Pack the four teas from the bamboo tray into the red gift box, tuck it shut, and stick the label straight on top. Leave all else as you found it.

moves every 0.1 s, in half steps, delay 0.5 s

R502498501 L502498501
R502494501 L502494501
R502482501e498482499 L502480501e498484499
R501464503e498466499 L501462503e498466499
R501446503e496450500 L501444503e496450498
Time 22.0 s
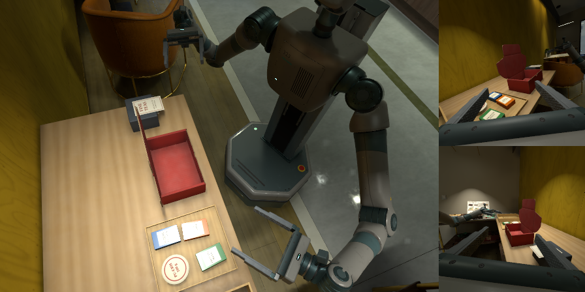C558 R480679451507507400401513494128e516744542 L531692298415507553553504585128e652716312

R503436504e490442502 L501436503e497444496
R502440501e493444501 L502440501e496446498
R502444501e497446501 L502444501e498446499
R502446501e500448500 L502446501e498448499
R502446501e500448500 L502446501e498448499
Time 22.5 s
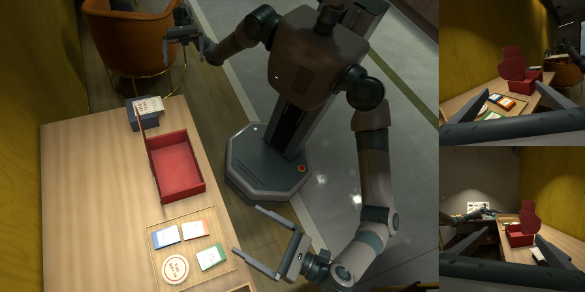C558 R480674451507507400401513494128e516740542 L531687298415507553553504585128e652711311

R501448503e500448500 L502446501e497450501
R501456503e506454496 L502456501e498452504
R501472503e512468495 L501472503e498466504
hold
hold
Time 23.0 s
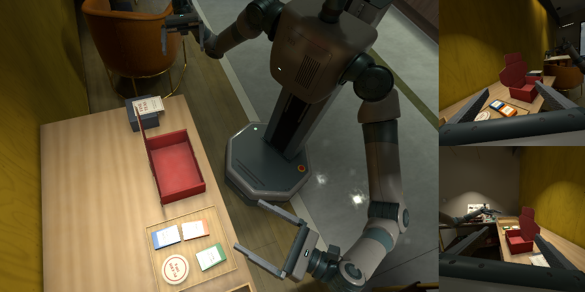C558 R480661451507507400401513494128e515727542 L531675298415507553553504585128e652699311

R502498501
hold
hold
hold
B500505494
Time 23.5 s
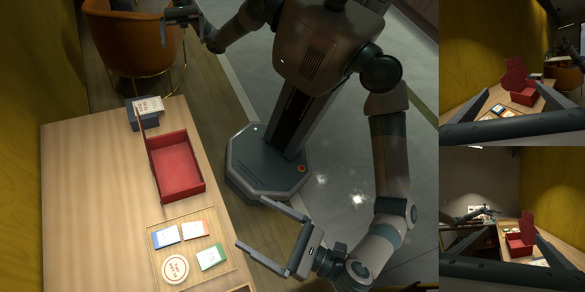C558 R480656451507507400401514494128e517721542 L531669299415507553553504585128e652693312

B500516482
L503498499 B500531465
B500545450
B501555439
B501560432
B502561430
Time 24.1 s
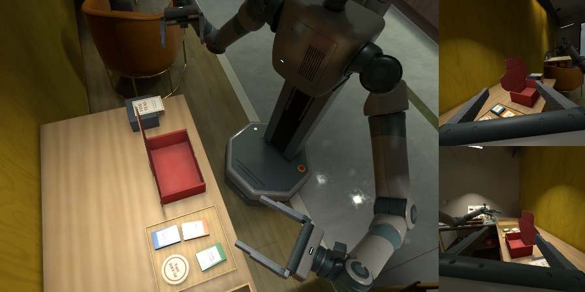C558 R481656452506507400401514495128e520721542 L530669299416507554554504584128e650693309

B502559432
B501553440
B500542452
B500529467
B500514483
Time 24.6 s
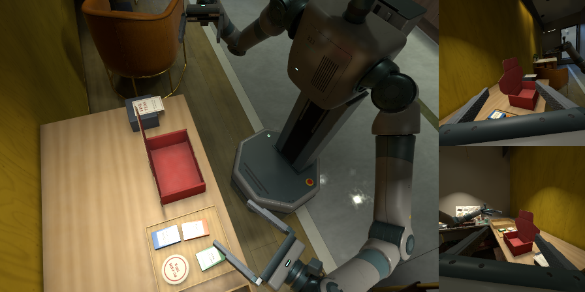C558 R499655457485507401402513515128e558721537 L516669297429507570570504571128e634693282

hold
hold
hold
hold
hold
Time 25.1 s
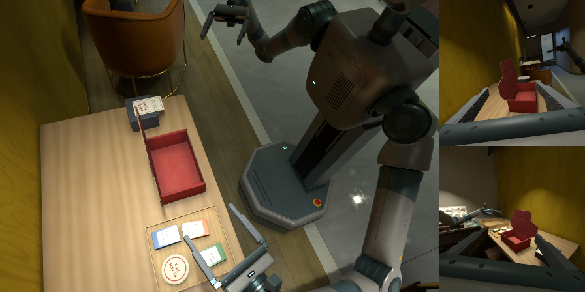C558 R515655458468507406406513533128e583721529 L503669298442507581582504558128e619693265

hold
hold
hold
E505496
E524484
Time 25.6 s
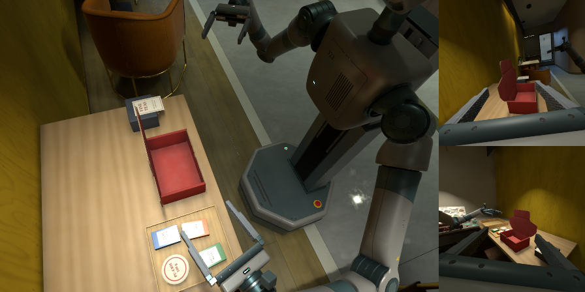C558 R515655460468507406406513533128e583721529 L503669299442507581582504558128e619693265

E548468
E562459
E553464
hold
hold
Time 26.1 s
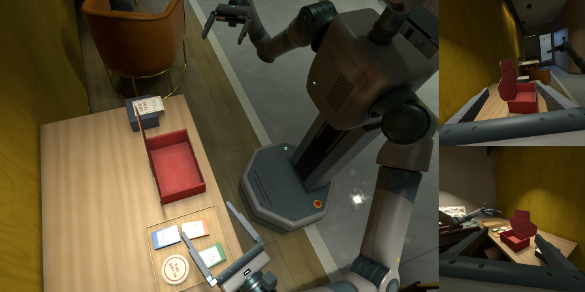C558 R515656459468507405406513533128e583721529 L503669299442507581582504558128e619693265

hold
hold
hold
hold
hold
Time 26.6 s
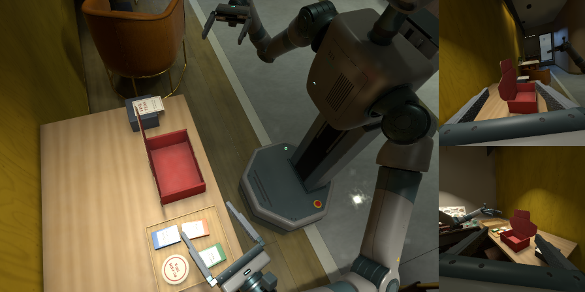C558 R515655459468507405406513533128e583721529 L503669299442507581582504558128e619693265

hold
L500500500497500501500
L498502499495498502500
L494506498492496504500
L490510499487494506500
L484512497483494507500
L481516494478492509500
L477518492475490511500
L476522490470490513500
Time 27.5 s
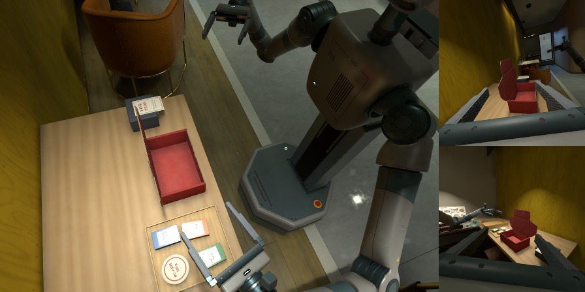C558 R515655459468507405406513533128e583721529 L503669299442508581581505558128e619693265

L473522487468490514500
L470522483463488517500e499486491
L467520480458488519500e499484491
L466518476452486522500e499484489
L463516471449488525500e498486493
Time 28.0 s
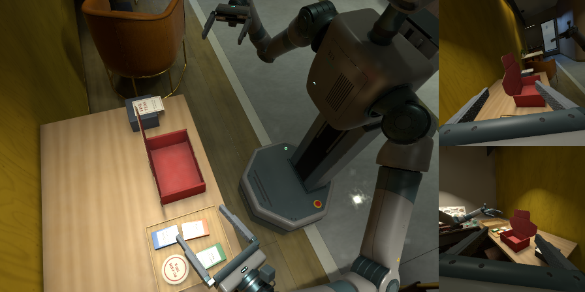C558 R514656459468507405406513533128e583721529 L498673298436515576577519561128e619692265

L462514468444488527500e498488493
L462510464440488528500e498486493
L462502462437490531500e499484491
L463494460431490534500
L465486461427492534500
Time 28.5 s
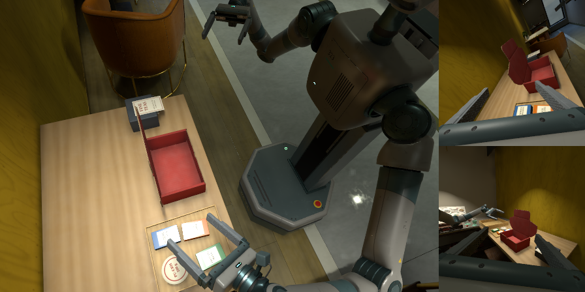C558 R515656459468507405406513533128e583721529 L491678293427527563567548557128e619689263

L467476461422492537500e499484491
L468464464419494538500e499480489
L469452468416496541500e499480489
L472442476412498542500e499482491
L478432484409500545500e499482491
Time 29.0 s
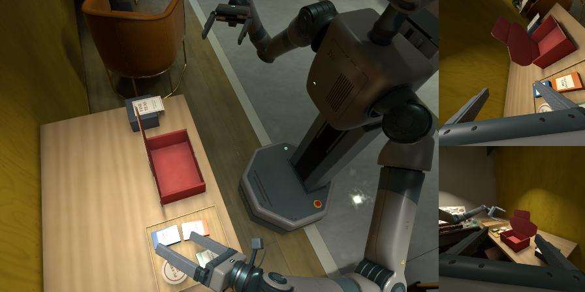C558 R515655459468507405406513533128e583721529 L482680285416534542548583530128e618686261

L483424494404502546500e501482492
L490416505402504547500e501482492
L494408517401504549500e501480492
L502404530401504549500e501482492
L509400543402506551500e501482492
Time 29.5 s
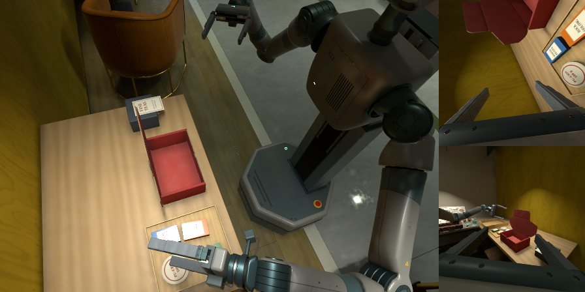C558 R515655459468507405406513533128e583721529 L475671278405526519520594472128e618682259

L517398554405506554500e501482492
L525400563409508556500
L535404571416510556500
L543412578422514556500
L551424585426518555500
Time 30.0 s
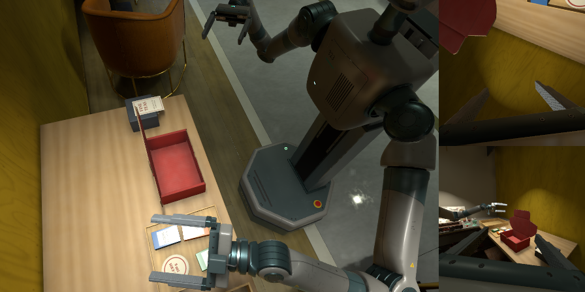C558 R515656459468507405406513533128e583721529 L473652280401502511491551414128e619677257

L556438595431524553500e499492497
L564456604435528548500e496494499
L570480612437532542500e494498500
L574502618435536537500e494498500
L576524619435536531500e491498501
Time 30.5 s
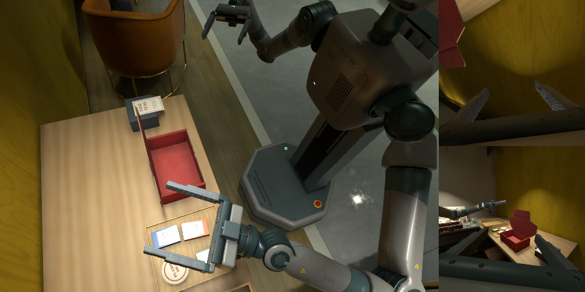C558 R515655459468507405406513533128e583721529 L479632295407473527478481404128e620674255

L575544614432536526500e487496502
L575566608429534522500e487496502
L570582598428532520500e485496501
L565596583427530517500e485496501
L558606564425526515500e485494501
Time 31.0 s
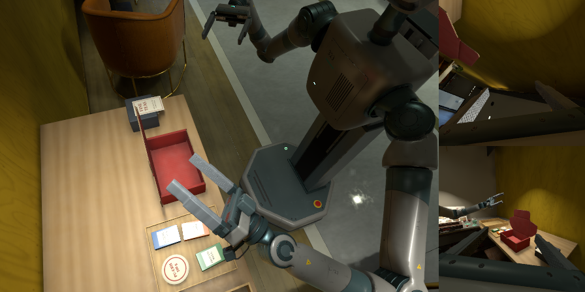C558 R515656459468507405406513533128e583721529 L493626318428467561474431432128e619673255

L549612542426522513500e485494501
L541616522425518510500e485494501
L533616503426514507500e485494501
L523610482428510505500e485492501
L516604465431506504500e487492500
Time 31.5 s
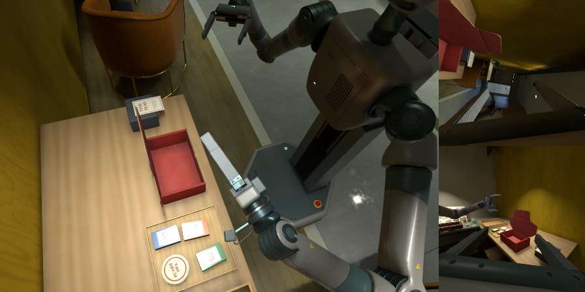C558 R515656459468507405406513533128e583721529 L508642340449498586478404484128e617672255

L509596450431502504500e487492500
L504586438434498503500e487494502
L499572428435494503500e487494502
L495560420440492503500e487494502
L493548415442490503500e487494502
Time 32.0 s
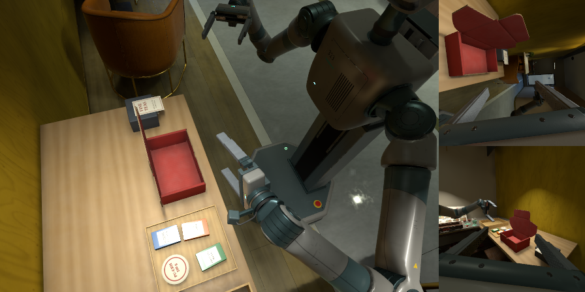C558 R514655459468507405406513533128e583721529 L515667342458542580485409539128e615671255

L492536413446488503500e487494502
L494526413449486502500e487496502
L494516413453484503500e489496502
L495506416456482504500e491496501
L496498418460482505500e490498503
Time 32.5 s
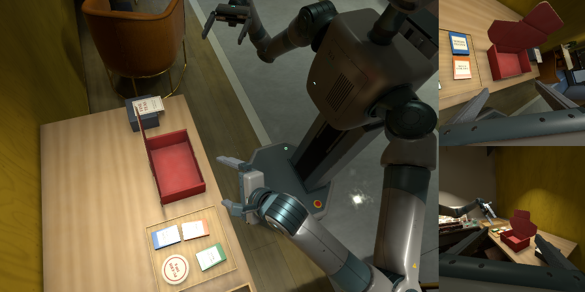C558 R515656459468507405406513533128e583721529 L515685328454573551486437577128e613670255

L499492423463482504500e491496501
L499488430467482504500e491496501
L499486434469484504500e491496501
L501484441473484504500e494498500
L503482448477486505500e493498502
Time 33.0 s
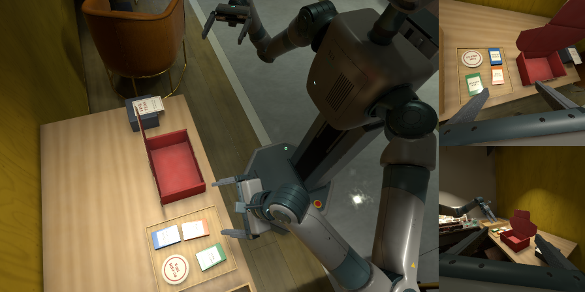C558 R514656459468507405406513533128e583721529 L513690309449584517477468592128e611669255

L503482454480486504500e493498502
L505484461484488503500e493498502
L505484468486490504500e492500504
L505486474489492502500e496500501
L504488482491494501500
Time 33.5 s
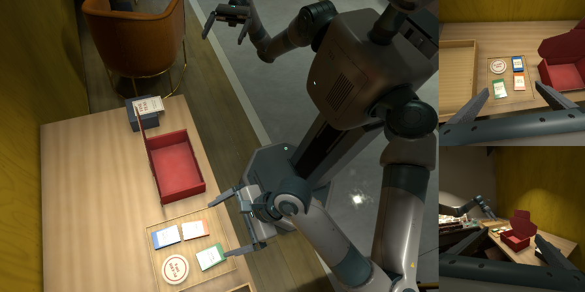C558 R514656459468507405406514533128e583721529 L512687294446584490466489594128e610668255

L504492489
L502496494497498501500
hold
hold
hold
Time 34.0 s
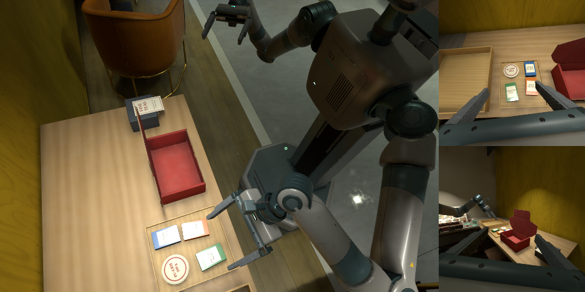C558 R514656459468507405406513533128e583721529 L513684286445581477459499591128e609668255

hold
hold
L504496501
hold
L504496501
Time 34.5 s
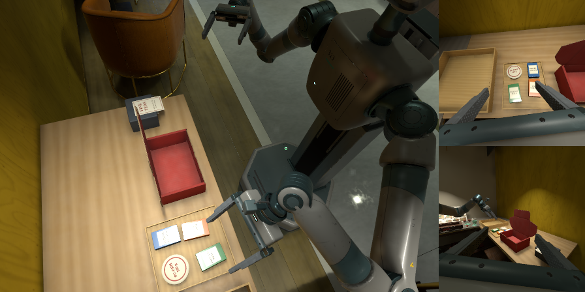C558 R514656459468507405406513533128e583721530 L513684285445580475458500591128e610668255

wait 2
R487504489504496501460 L502516501500500500460
R467510474508494501460 L502538501500500500460
R441516455512488502460 L502570501500500500463
R423522440516484503460 L502592501
R411526432520482503460 L502604501
R406528430522482503479 L504602501
R406528430522484503500 L504584501
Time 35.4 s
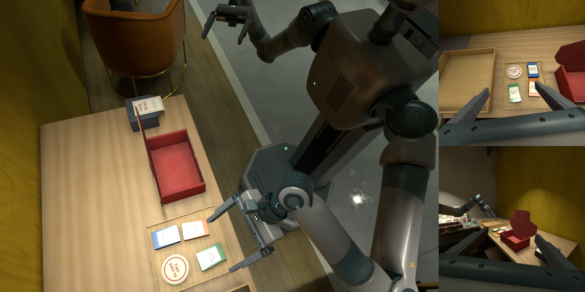C558 R513656459469508405406513532104e580720530 L513685285446580475458500591095e610669256

R405528432521484505500e384450475 L504564501
R405526432521484505500e382452462 L504536501
R406526430520482503500
R404528429520482503500 L502502501
R403528431522482503500
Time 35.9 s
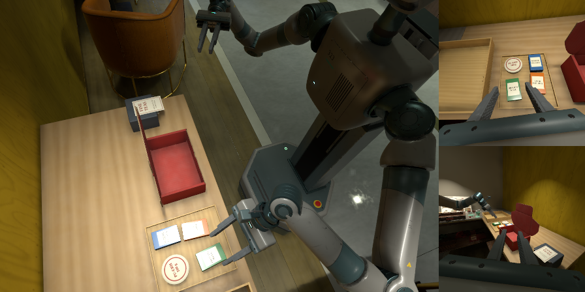C558 R496661445481520404402508520030e557711531 L513705285446580475458500591074e617678257

R403528431521482505500
R405526432521484505500e397448412
R406526430521484505500
R406524430521484505500
R405524432521482505500
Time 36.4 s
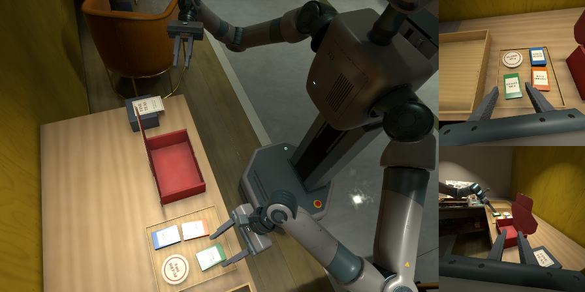C558 R475668430495534406400504507030e532700521 L513712285446580475458500591074e619680258

R410524436520484505500
R425520447518486504500
R444514460514492503500
R470506477508496503500
hold
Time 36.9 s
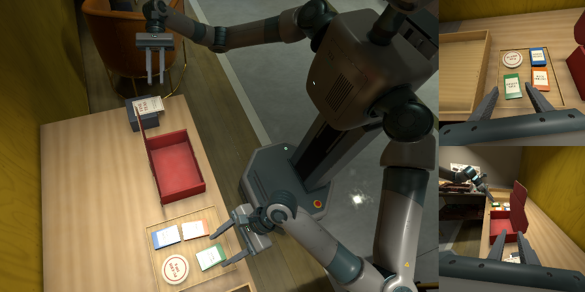C558 R454674415507548413400501493030e511687501 L513711285446580475458500591074e619680258

R498498499501500503500
hold
hold
L494514498
L487530494
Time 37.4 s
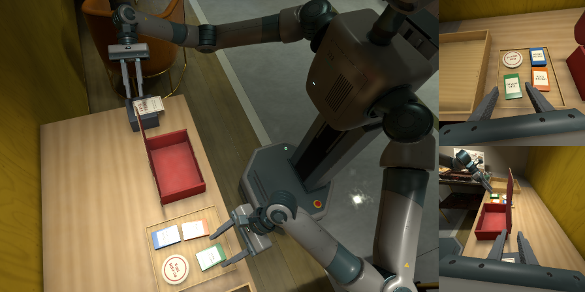C558 R440678405514557419401501484030e502677489 L513711285446580475458500591074e619680258

L478548490
L474554489
L476552490
L482542492
L489526494
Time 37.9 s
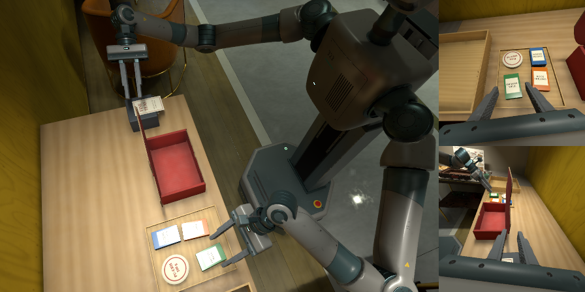C558 R440678405513557419401500484030e502677489 L513713285446580475458500591074e619681258

hold
hold
hold
L502498501500500500472
hold
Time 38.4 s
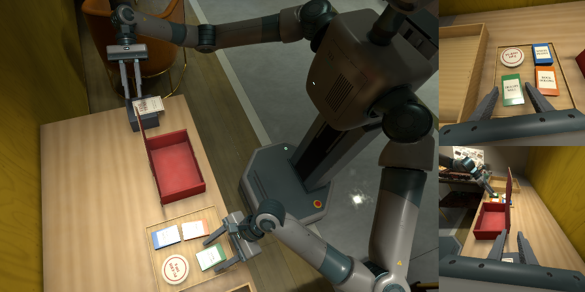C558 R440678405513557419401500484030e502677489 L508723283446580475458500591074e618685261

hold
hold
L502494501
L501476503
L501452504499500502490
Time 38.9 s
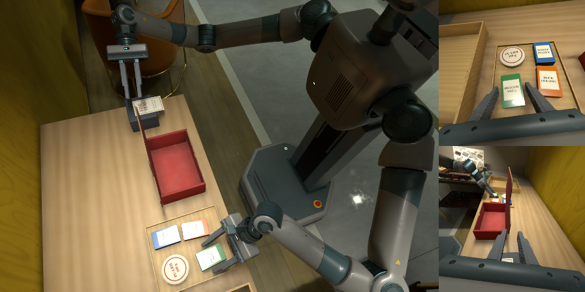C558 R440678405513557419401500484030e502677489 L507724283446580475458500591054e618685261

L497420514e468470493
L491398527500502500500
L483394549500504500500
L474406569500506500500
L463432591498506499500
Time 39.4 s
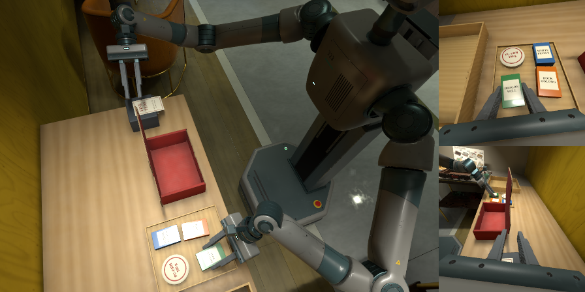C558 R440678405513557419401500484030e502677489 L507721283445580475458500591053e618684260

L454456605498506499500
L449480614e387506559
L448492615500504500500e395492553
L447500617502504501500e401474549
L446502615502506501500e406462546
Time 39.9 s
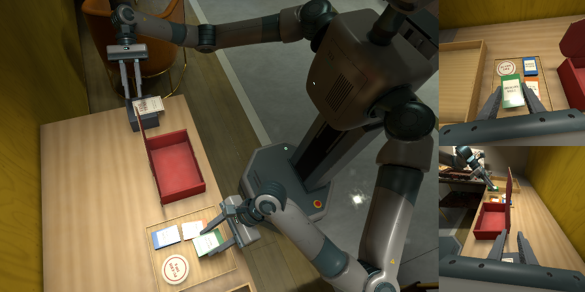C558 R440678405513557419401500484030e502677489 L503702293444580476461500592053e603679262

L446502617e407456549
L448502615500506500500e408462560
L448502615e412460561
L450502610500506500500e418468567
L459500590
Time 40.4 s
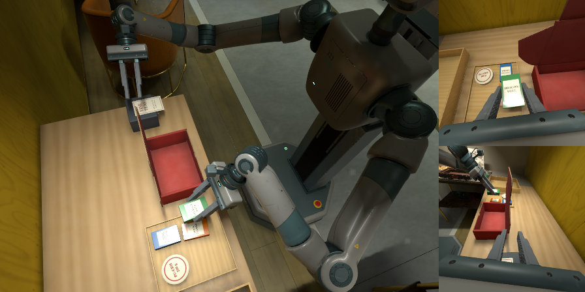C558 R440678405513557419401500484030e502677489 L491700318444580478463500593053e580676273

L471498566
L485498537
hold
hold
hold
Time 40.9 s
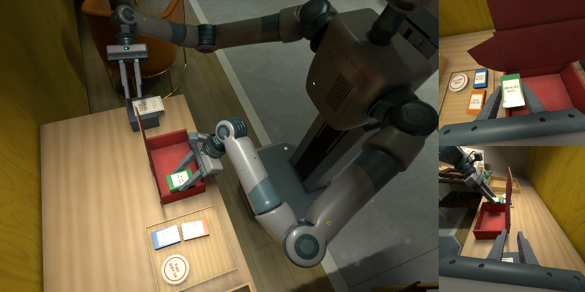C558 R440678405513557419401500484030e502677489 L479701342444580479467501594053e561668287

hold
hold
hold
L503498497
hold
hold
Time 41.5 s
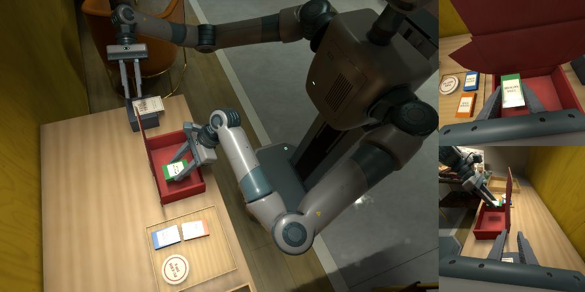C558 R440678405513557419401500484030e502677489 L477701347443580480467500594053e558668291

hold
L498512499
L494532498
L491560497
L489578494
L489586494
L491580495
L497566497
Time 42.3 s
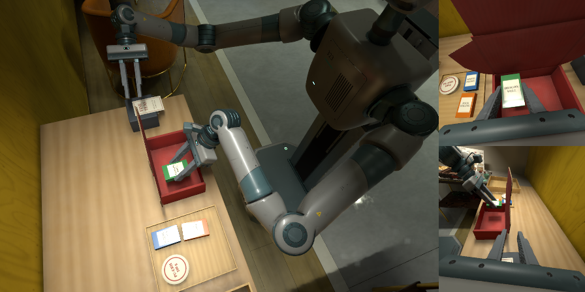C558 R440678405513557419401500484030e502677489 L477702347443580480467500594053e559669291

L501550498
L501528498
L503512499500500500510
L502502501500500500509
hold
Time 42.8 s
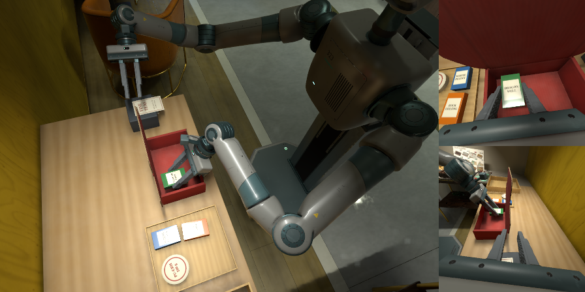C558 R440678405513557419401500484030e502677489 L474719346444580480467501594053e562678292

hold
L504494499
L508476501
L516450503
L523418506e487460489
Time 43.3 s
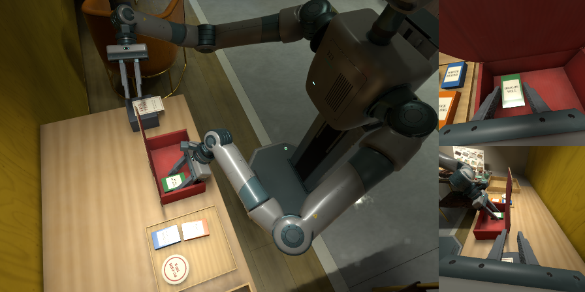C558 R440678405513557419401500484030e502677489 L474724346443580480467501594062e563680292

L532396505e486450485
L541386491500502500500e494444475
L548394470500502500500e510432451
L555426436500504500500e539428422
L557458407500506500500e571446404
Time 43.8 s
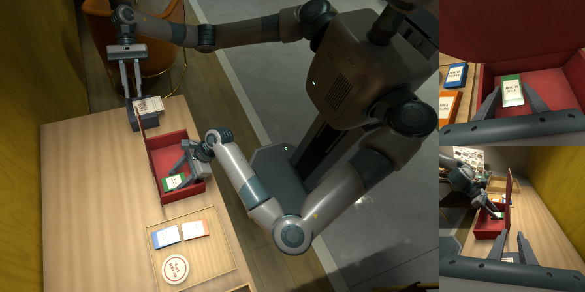C558 R440678405513557419401500484030e502677489 L475720346443580480467501594062e562677291

L559488387501508498500e595470401
L558502380501508498511e611488405
R503498499 L556508380500508500500e619490410
L554514383500508500500
L551530395500506500500
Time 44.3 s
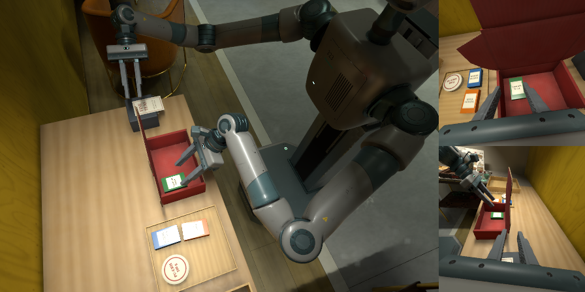C558 R440678405513557419401500484030e502677489 L484699341442579481469500595062e567664280

L543550411500506500500
L528560442500504500500
L515558469
L505538491
L503518499
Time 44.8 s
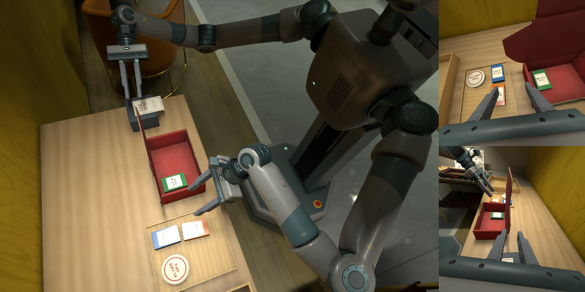C558 R440678405513557419401500484030e502677489 L496700315441580485475500597073e592661261

hold
hold
hold
hold
hold
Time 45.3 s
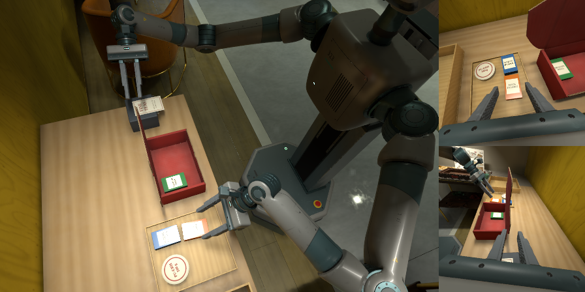C558 R440678405513557419401500484030e502677489 L500711305441580486477500597073e602665257

L501498503
hold
L499498502
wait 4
L496512501
L486528497
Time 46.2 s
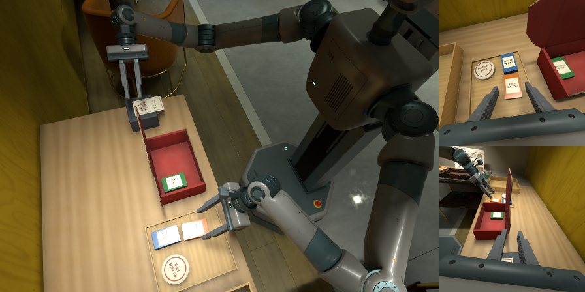C558 R440678405513557419401500484030e502677489 L500712306441580486477500597073e602665257

L479546495
L473554493e487522513
L475552494
L479542495
L488526498
hold
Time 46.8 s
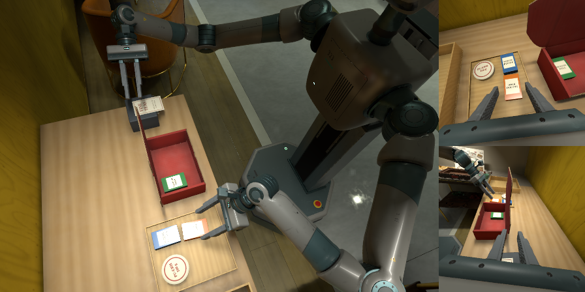C558 R440678405513557419401500484030e502677489 L499714305441580486477500597073e601668258

hold
hold
L502498501500500500473
hold
hold
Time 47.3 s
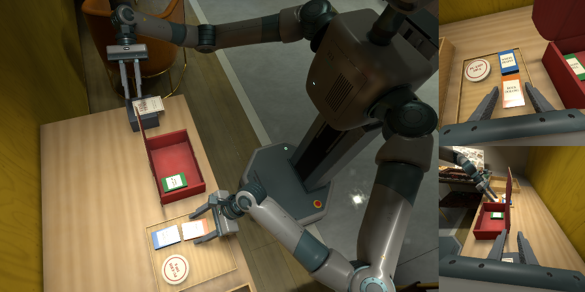C558 R440678405513557419401500484030e502677489 L494724304441580486477500597073e600671260

hold
L502494501
L502476501
L501452503500500500490
L498422512500498500500
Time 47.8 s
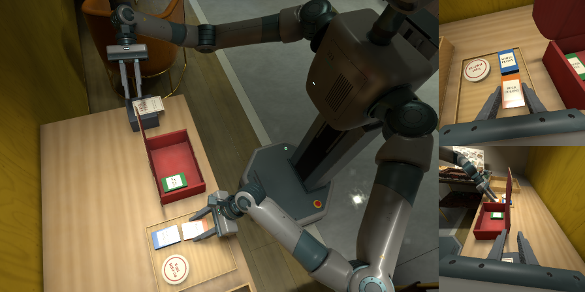C558 R440678405513557419401500484030e502677489 L494724304441580486477500597054e600671260

L494400525
L486394548500496500500e434458520
L477404566500494500500e418462531
L470430589500494500500e400476551
L463456604500494500500e393492565
L459480615500496500500e394504576
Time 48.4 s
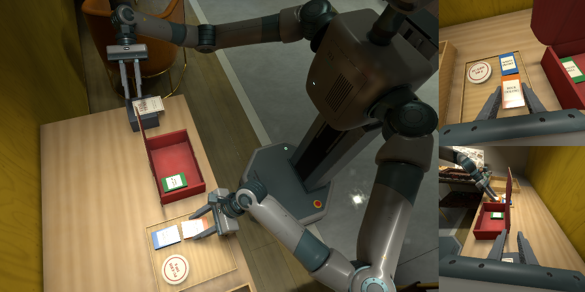C558 R440678405513557419401500484030e502677489 L493716305441580486477500597053e597667260

L458494617500496500500
L458500617499496502500
L458502617499496502500
L458502617499496502500
L458502617500496500500
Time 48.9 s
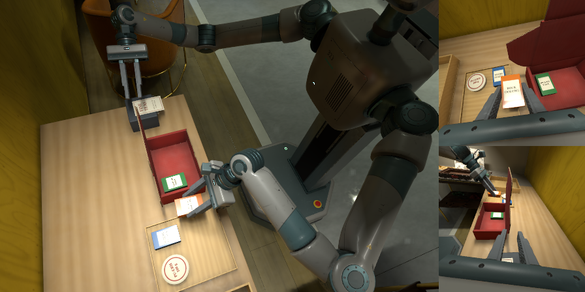C558 R440678405513557419401500484030e502677489 L487700322442580484473500596053e577662270

L460502617500496500500e422494605
L462502612e431472593
L469500591499498502500e445466576
L477498566501498503500
L490498537
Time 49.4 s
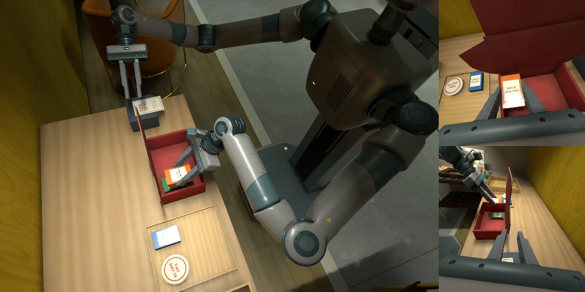C558 R440678405513557419401500484030e502677489 L477700347443580482470500595053e557664291

L497498516
hold
hold
hold
hold
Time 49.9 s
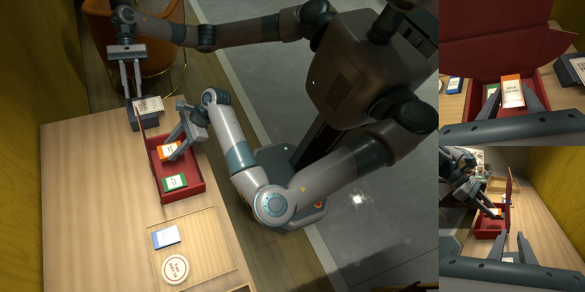C558 R440678405513557419401500484030e502677489 L470701368443580480467501595053e546660307

hold
L503498497
hold
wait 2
L501514498
L498532495
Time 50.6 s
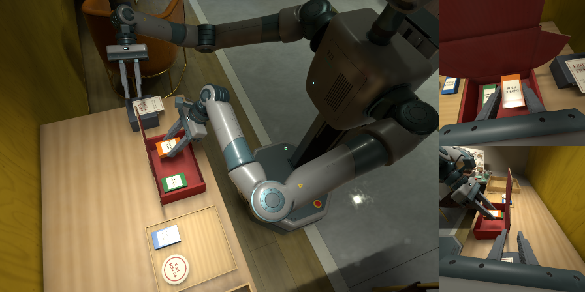C558 R440678405513557419401500484030e502677489 L469701369443580480467500595053e545660307

L492560493
L485576493500500500500
L487584494
L491582497
L497566497
L499550497
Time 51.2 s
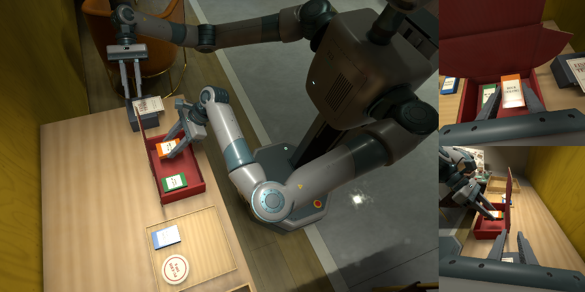C558 R440678405513557419401500484030e502677489 L469705368443580480467500595053e546663307

L503528499
L503510499500500500510
L503500499500500500509
hold
hold
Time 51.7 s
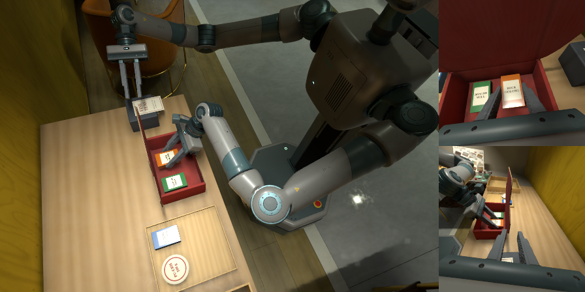C558 R440678405513557419401500484030e502677489 L466722367443580480467500595053e549672308

L504494499
L508476501
L516452503
L523418506
L532396507e484442490
L537386489499500502500e491436478
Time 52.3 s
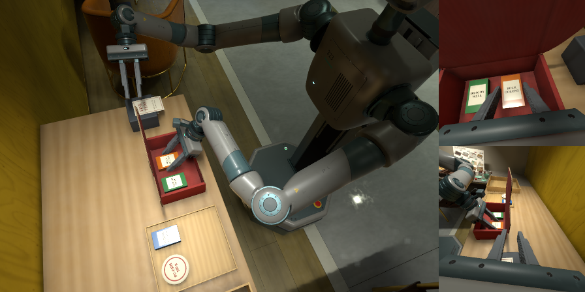C558 R440678405513557419401500484030e502677489 L466724367443580480467500595062e549673308

L538392464e503440461
L536422426499500504500
L532454395498500506500
L526484374497500508500
L523496370497500509500
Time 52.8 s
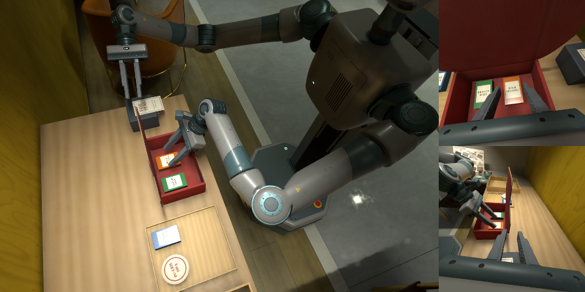C558 R440678405513557419401500484030e502677489 L470710369443580480468500595062e547664306

L521502370497500509500
L521502370497500509500
L519502369497500509500e593500411
L517504369497500509511e595498418
L509508368497500509500e592494428
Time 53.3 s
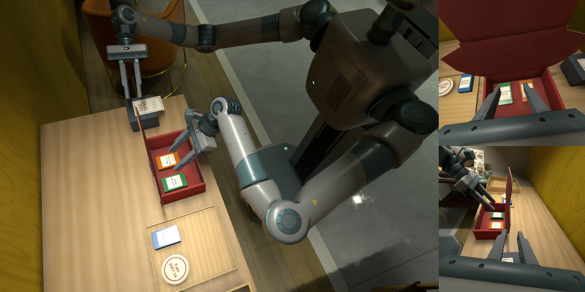C558 R440678405513557419401500484030e502677489 L476698350439577480468500595062e558659287

L501516372497500509500
L492536385497500508500
L488556405498500506500
L492566438499500504500
L496560469
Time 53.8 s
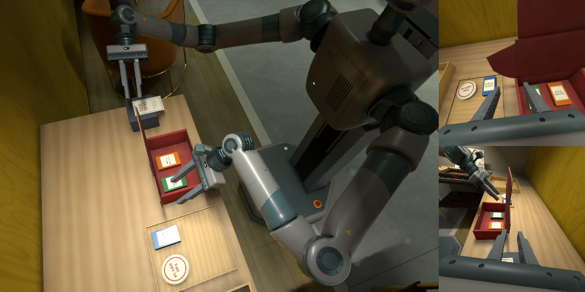C558 R440678405513557419401500484030e502677489 L480699322434572478468500595073e578659268

L501538490
L502516501
L502502501
hold
hold
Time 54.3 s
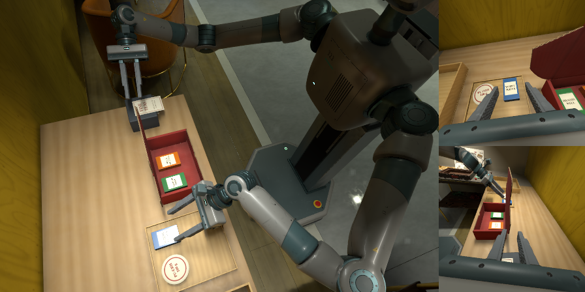C558 R440678405513557419401500484030e502677489 L478709301431569477468500595073e591664262

hold
hold
L501498503
hold
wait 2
L492510497
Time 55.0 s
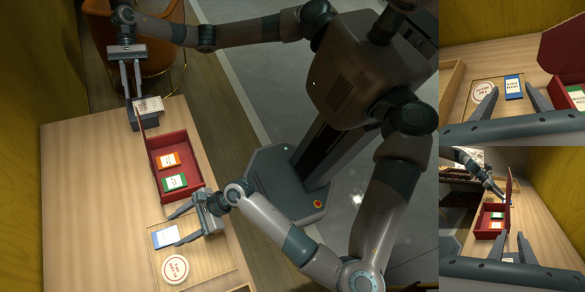C558 R440678405513557419401500484030e502677489 L478712300431568477468500595073e591665262

L483524494e486506510
L472542490
L468548489
L470548490
L475538494
L485522495
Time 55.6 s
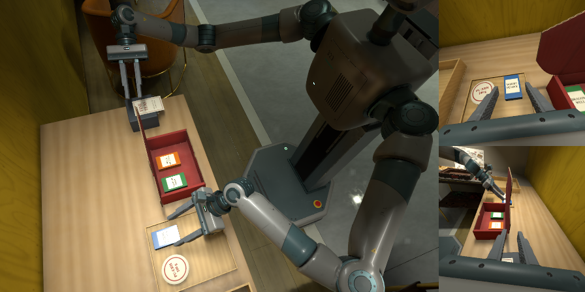C558 R440678405513557419401500484030e502677489 L478713300431568477468500595073e590666263

L494508498
L500500500
hold
L502498501500500500473
hold
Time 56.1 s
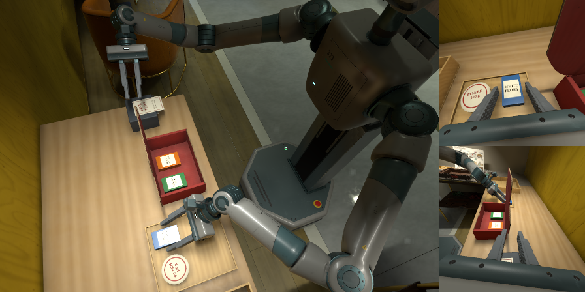C558 R440678405513557419401500484030e502677489 L471723298431568477468500595073e588670266

hold
hold
L502484501
L504462501
L515436511500500500490
L537416527e500462487
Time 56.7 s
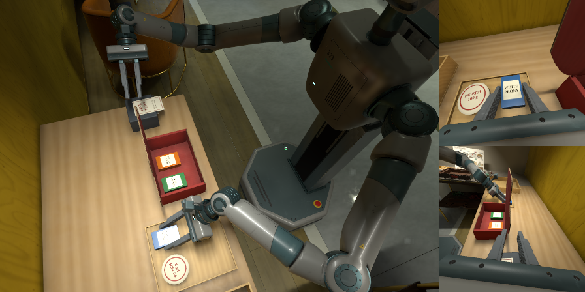C558 R440678405513557419401500484030e502677489 L470724298431568477468500595054e587670266

L560410548e503462486
L576414562e502466488
L572426579e484478503
L558440598e459486520
L529456613e427498547
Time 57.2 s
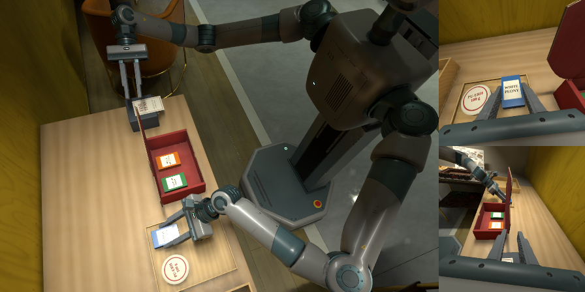C558 R440678405513557419401500484030e502677489 L471717299431568477468500595053e588666265

L500474625e405508569
L477488630e395514585
L464498631e394514595
L460502630e399516603
L458504629499500502500e406516608
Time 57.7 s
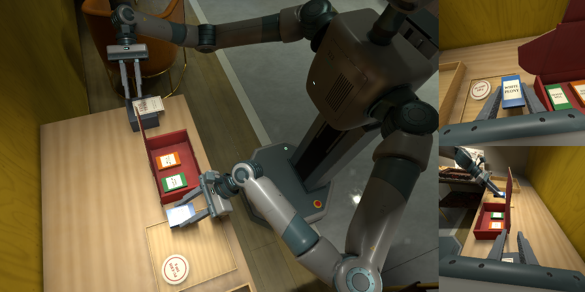C558 R440678405513557419401500484030e502677489 L485701315431568477468500595053e583661266

L457502627e411496607
L457502625e414470604
L462500612e424450593
L472500590e443454576
L483500557e466474552
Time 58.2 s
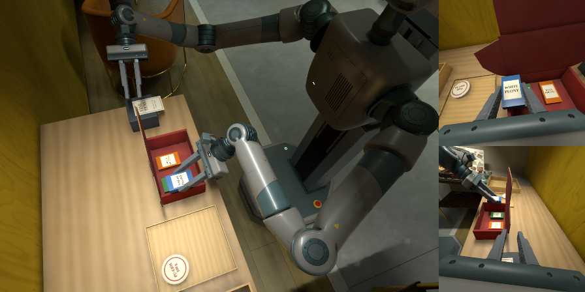C558 R440678405513557419401500484030e502677489 L479700342431569476468500595053e561664286

L494500530
hold
hold
hold
hold
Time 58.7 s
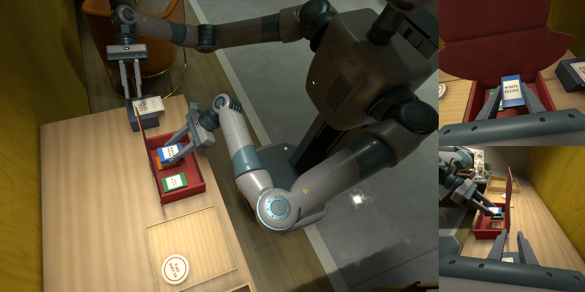C558 R440678405513557419401500484030e502677489 L470700367431568476468501595053e546657304

L503496499
hold
L503496497
L504496495
hold
hold
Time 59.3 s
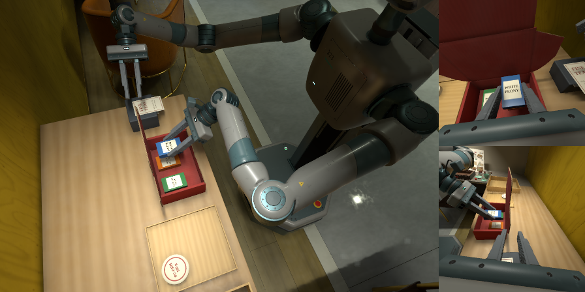C558 R440678405513557419401500484030e502677489 L469701369431568476468500595053e546657305

hold
L496516499
L491538497
L485566493
L485580493
L489574494
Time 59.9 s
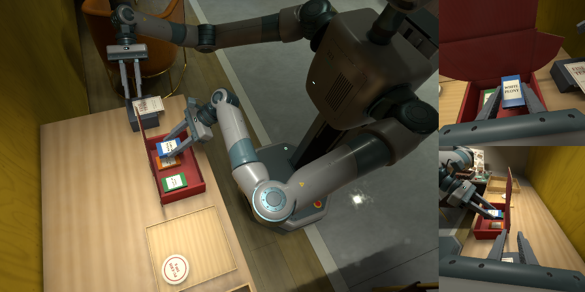C558 R440678405513557419401500484030e502677489 L469700369431568476468500595053e546657305

L496560499
L501534498
L503514499500500500510
L503502499500500500509
L504496499
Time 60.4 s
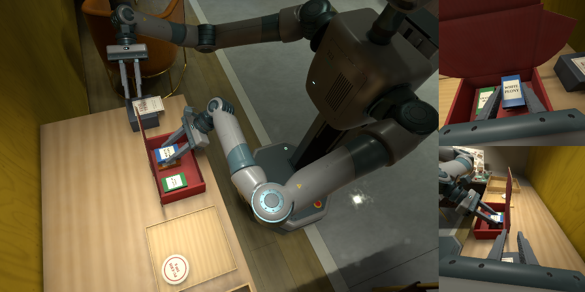C558 R440678405513557419401500484030e502677489 L466713368431568476468500595053e547664306

L510476501e494482500
L518450504
L530416504
L539398496500502500500
L543400466500508500500
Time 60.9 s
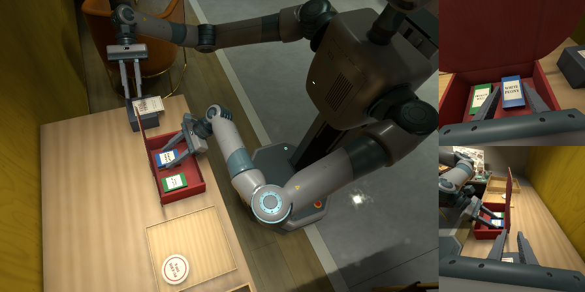C558 R440678405513557419401500484030e502677489 L466718368431568476468500595062e548667307

L540422431500516500500
L533454397500522500500e573460379
L527480378500526500500
L522496372501526498500
L522504372501528498500
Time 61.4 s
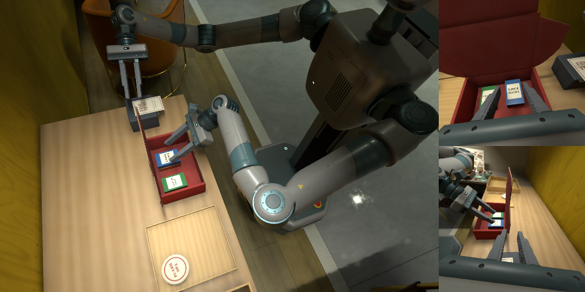C558 R440678405513557419401500484030e502677489 L472702367430568477470500595062e548658302

L522504372500528500500e630486386
L523504370500528500540e632480397
L523504370502528501500e631480412
L520504372502528501500e624474426
L518506371502528501500
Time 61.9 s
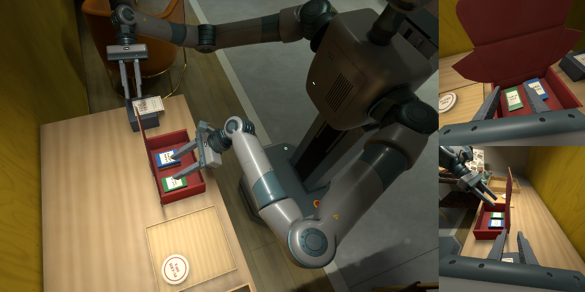C558 R440678405513557419401500484030e502677489 L477697343428568490487500599062e568652275

L518506371500528500500
L518508373500526500500
L518508373500526500500
L517508375500526500500e564478480
L517508377499526502500e547484486
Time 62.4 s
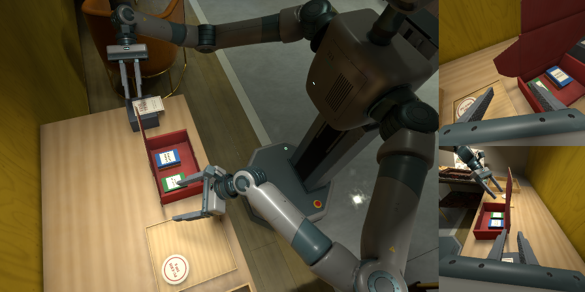C558 R440678405513557419401500484030e502677489 L482699315427568506509500600102e596647256

L516522385499524502500
L515542395499522502500
L512556428500516500500
L508558458500510500500
L505540487
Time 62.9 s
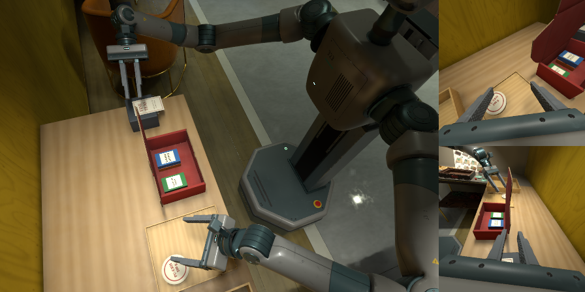C558 R440678405513557419401500484030e502677489 L485701287430568521528500596102e614642250

L503520499
hold
hold
hold
hold
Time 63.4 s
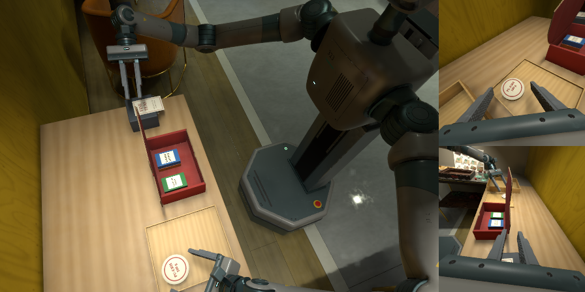C558 R440678405513557419401500484030e502677489 L487711271433568529539499592102e616648249

hold
hold
L501498504
L500498506
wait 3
L494510504
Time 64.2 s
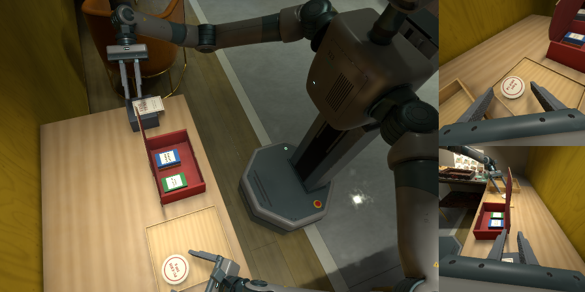C558 R440678405513557419401500484030e502677489 L487712272433568529539500592102e616648249

L484524509
L474542514
L467548516
L470546515
L475536512
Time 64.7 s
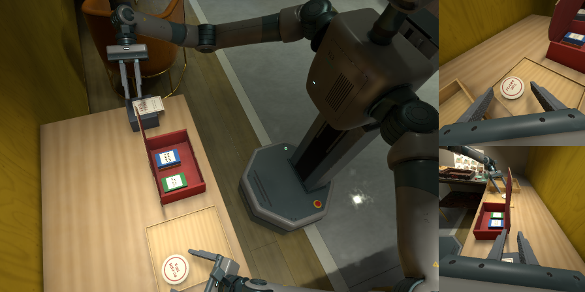C558 R440678405513557419401500484030e502676489 L487713272433568529539500592102e616648250

L487522508
hold
L499500502
hold
L501498503500500500473
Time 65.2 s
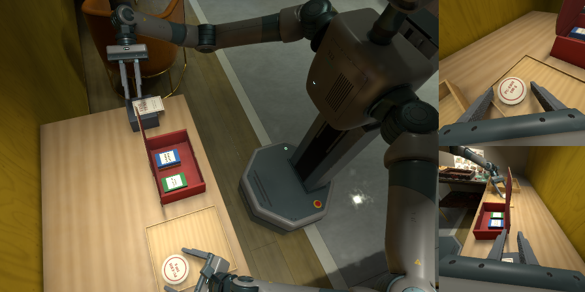C558 R440678405513557419401500484030e502676489 L480722275433568529539499592102e608654252

hold
hold
hold
L501492503
L501472503
L506446506499498502490
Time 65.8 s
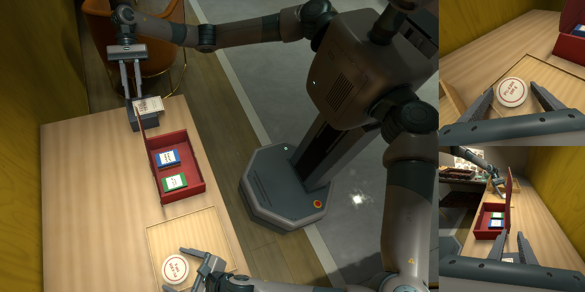C558 R440678405513557419401500484030e502677489 L480724275433568529539500592086e607655253

L524422523499492502500
L545412543500486500500
L559414562500480500500
L566424573501478498500e545468486
L556438589501474498500e528492493
L541446603500472500500e493504502
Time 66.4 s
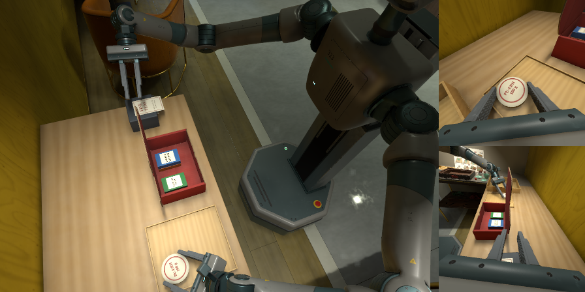C558 R440678405513557419401500484030e502677489 L480719276432568528538500592083e609651252

L516460615502470501500
L492476624502472501500
L471488628502472501500
L461496628500474500500e361534554
L459500628499476502500e354534569
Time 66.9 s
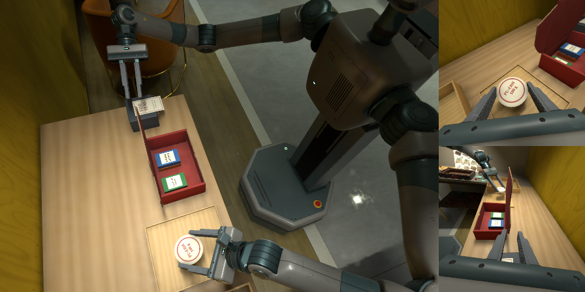C558 R440678405513557419401500484030e502676489 L492703290429569516523500597083e618644249

L457498627499476502500e352530581
L457500627499476502500e353520591
L457500627500476500500e355512603
L459500626500476500500e361510616
L459500626500476500500e370514627
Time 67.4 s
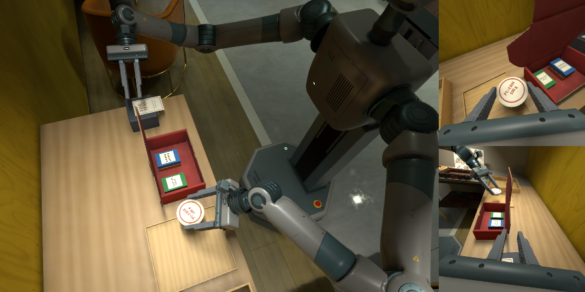C558 R440678405513557419401500484030e502677489 L488699317427569502502500600083e594650257

L460502624500476500500e380514637
L460502624499476502500
L466500607499480502500
L475498586499484502500
L486498552
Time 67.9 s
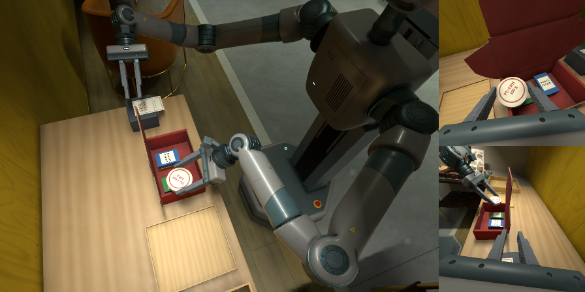C558 R440678405513557419401500484030e502677489 L478700344428568488484500599083e563653280

L496498524502496501500
hold
hold
hold
hold
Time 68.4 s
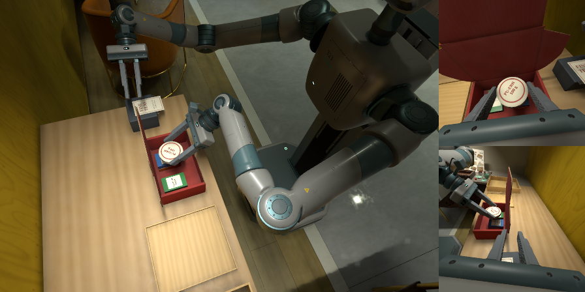C558 R439678406513557419401500484030e502677489 L470700367431568477469501595083e546656305

hold
hold
L503498497
hold
L503498497
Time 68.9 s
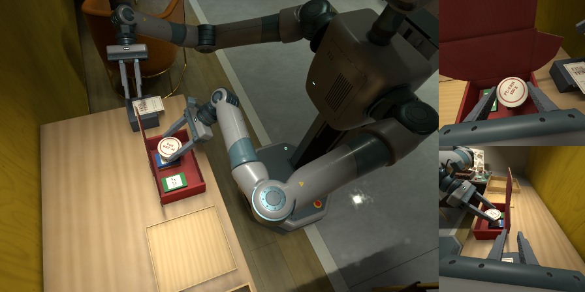C558 R440678405513557419401500484030e502677489 L469701369431568477468500595083e545656305

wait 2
L495508496
L489522494
L485542493
L485554493499500502500
L491554495
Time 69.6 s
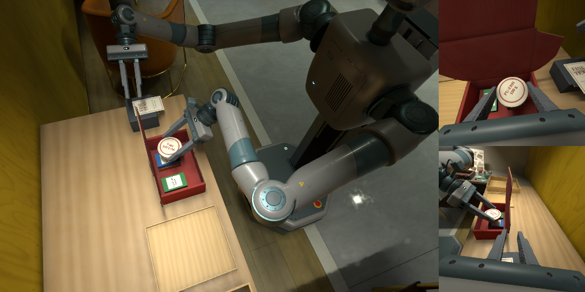C558 R440678405513557419401500484030e502677489 L469701369431568477468500595083e546657305

L495542496
L501524498
L503508499500500500510
L503500499500500500508
Le497492501
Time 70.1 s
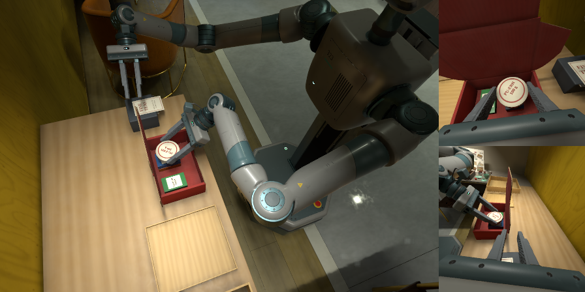C558 R440678405513557419401500484030e502677489 L466708368431568476468500595083e547662306

L503498499
L504494499
L512478502
L522454503
L537424496500504500500
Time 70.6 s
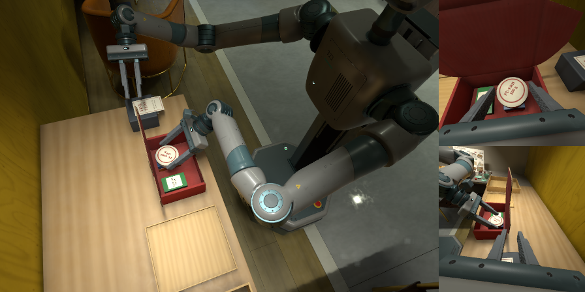C558 R440678405513557419401500484030e502677489 L466713368431568476468500595091e547663306

L548408483500508500497
L551416450501516503500
L549436419501524504492
L541460391500532506500e601468357
L538472382500534506490e622472351
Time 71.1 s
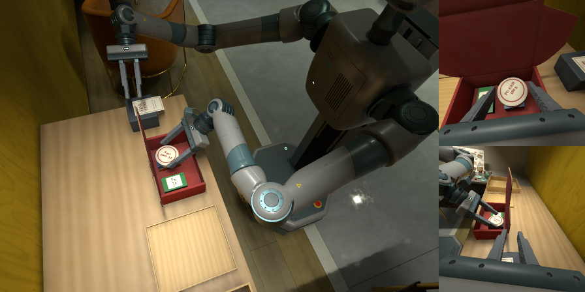C558 R440678405513557419401500484030e502677489 L468708368431568476468500595091e547660305

L535480379501536504500e639476357
L534482381501536504490e646480374
L532482380502536507500e658478385
L534482381502534507496e659474400
L532484380502536507500e652466419
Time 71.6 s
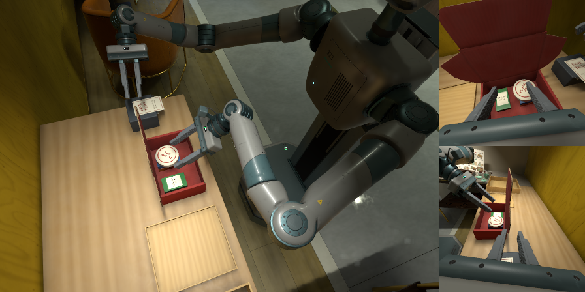C558 R440678405513557419401500484030e502677489 L477694354426566488483499599070e562651280

L528482381500536506500
L508480389500534506500
L488478399503534505500
L459478414503532505500
L436476428500528506500
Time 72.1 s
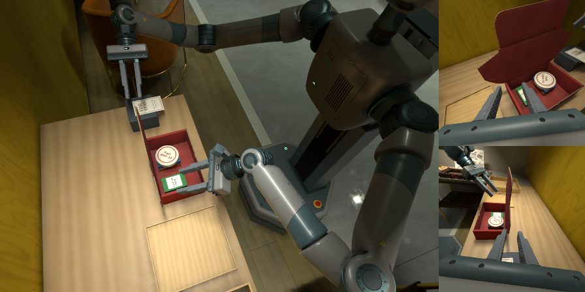C558 R440678405513557419401500484030e502677489 L485691328422563508510499600056e595646256

L424476443500524506500
L431480460500518506500
L448484474501514504500
hold
L491494497
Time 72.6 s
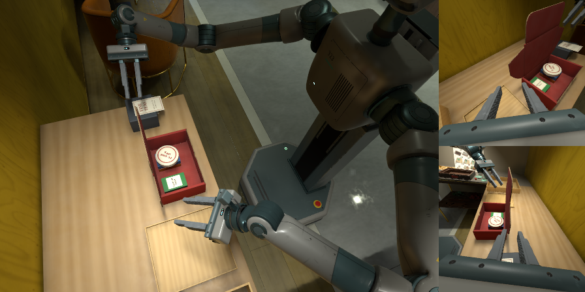C558 R440678405513557419401500484030e502677489 L483687305425559529535499594056e610638250

hold
hold
hold
hold
hold
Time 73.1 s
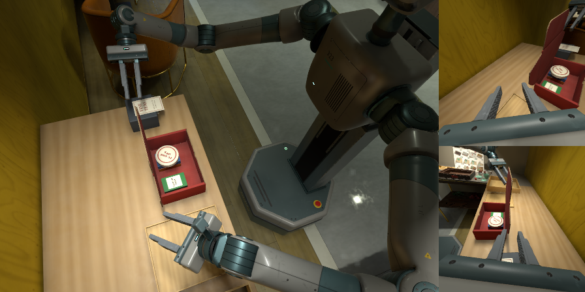C558 R440678405513557419401500484030e502677489 L471684297427557538546500589056e603639253

hold
L502496505
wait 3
R508502484500496500500 L502498501
R514506465500490500500
R526514437500482500500
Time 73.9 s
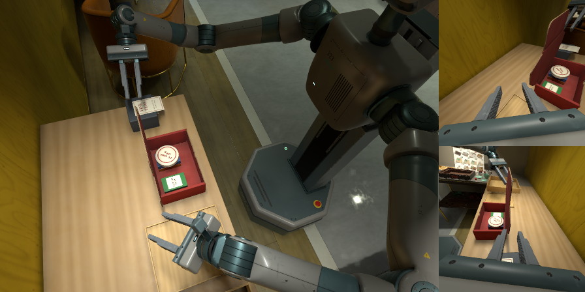C558 R440678405513557419401500484030e502677489 L471684298427557537545500589056e603639253

R533518416500478500500
R538522401500478500500e490500416
R537522397500484500500e495506416
R539522397500490500500
R537522405
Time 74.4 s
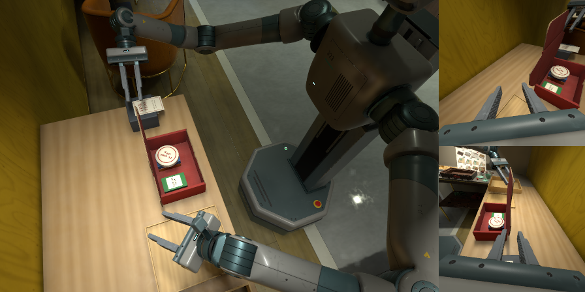C558 R441679400517557420402500479030e501677485 L471684298427557537545500589056e603639253

R531516422
R521510444 L498498506
R513504468 L480502514
R506502487500500500470 L460506524
L443510538e431504529
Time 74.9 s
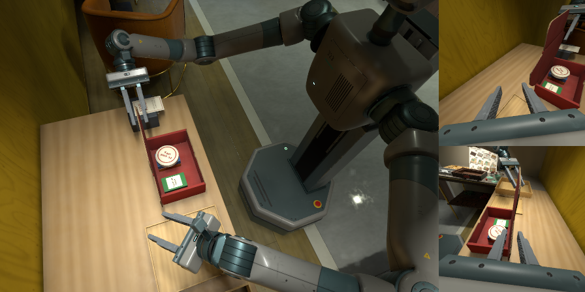C558 R449685378526557422405500468030e500678469 L471684298427557537545500589056e603639253

L440512545e428500532
L469508549498502499500
L505502546500504500500
L540496543500510500500
L556496540500516500500
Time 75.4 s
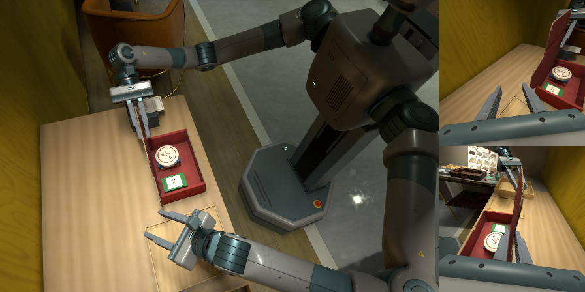C558 R452687370526558423405500468002e501680465 L465685301427557538546500589056e597639255

L551498543500522500500
R502498501 L539498541500524500500
L525498538500528500500
L516498533500528500500
L509496530500528500500
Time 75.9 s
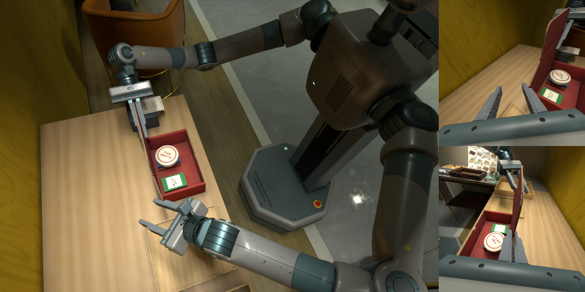C558 R452687370527557423406500467003e501679465 L466686310429557541550500587055e594639256

L505498529502528501500
L500498530502528501500
L499498529500528500500
L498498531500528500500
L498498531500528500500
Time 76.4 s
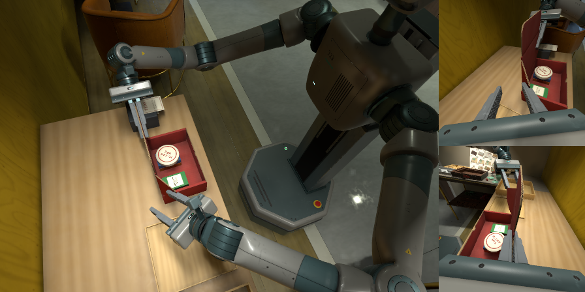C558 R452687370528558423406500466003e501679465 L471686317438557554566500575055e594643256

L498498531500528500500
L500498532500526500500
L500498532500526500500
L501498534500526500500
L500498538500528500500
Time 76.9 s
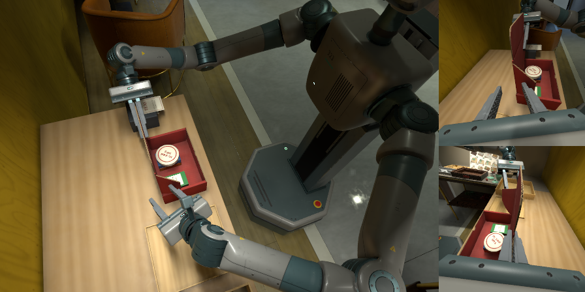C558 R452687370528558423406500466003e501679465 L470686322449557565579500562055e589647259

L497498546500526500500
L490500556500522500500
L478500564500514500500
L467498561
L462498548
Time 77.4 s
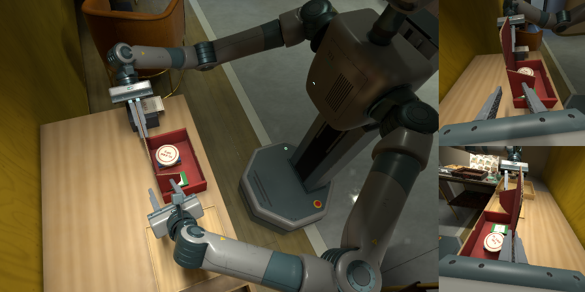C558 R452687370528558423406500466003e501679465 L470686328465557574590500543056e578650266

L471498528
hold
hold
L502498501500500500486
hold
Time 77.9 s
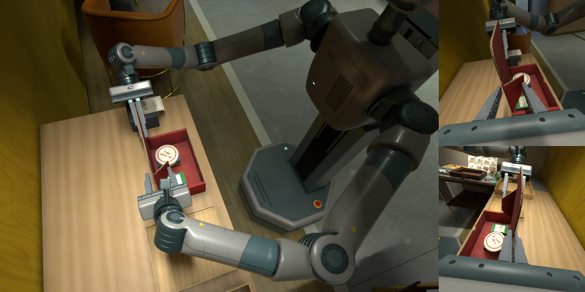C558 R452687370527558423405500468003e501680465 L465686340474557578595500532056e567651275

hold
hold
L502498501500500500460
L502498501500500500460
L502498501500500500487
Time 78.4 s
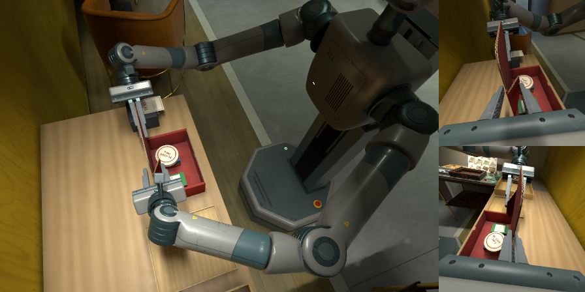C558 R452687370526558423405500468003e501680465 L463686342474557578595500532042e565650277

hold
hold
hold
hold
hold
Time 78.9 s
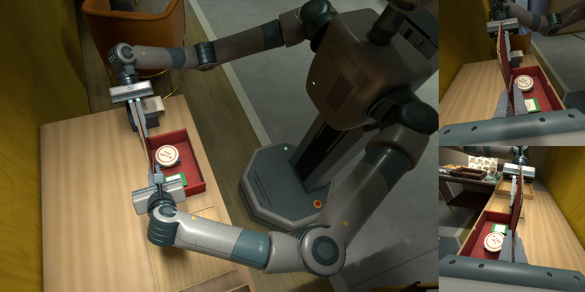C558 R452687370527557423405500467003e501680465 L463686342474557578595500532009e565650277

R503496503
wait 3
R504496501500500500539
hold
hold
R502498501
R501498511
R496498530
R493498559
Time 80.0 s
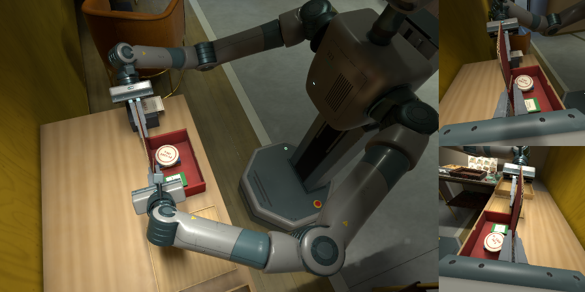C558 R452686370527558423405500468026e501680465 L463686342474557578595500532009e565650277

R487498587
R490498604e504504556
R497496607 Le497494503
R517494586
R545486549
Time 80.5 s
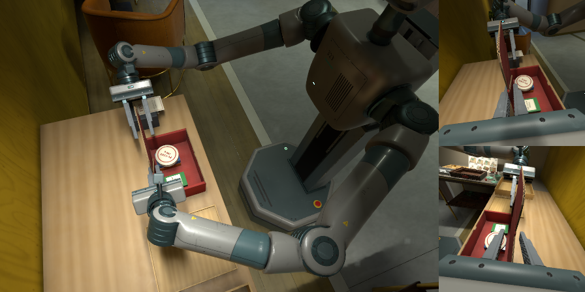C558 R452686373527558423405500468042e501680468 L463686342474557578595500532009e565651277

R563482507
R568476473
R558476454
R547478448 L500498500497494501500
R532486460497498503494 L502498501497496503500
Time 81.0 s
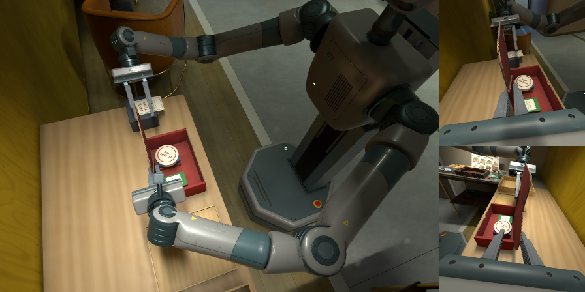C558 R451686393526557422405500468042e503683482 L463686342474557578595500531009e565650277

R520496477495498509500 L505498504497498509500
R517506493492498516500 L513500506494498517500
R518514502489498526500 L522502510490498528500
R521520505488500534490 L530504512488500536500
R523522506486500540500 L533506513486500540500
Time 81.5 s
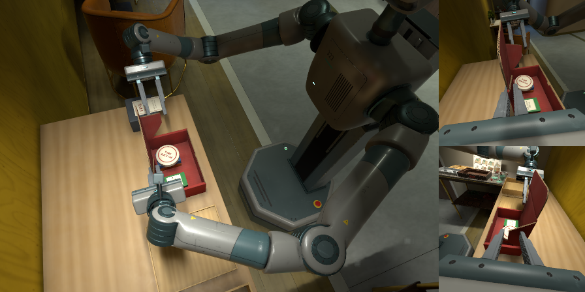C558 R463682388526558423405500468042e505686482 L463686341474557578595500532010e566649277

R521526507486500542490e548558533 L533510513486502542500
R521526507485500544500 L534512512486502542500
R521528507485500544493 L534516512486502542500
R521528507485500544500 L534518512486502542500
R521532505485498544493 L532522511486502542500
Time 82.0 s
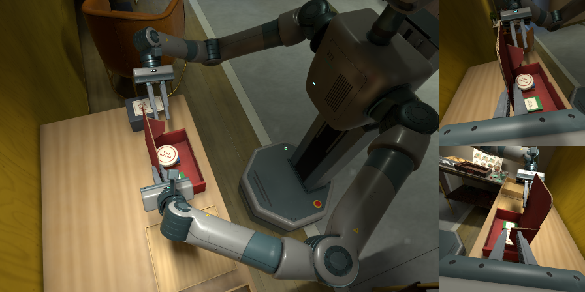C558 R466684386517556419407482468026e511694487 L466687343463556574593519532009e575651269

R521534505485498544500 L532524513486502542500
R521536507486500542500 L528524510486502542500
R519534506487500538500 L527524509487502538500
R515526505489500532500e557544511 L521520507490500530500
R511518504492500523500 L515516507493500521500
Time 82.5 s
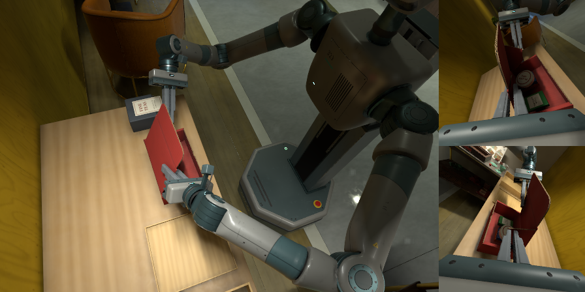C558 R471690388499550413418450472000e523706496 L473689345446549568581551528009e587656262

R508510501495500513500 L509510505e504504499
hold
R503500499
L504504501500500500500
hold
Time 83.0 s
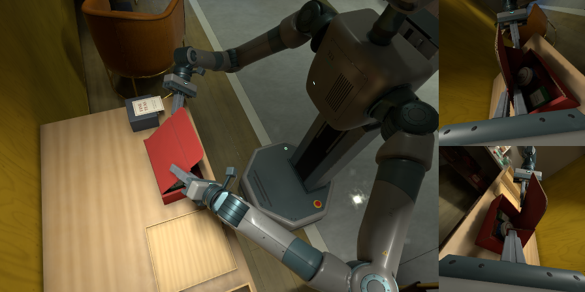C558 R474698389487539409436426478000e537717501 L478693347433538564563574522009e595661259

hold
R495490521498496499500
R488480542501494498500
R475454561503494499500
R466426562504498499540
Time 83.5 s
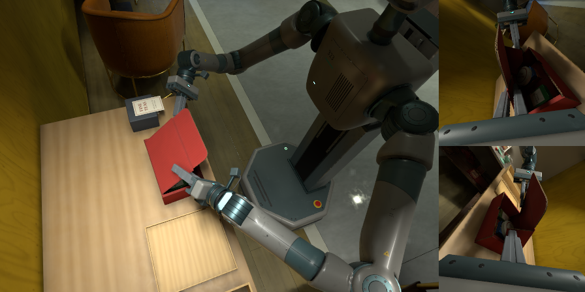C558 R475699389485537408439423479000e539718501 L478694347432536563561577521009e596661259

R462398548508502501540
R463382529510508501540e425428502
R468374506514512503533e417422484
R475378485517516499500e412416466
R491394453523520495500e405410442
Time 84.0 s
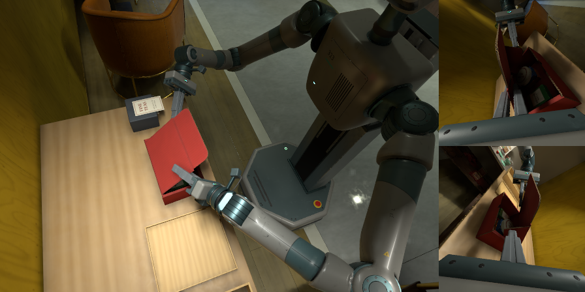C558 R472695396488538408439424477000e534712506 L479694347432536564560577521009e596661259

R506416422527522490500e404410415
R522440398529522491500e411416389
R534456389528522493500e424426375
R547478387524520498500
R555498388520518503500
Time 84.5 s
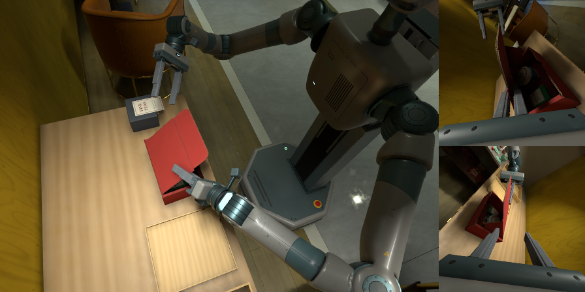C558 R465670399481547413438426474070e517694503 L479694347432536564560577521009e596661259

R561512388517516506500
R565518391515514507500
R565526408513512506500e498496394
R566536430509508505500e502498427
R560550461506506502500e505506474
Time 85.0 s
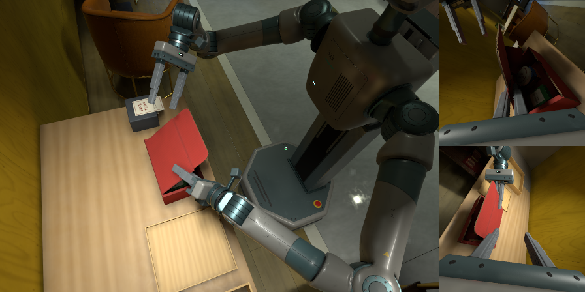C558 R470660377472564429429436471070e501679478 L479694347432536564560577521009e596661259

R549560485502502501500e509520505
R534570501
R518578504
R499582497 L497496501
R483584494
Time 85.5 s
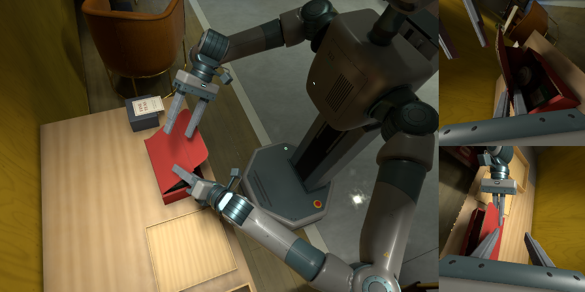C558 R484665357462569438429436471070e500677459 L479694347432536564560577521009e596661259

R470568490 L502494507503500503500
R468552489 L506498508499500508500
R479542493 L510504508497500516500
R492536499 L514510509495500521500
R503530503 L518518510490500528500
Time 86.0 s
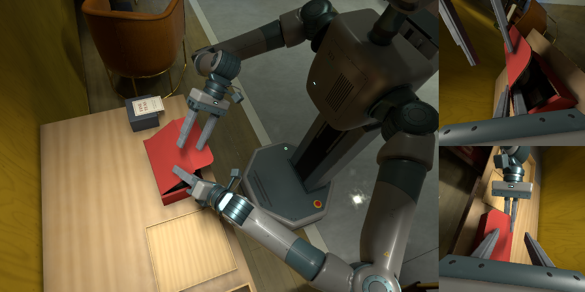C558 R489680355462570439429436471070e504686463 L479696346432537563561577520010e596661259

R508532507 L518520510490502528500
R510534508 L517522512488502528500
R512534508 L515522511489502526500
R512528508 L513520511490502522500
R510518508 L509514510493502515500
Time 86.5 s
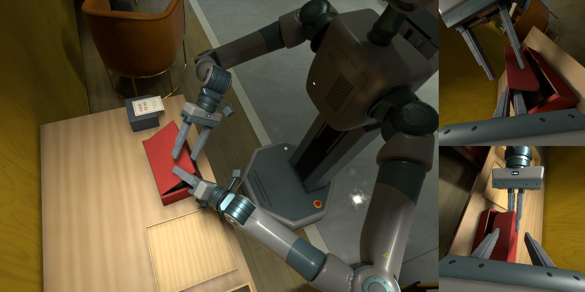C558 R485691354463570439429436471070e506690466 L479697347428532561552584517009e599666259

R506510506 L508508509497502509500
R505504504499500502504
R513506506
R523510512500500500504 L504502506
R535516516
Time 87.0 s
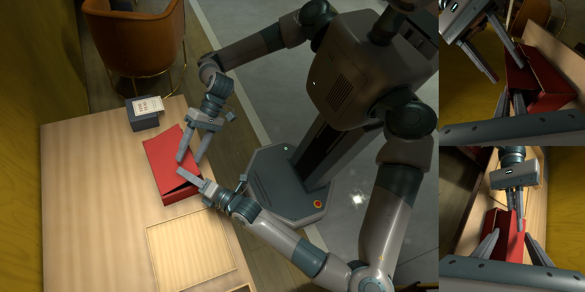C558 R488698355462570439429436471070e509695468 L481701347422522559534593510009e605679261

R535514516 L503502503499500497500
R526510511
R513504506
hold
hold
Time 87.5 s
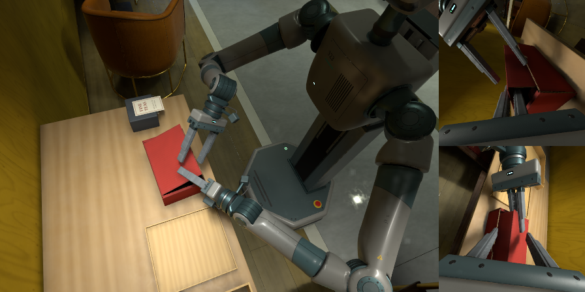C558 R491700356462570439429436471078e511697470 L482701348422520560531595510009e605680262

R501498503
hold
hold
hold
R501498504
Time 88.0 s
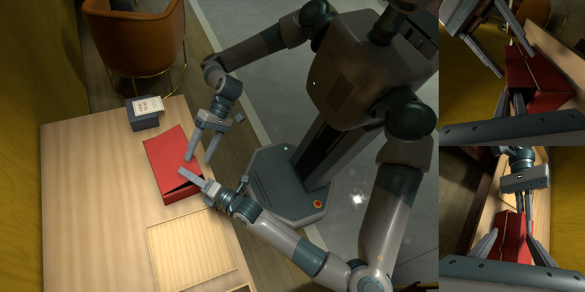C558 R495702358462570439429436471078e512698471 L482701348422520560532594509009e605680262

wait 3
L520496490500500500515
L538492475
L562482455
R502498501 L577474442500500500500
L588470435501498496500
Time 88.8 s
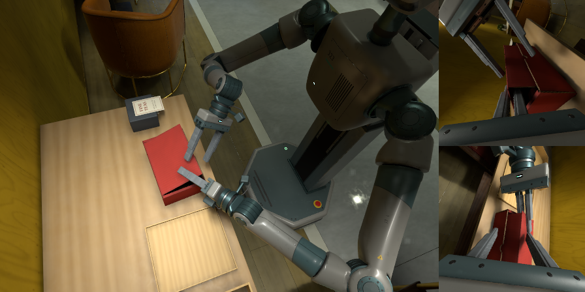C558 R495702358462570439429436471078e512698471 L482701348422520560532594509009e605680262

L583468435504496493500
L553474455511490485500e560462478
Re505506498 L518482479516484478500e534518501
L490490499520480471500e507558517
R501502503 L478492503521478469500
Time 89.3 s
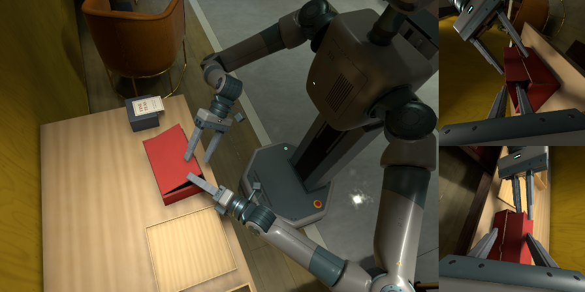C558 R495702358462570439429436471079e512698471 L494698338422521559532594510024e618670254

R505514504 L477492501521476469500
R511532506 L477492500521476469500
R513548506500500500500 L477492499521474469500
R513554506 L477492499521474469500
R509552505 L478494501521476469500
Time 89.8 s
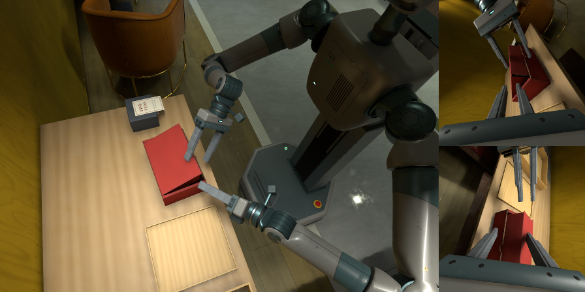C558 R495702358462570439429436471079e512699471 L499695332420528553545586524024e626672253

R505544504 L480494502521476469500
R503528503 L480492502521476469500
R503510503 L480492504521476469500
R514486509 L480492504521476469500
R524464517 L480492504521476469500
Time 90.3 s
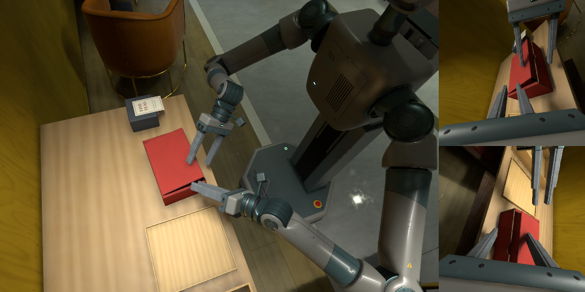C558 R497711359462569439429436471079e516704474 L494694332419539543557567547024e620679257

R521442545494496504500 L480492504521476469500
R506434576490492509500 L480492502521476469500
R485438605485490514500 L482492504521476469500
R473444617483488518482 L482492504521476469500
R465454623481486519500 L484492505521476469500
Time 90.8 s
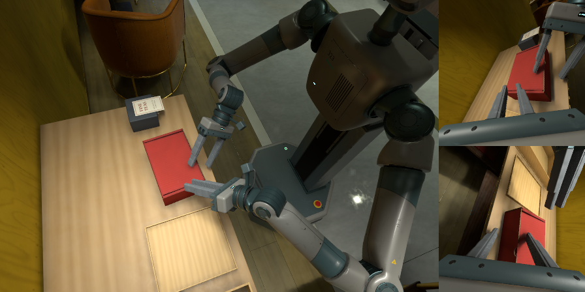C558 R498712360462570439429436471078e518705475 L489693332422551537560544567024e609681261

R461460622481486519500 L484494505521478469500
R456470622481486519500 L486494504517482474500
R454478622480486521500 L490494503513486479476
R450488622480486521500
R451496620480486521474 L499496502
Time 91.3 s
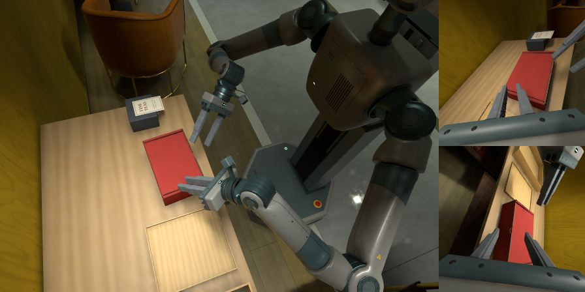C558 R495700380460559430438426473060e520699503 L485691332429563533554518582024e597680265

R453500607483488518500 L501498498501498498500
R460502592484488516500
R465500577487490514500
R471500562488492511500
R478498545491496508500
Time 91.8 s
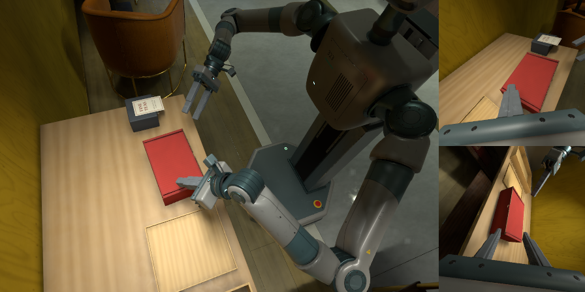C558 R485696407461543418452415478040e537682541 L482690333435569533547503588000e591678268

R484498535494498506500
R488500528e509488510
R489500526498498506500e513504506
R490500524496498505500e516518503
R492500523496496505500
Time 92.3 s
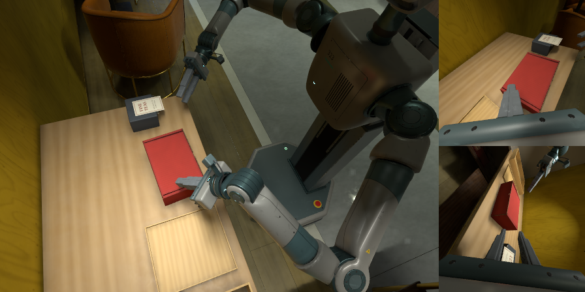C558 R477697423464531412462409484034e544661555 L482690333436569532547502588000e590678268

R492500523496496505500
R492498525496496505500
R483504526494496506500
R464518526491494508500
R447534520490494509500
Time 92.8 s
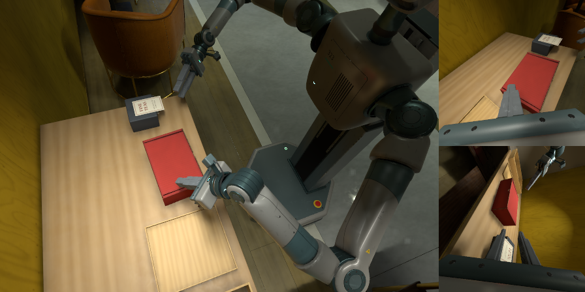C558 R474697429464527411465407486034e547661557 L482690333436569533547502588000e590678268

R448540499493496508500
R462534481
R482518477
L504498499
R501498496
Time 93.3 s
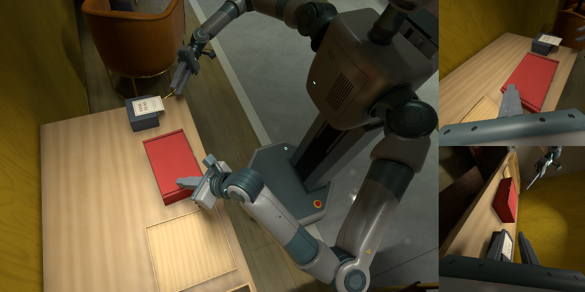C558 R468700435466521408470405489034e552675555 L482690333436569532547502588000e591678268

hold
hold
hold
hold
R503498499 L501498496
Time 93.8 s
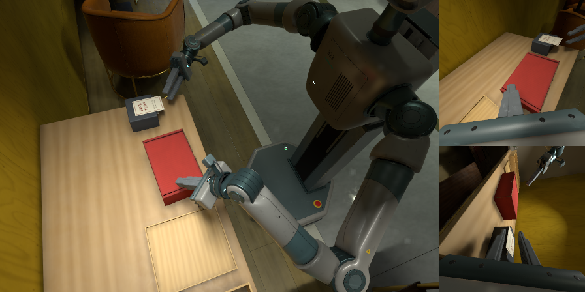C558 R463705432467519408473404490034e550683549 L482691333436569532547502588000e590678268

hold
hold
R503498499 L503500499
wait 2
R492502487 L503498499
R479506474
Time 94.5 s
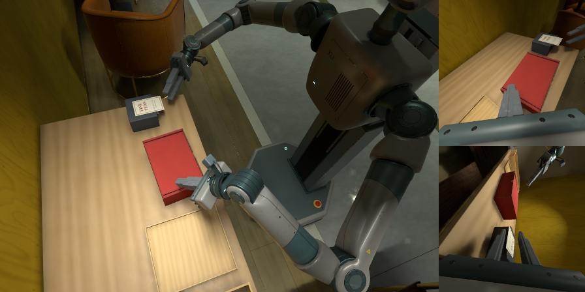C558 R463705432466519408472404490034e550683549 L482691332436569532547502588000e591678268

R470508464
R470508464
R479504476500500500500
hold
hold
hold
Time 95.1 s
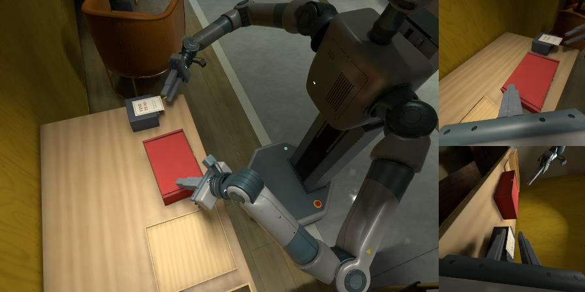C558 R460706428467519408472404490034e547685546 L482691332436569532547502588000e591678268

R503498499500500500466
R503498499
hold
hold
R503496499
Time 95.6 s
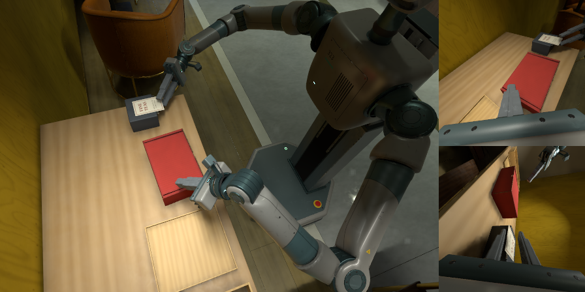C558 R457707425467519408472404490034e544687543 L482691332436569532547502588000e591678268

R500486500
R498474499e488480504
R496460499
R493450496
R493438496
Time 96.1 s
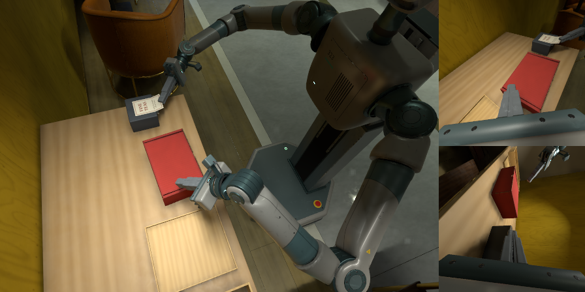C558 R457707425467519408472404490000e544687543 L482691332436569532547502588000e591678268

R493430489
R507438467
R524452436500498500500
R542472409500496500500
R548486396
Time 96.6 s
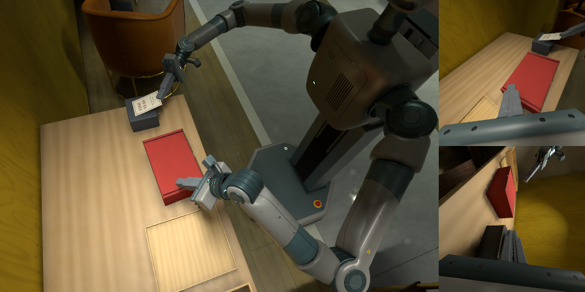C558 R456699425467519408472404490000e541681545 L482691332436569532547502588000e591678268

R547496406499496502500
R538498426e453470471
R533500441
R528498448500498500500
R531498445500496500500e470500469
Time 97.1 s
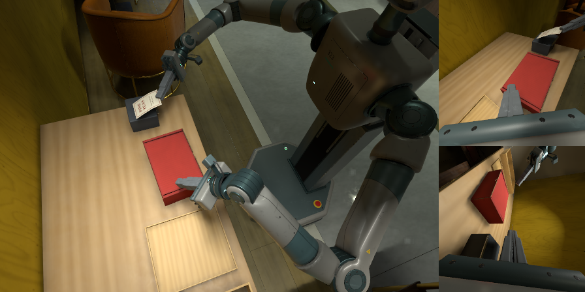C558 R460690411468519407472405490000e533674542 L482691332436569532547502588000e591678268

R533500439e484544461
R535500436501498498500e493574453
R534500431501498498500e495582446
R538500418500498500500e493590428
R546500402500496500500e492596411
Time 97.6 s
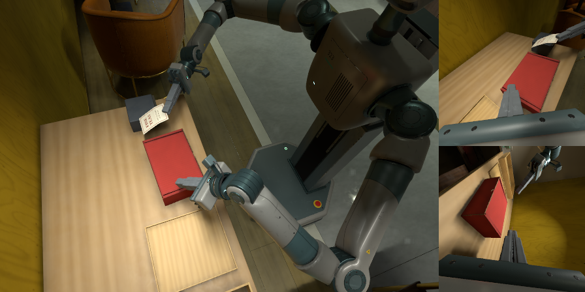C558 R467690397470518406473404490000e524667537 L482691332436569532547502588000e591678268

R554502392e492598398
R553500393500498500500
R545500412499498502500
R533498433
R519498462
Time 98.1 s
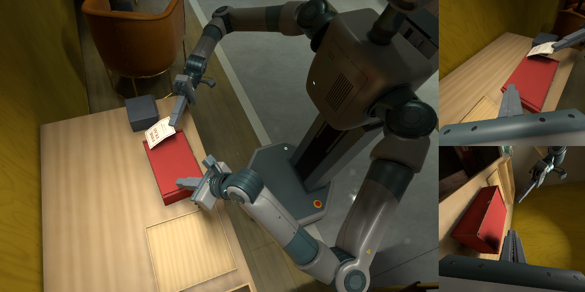C558 R475691381472519406473404489000e523685524 L482691332436569532547502588000e591678268

hold
hold
hold
R504512501
R506524502 L501498504
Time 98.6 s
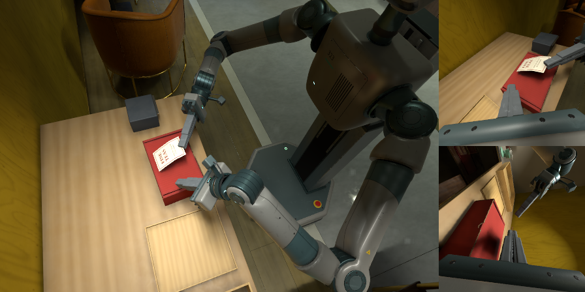C558 R483691362474519405473404489000e522699506 L482691332436569532547502588000e591678268

R509536503 L489502520
R513536506 L474508540
R515538507 L452516568499498502500
R514538509 L438522589
R513538506 L429526603499496502500
R509532505 L430530601
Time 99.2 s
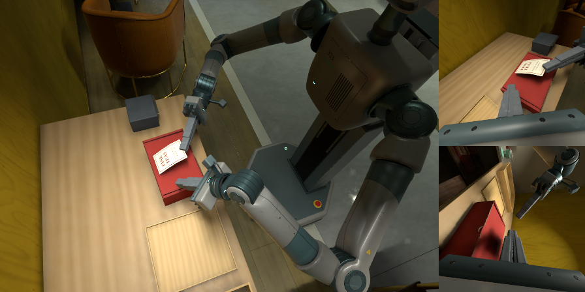C558 R484694362474519405473404489000e524701506 L482691332436569533547502588000e590678268

R508522503 L445540581e441520567
L465550554500498500500
L485552525
L497546509
L501528503
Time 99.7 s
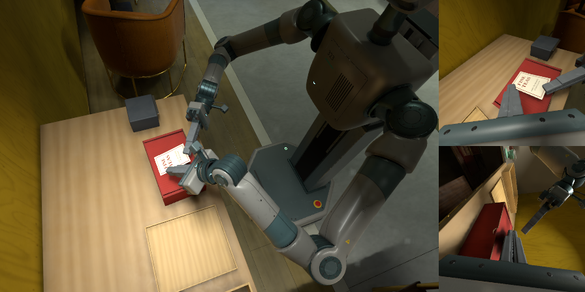C558 R486702363474518405473404489000e528705508 L470695348435569532546502589000e574682282

hold
L504508499
hold
hold
R500492500500500500510
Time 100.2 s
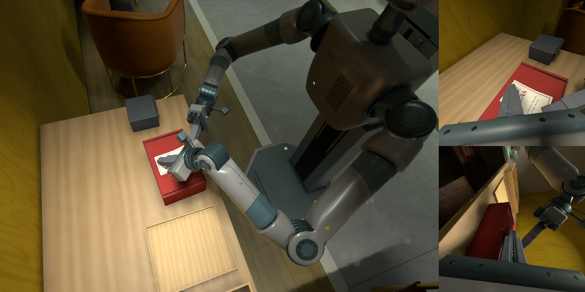C558 R487705364474518405473404489000e529706508 L463705358435569531545502589000e571687288

R502486501 L503504499
R515484511
R529484527
R533474551
R529458571501500498500
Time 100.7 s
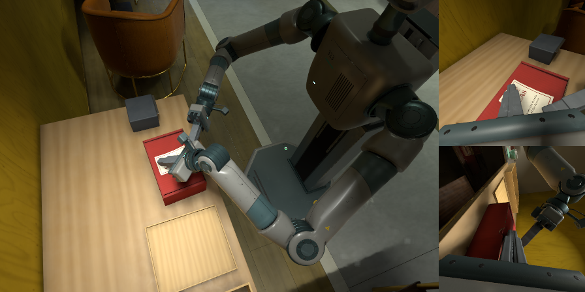C558 R487705364474518405474404489005e529706508 L463706358434569531545502589000e572687288

R510440588503500497500
R495434595504502493500e491408594 L503502499
R472438596509508486500e485398588 L503494499
R456448591514512477500e482398572 L504482499
R449462582517516470500e480408552 L512474502
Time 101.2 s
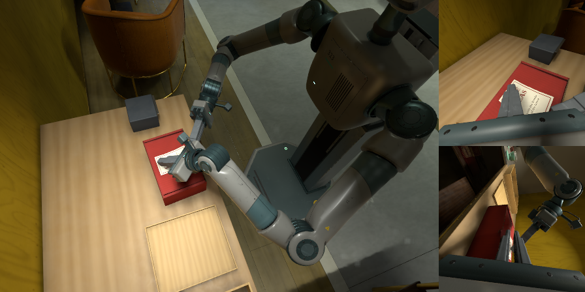C558 R491701369473519405473404489010e532704515 L464706358434569531545502589000e572687288

R446470572520516467540e478418535 L523470508
R445476568520518467540e478428522 L538482513
R444476565520518467540e478434516 L545494517
R445478564522518467540 L543510517
R448480560519518468540 L532520513
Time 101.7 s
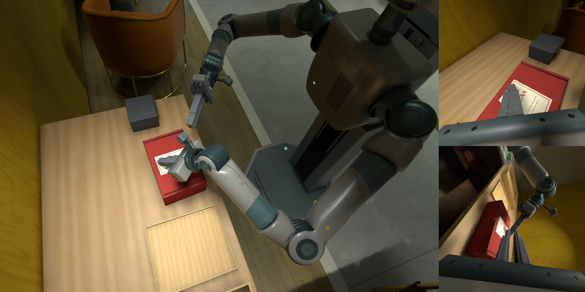C558 R486689389471527408463408484010e529684532 L464704358435569531545502589000e571686288

R457482551517514474520 L519526506
R470486538513512481500 L508526501
R484490522508506488500
hold
R499498502 L503494499
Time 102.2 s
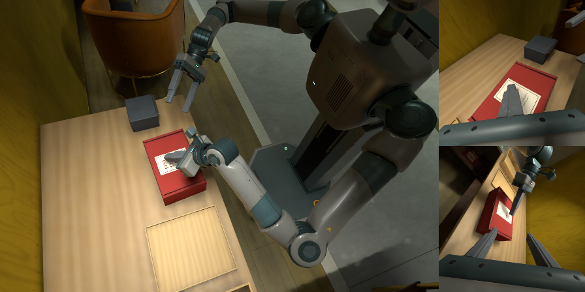C558 R474684404469548418439424478105e525669537 L471703361435569531545502589000e573688287

L504484499
L512474502
L523470508
L538480513
L545494517
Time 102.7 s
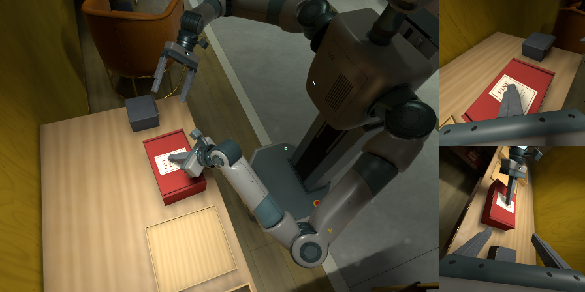C558 R468682411470558424429433477111e523665536 L472706361434569531545502589000e575690287

L541510516
L532520513
L519526506
L509524503
L504516499
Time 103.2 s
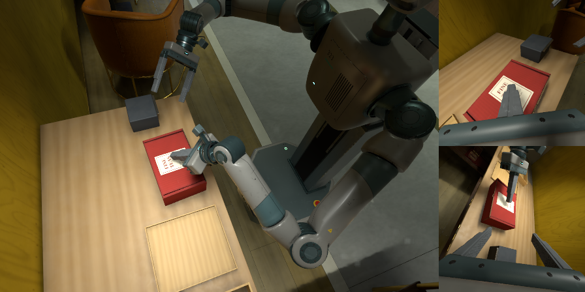C558 R468682411470558424429433477111e523665536 L476702363435569531545502589000e575689286

L503506499
L503492499
L503478499
L506458496
L510444489
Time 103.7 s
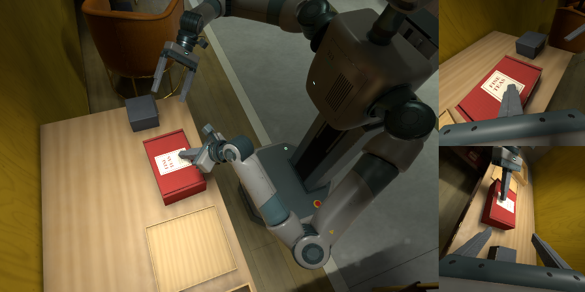C558 R468682411470558424429433477111e523665536 L481706365435569531545502589000e578692286

L524440462500496500500
L536442430501492498540
L548452402501488498540
L554460390501488498540e569464426
L558468387501488498540e581464424
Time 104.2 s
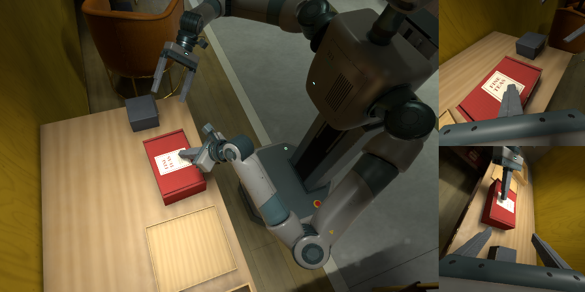C558 R468682411470558424429433477111e523665536 L481702365435569531545502589000e576690285

L556470386501486498540
L555472388501486498530
L553472393501488498500
L545476412501490498500
L535482434501492498500
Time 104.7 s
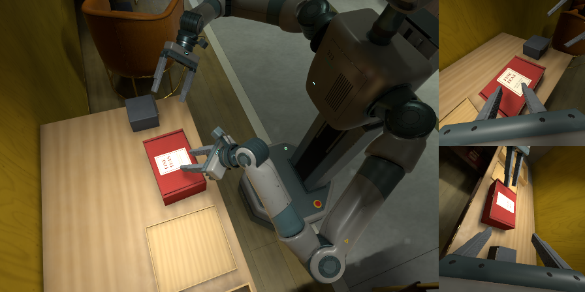C558 R468682411470558424429433477111e523665536 L490692348433570527539502592070e587682272

L519490462
L510494482
hold
hold
hold
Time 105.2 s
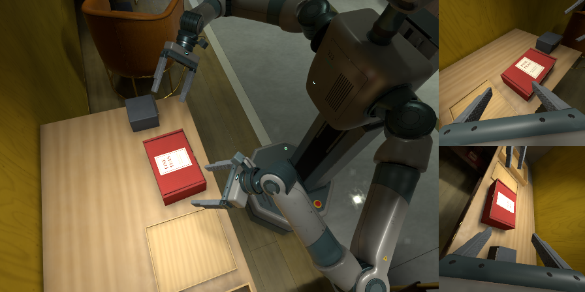C558 R468682411470558424429433477111e523665536 L501686326432570521530501595110e604675260

hold
hold
hold
hold
hold
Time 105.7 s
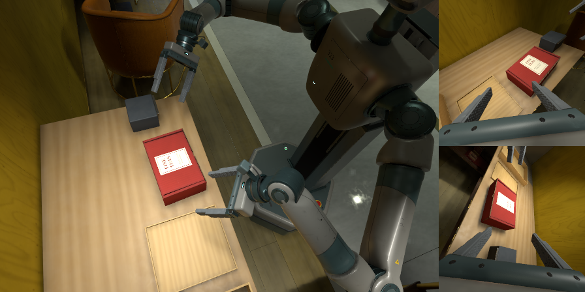C558 R468682411470558424429433477111e523665536 L502685322432571520529500596110e606675259

hold
hold
hold
hold
hold
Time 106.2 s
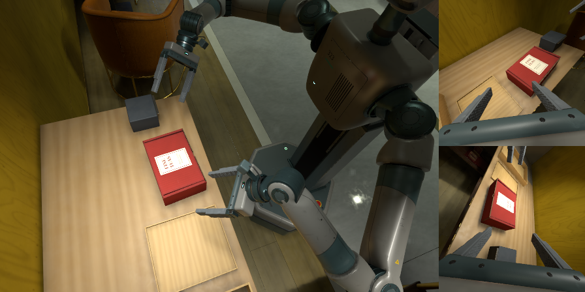C558 R468682411470558424429433477111e523665536 L502685322432571520529500596110e606675259

done
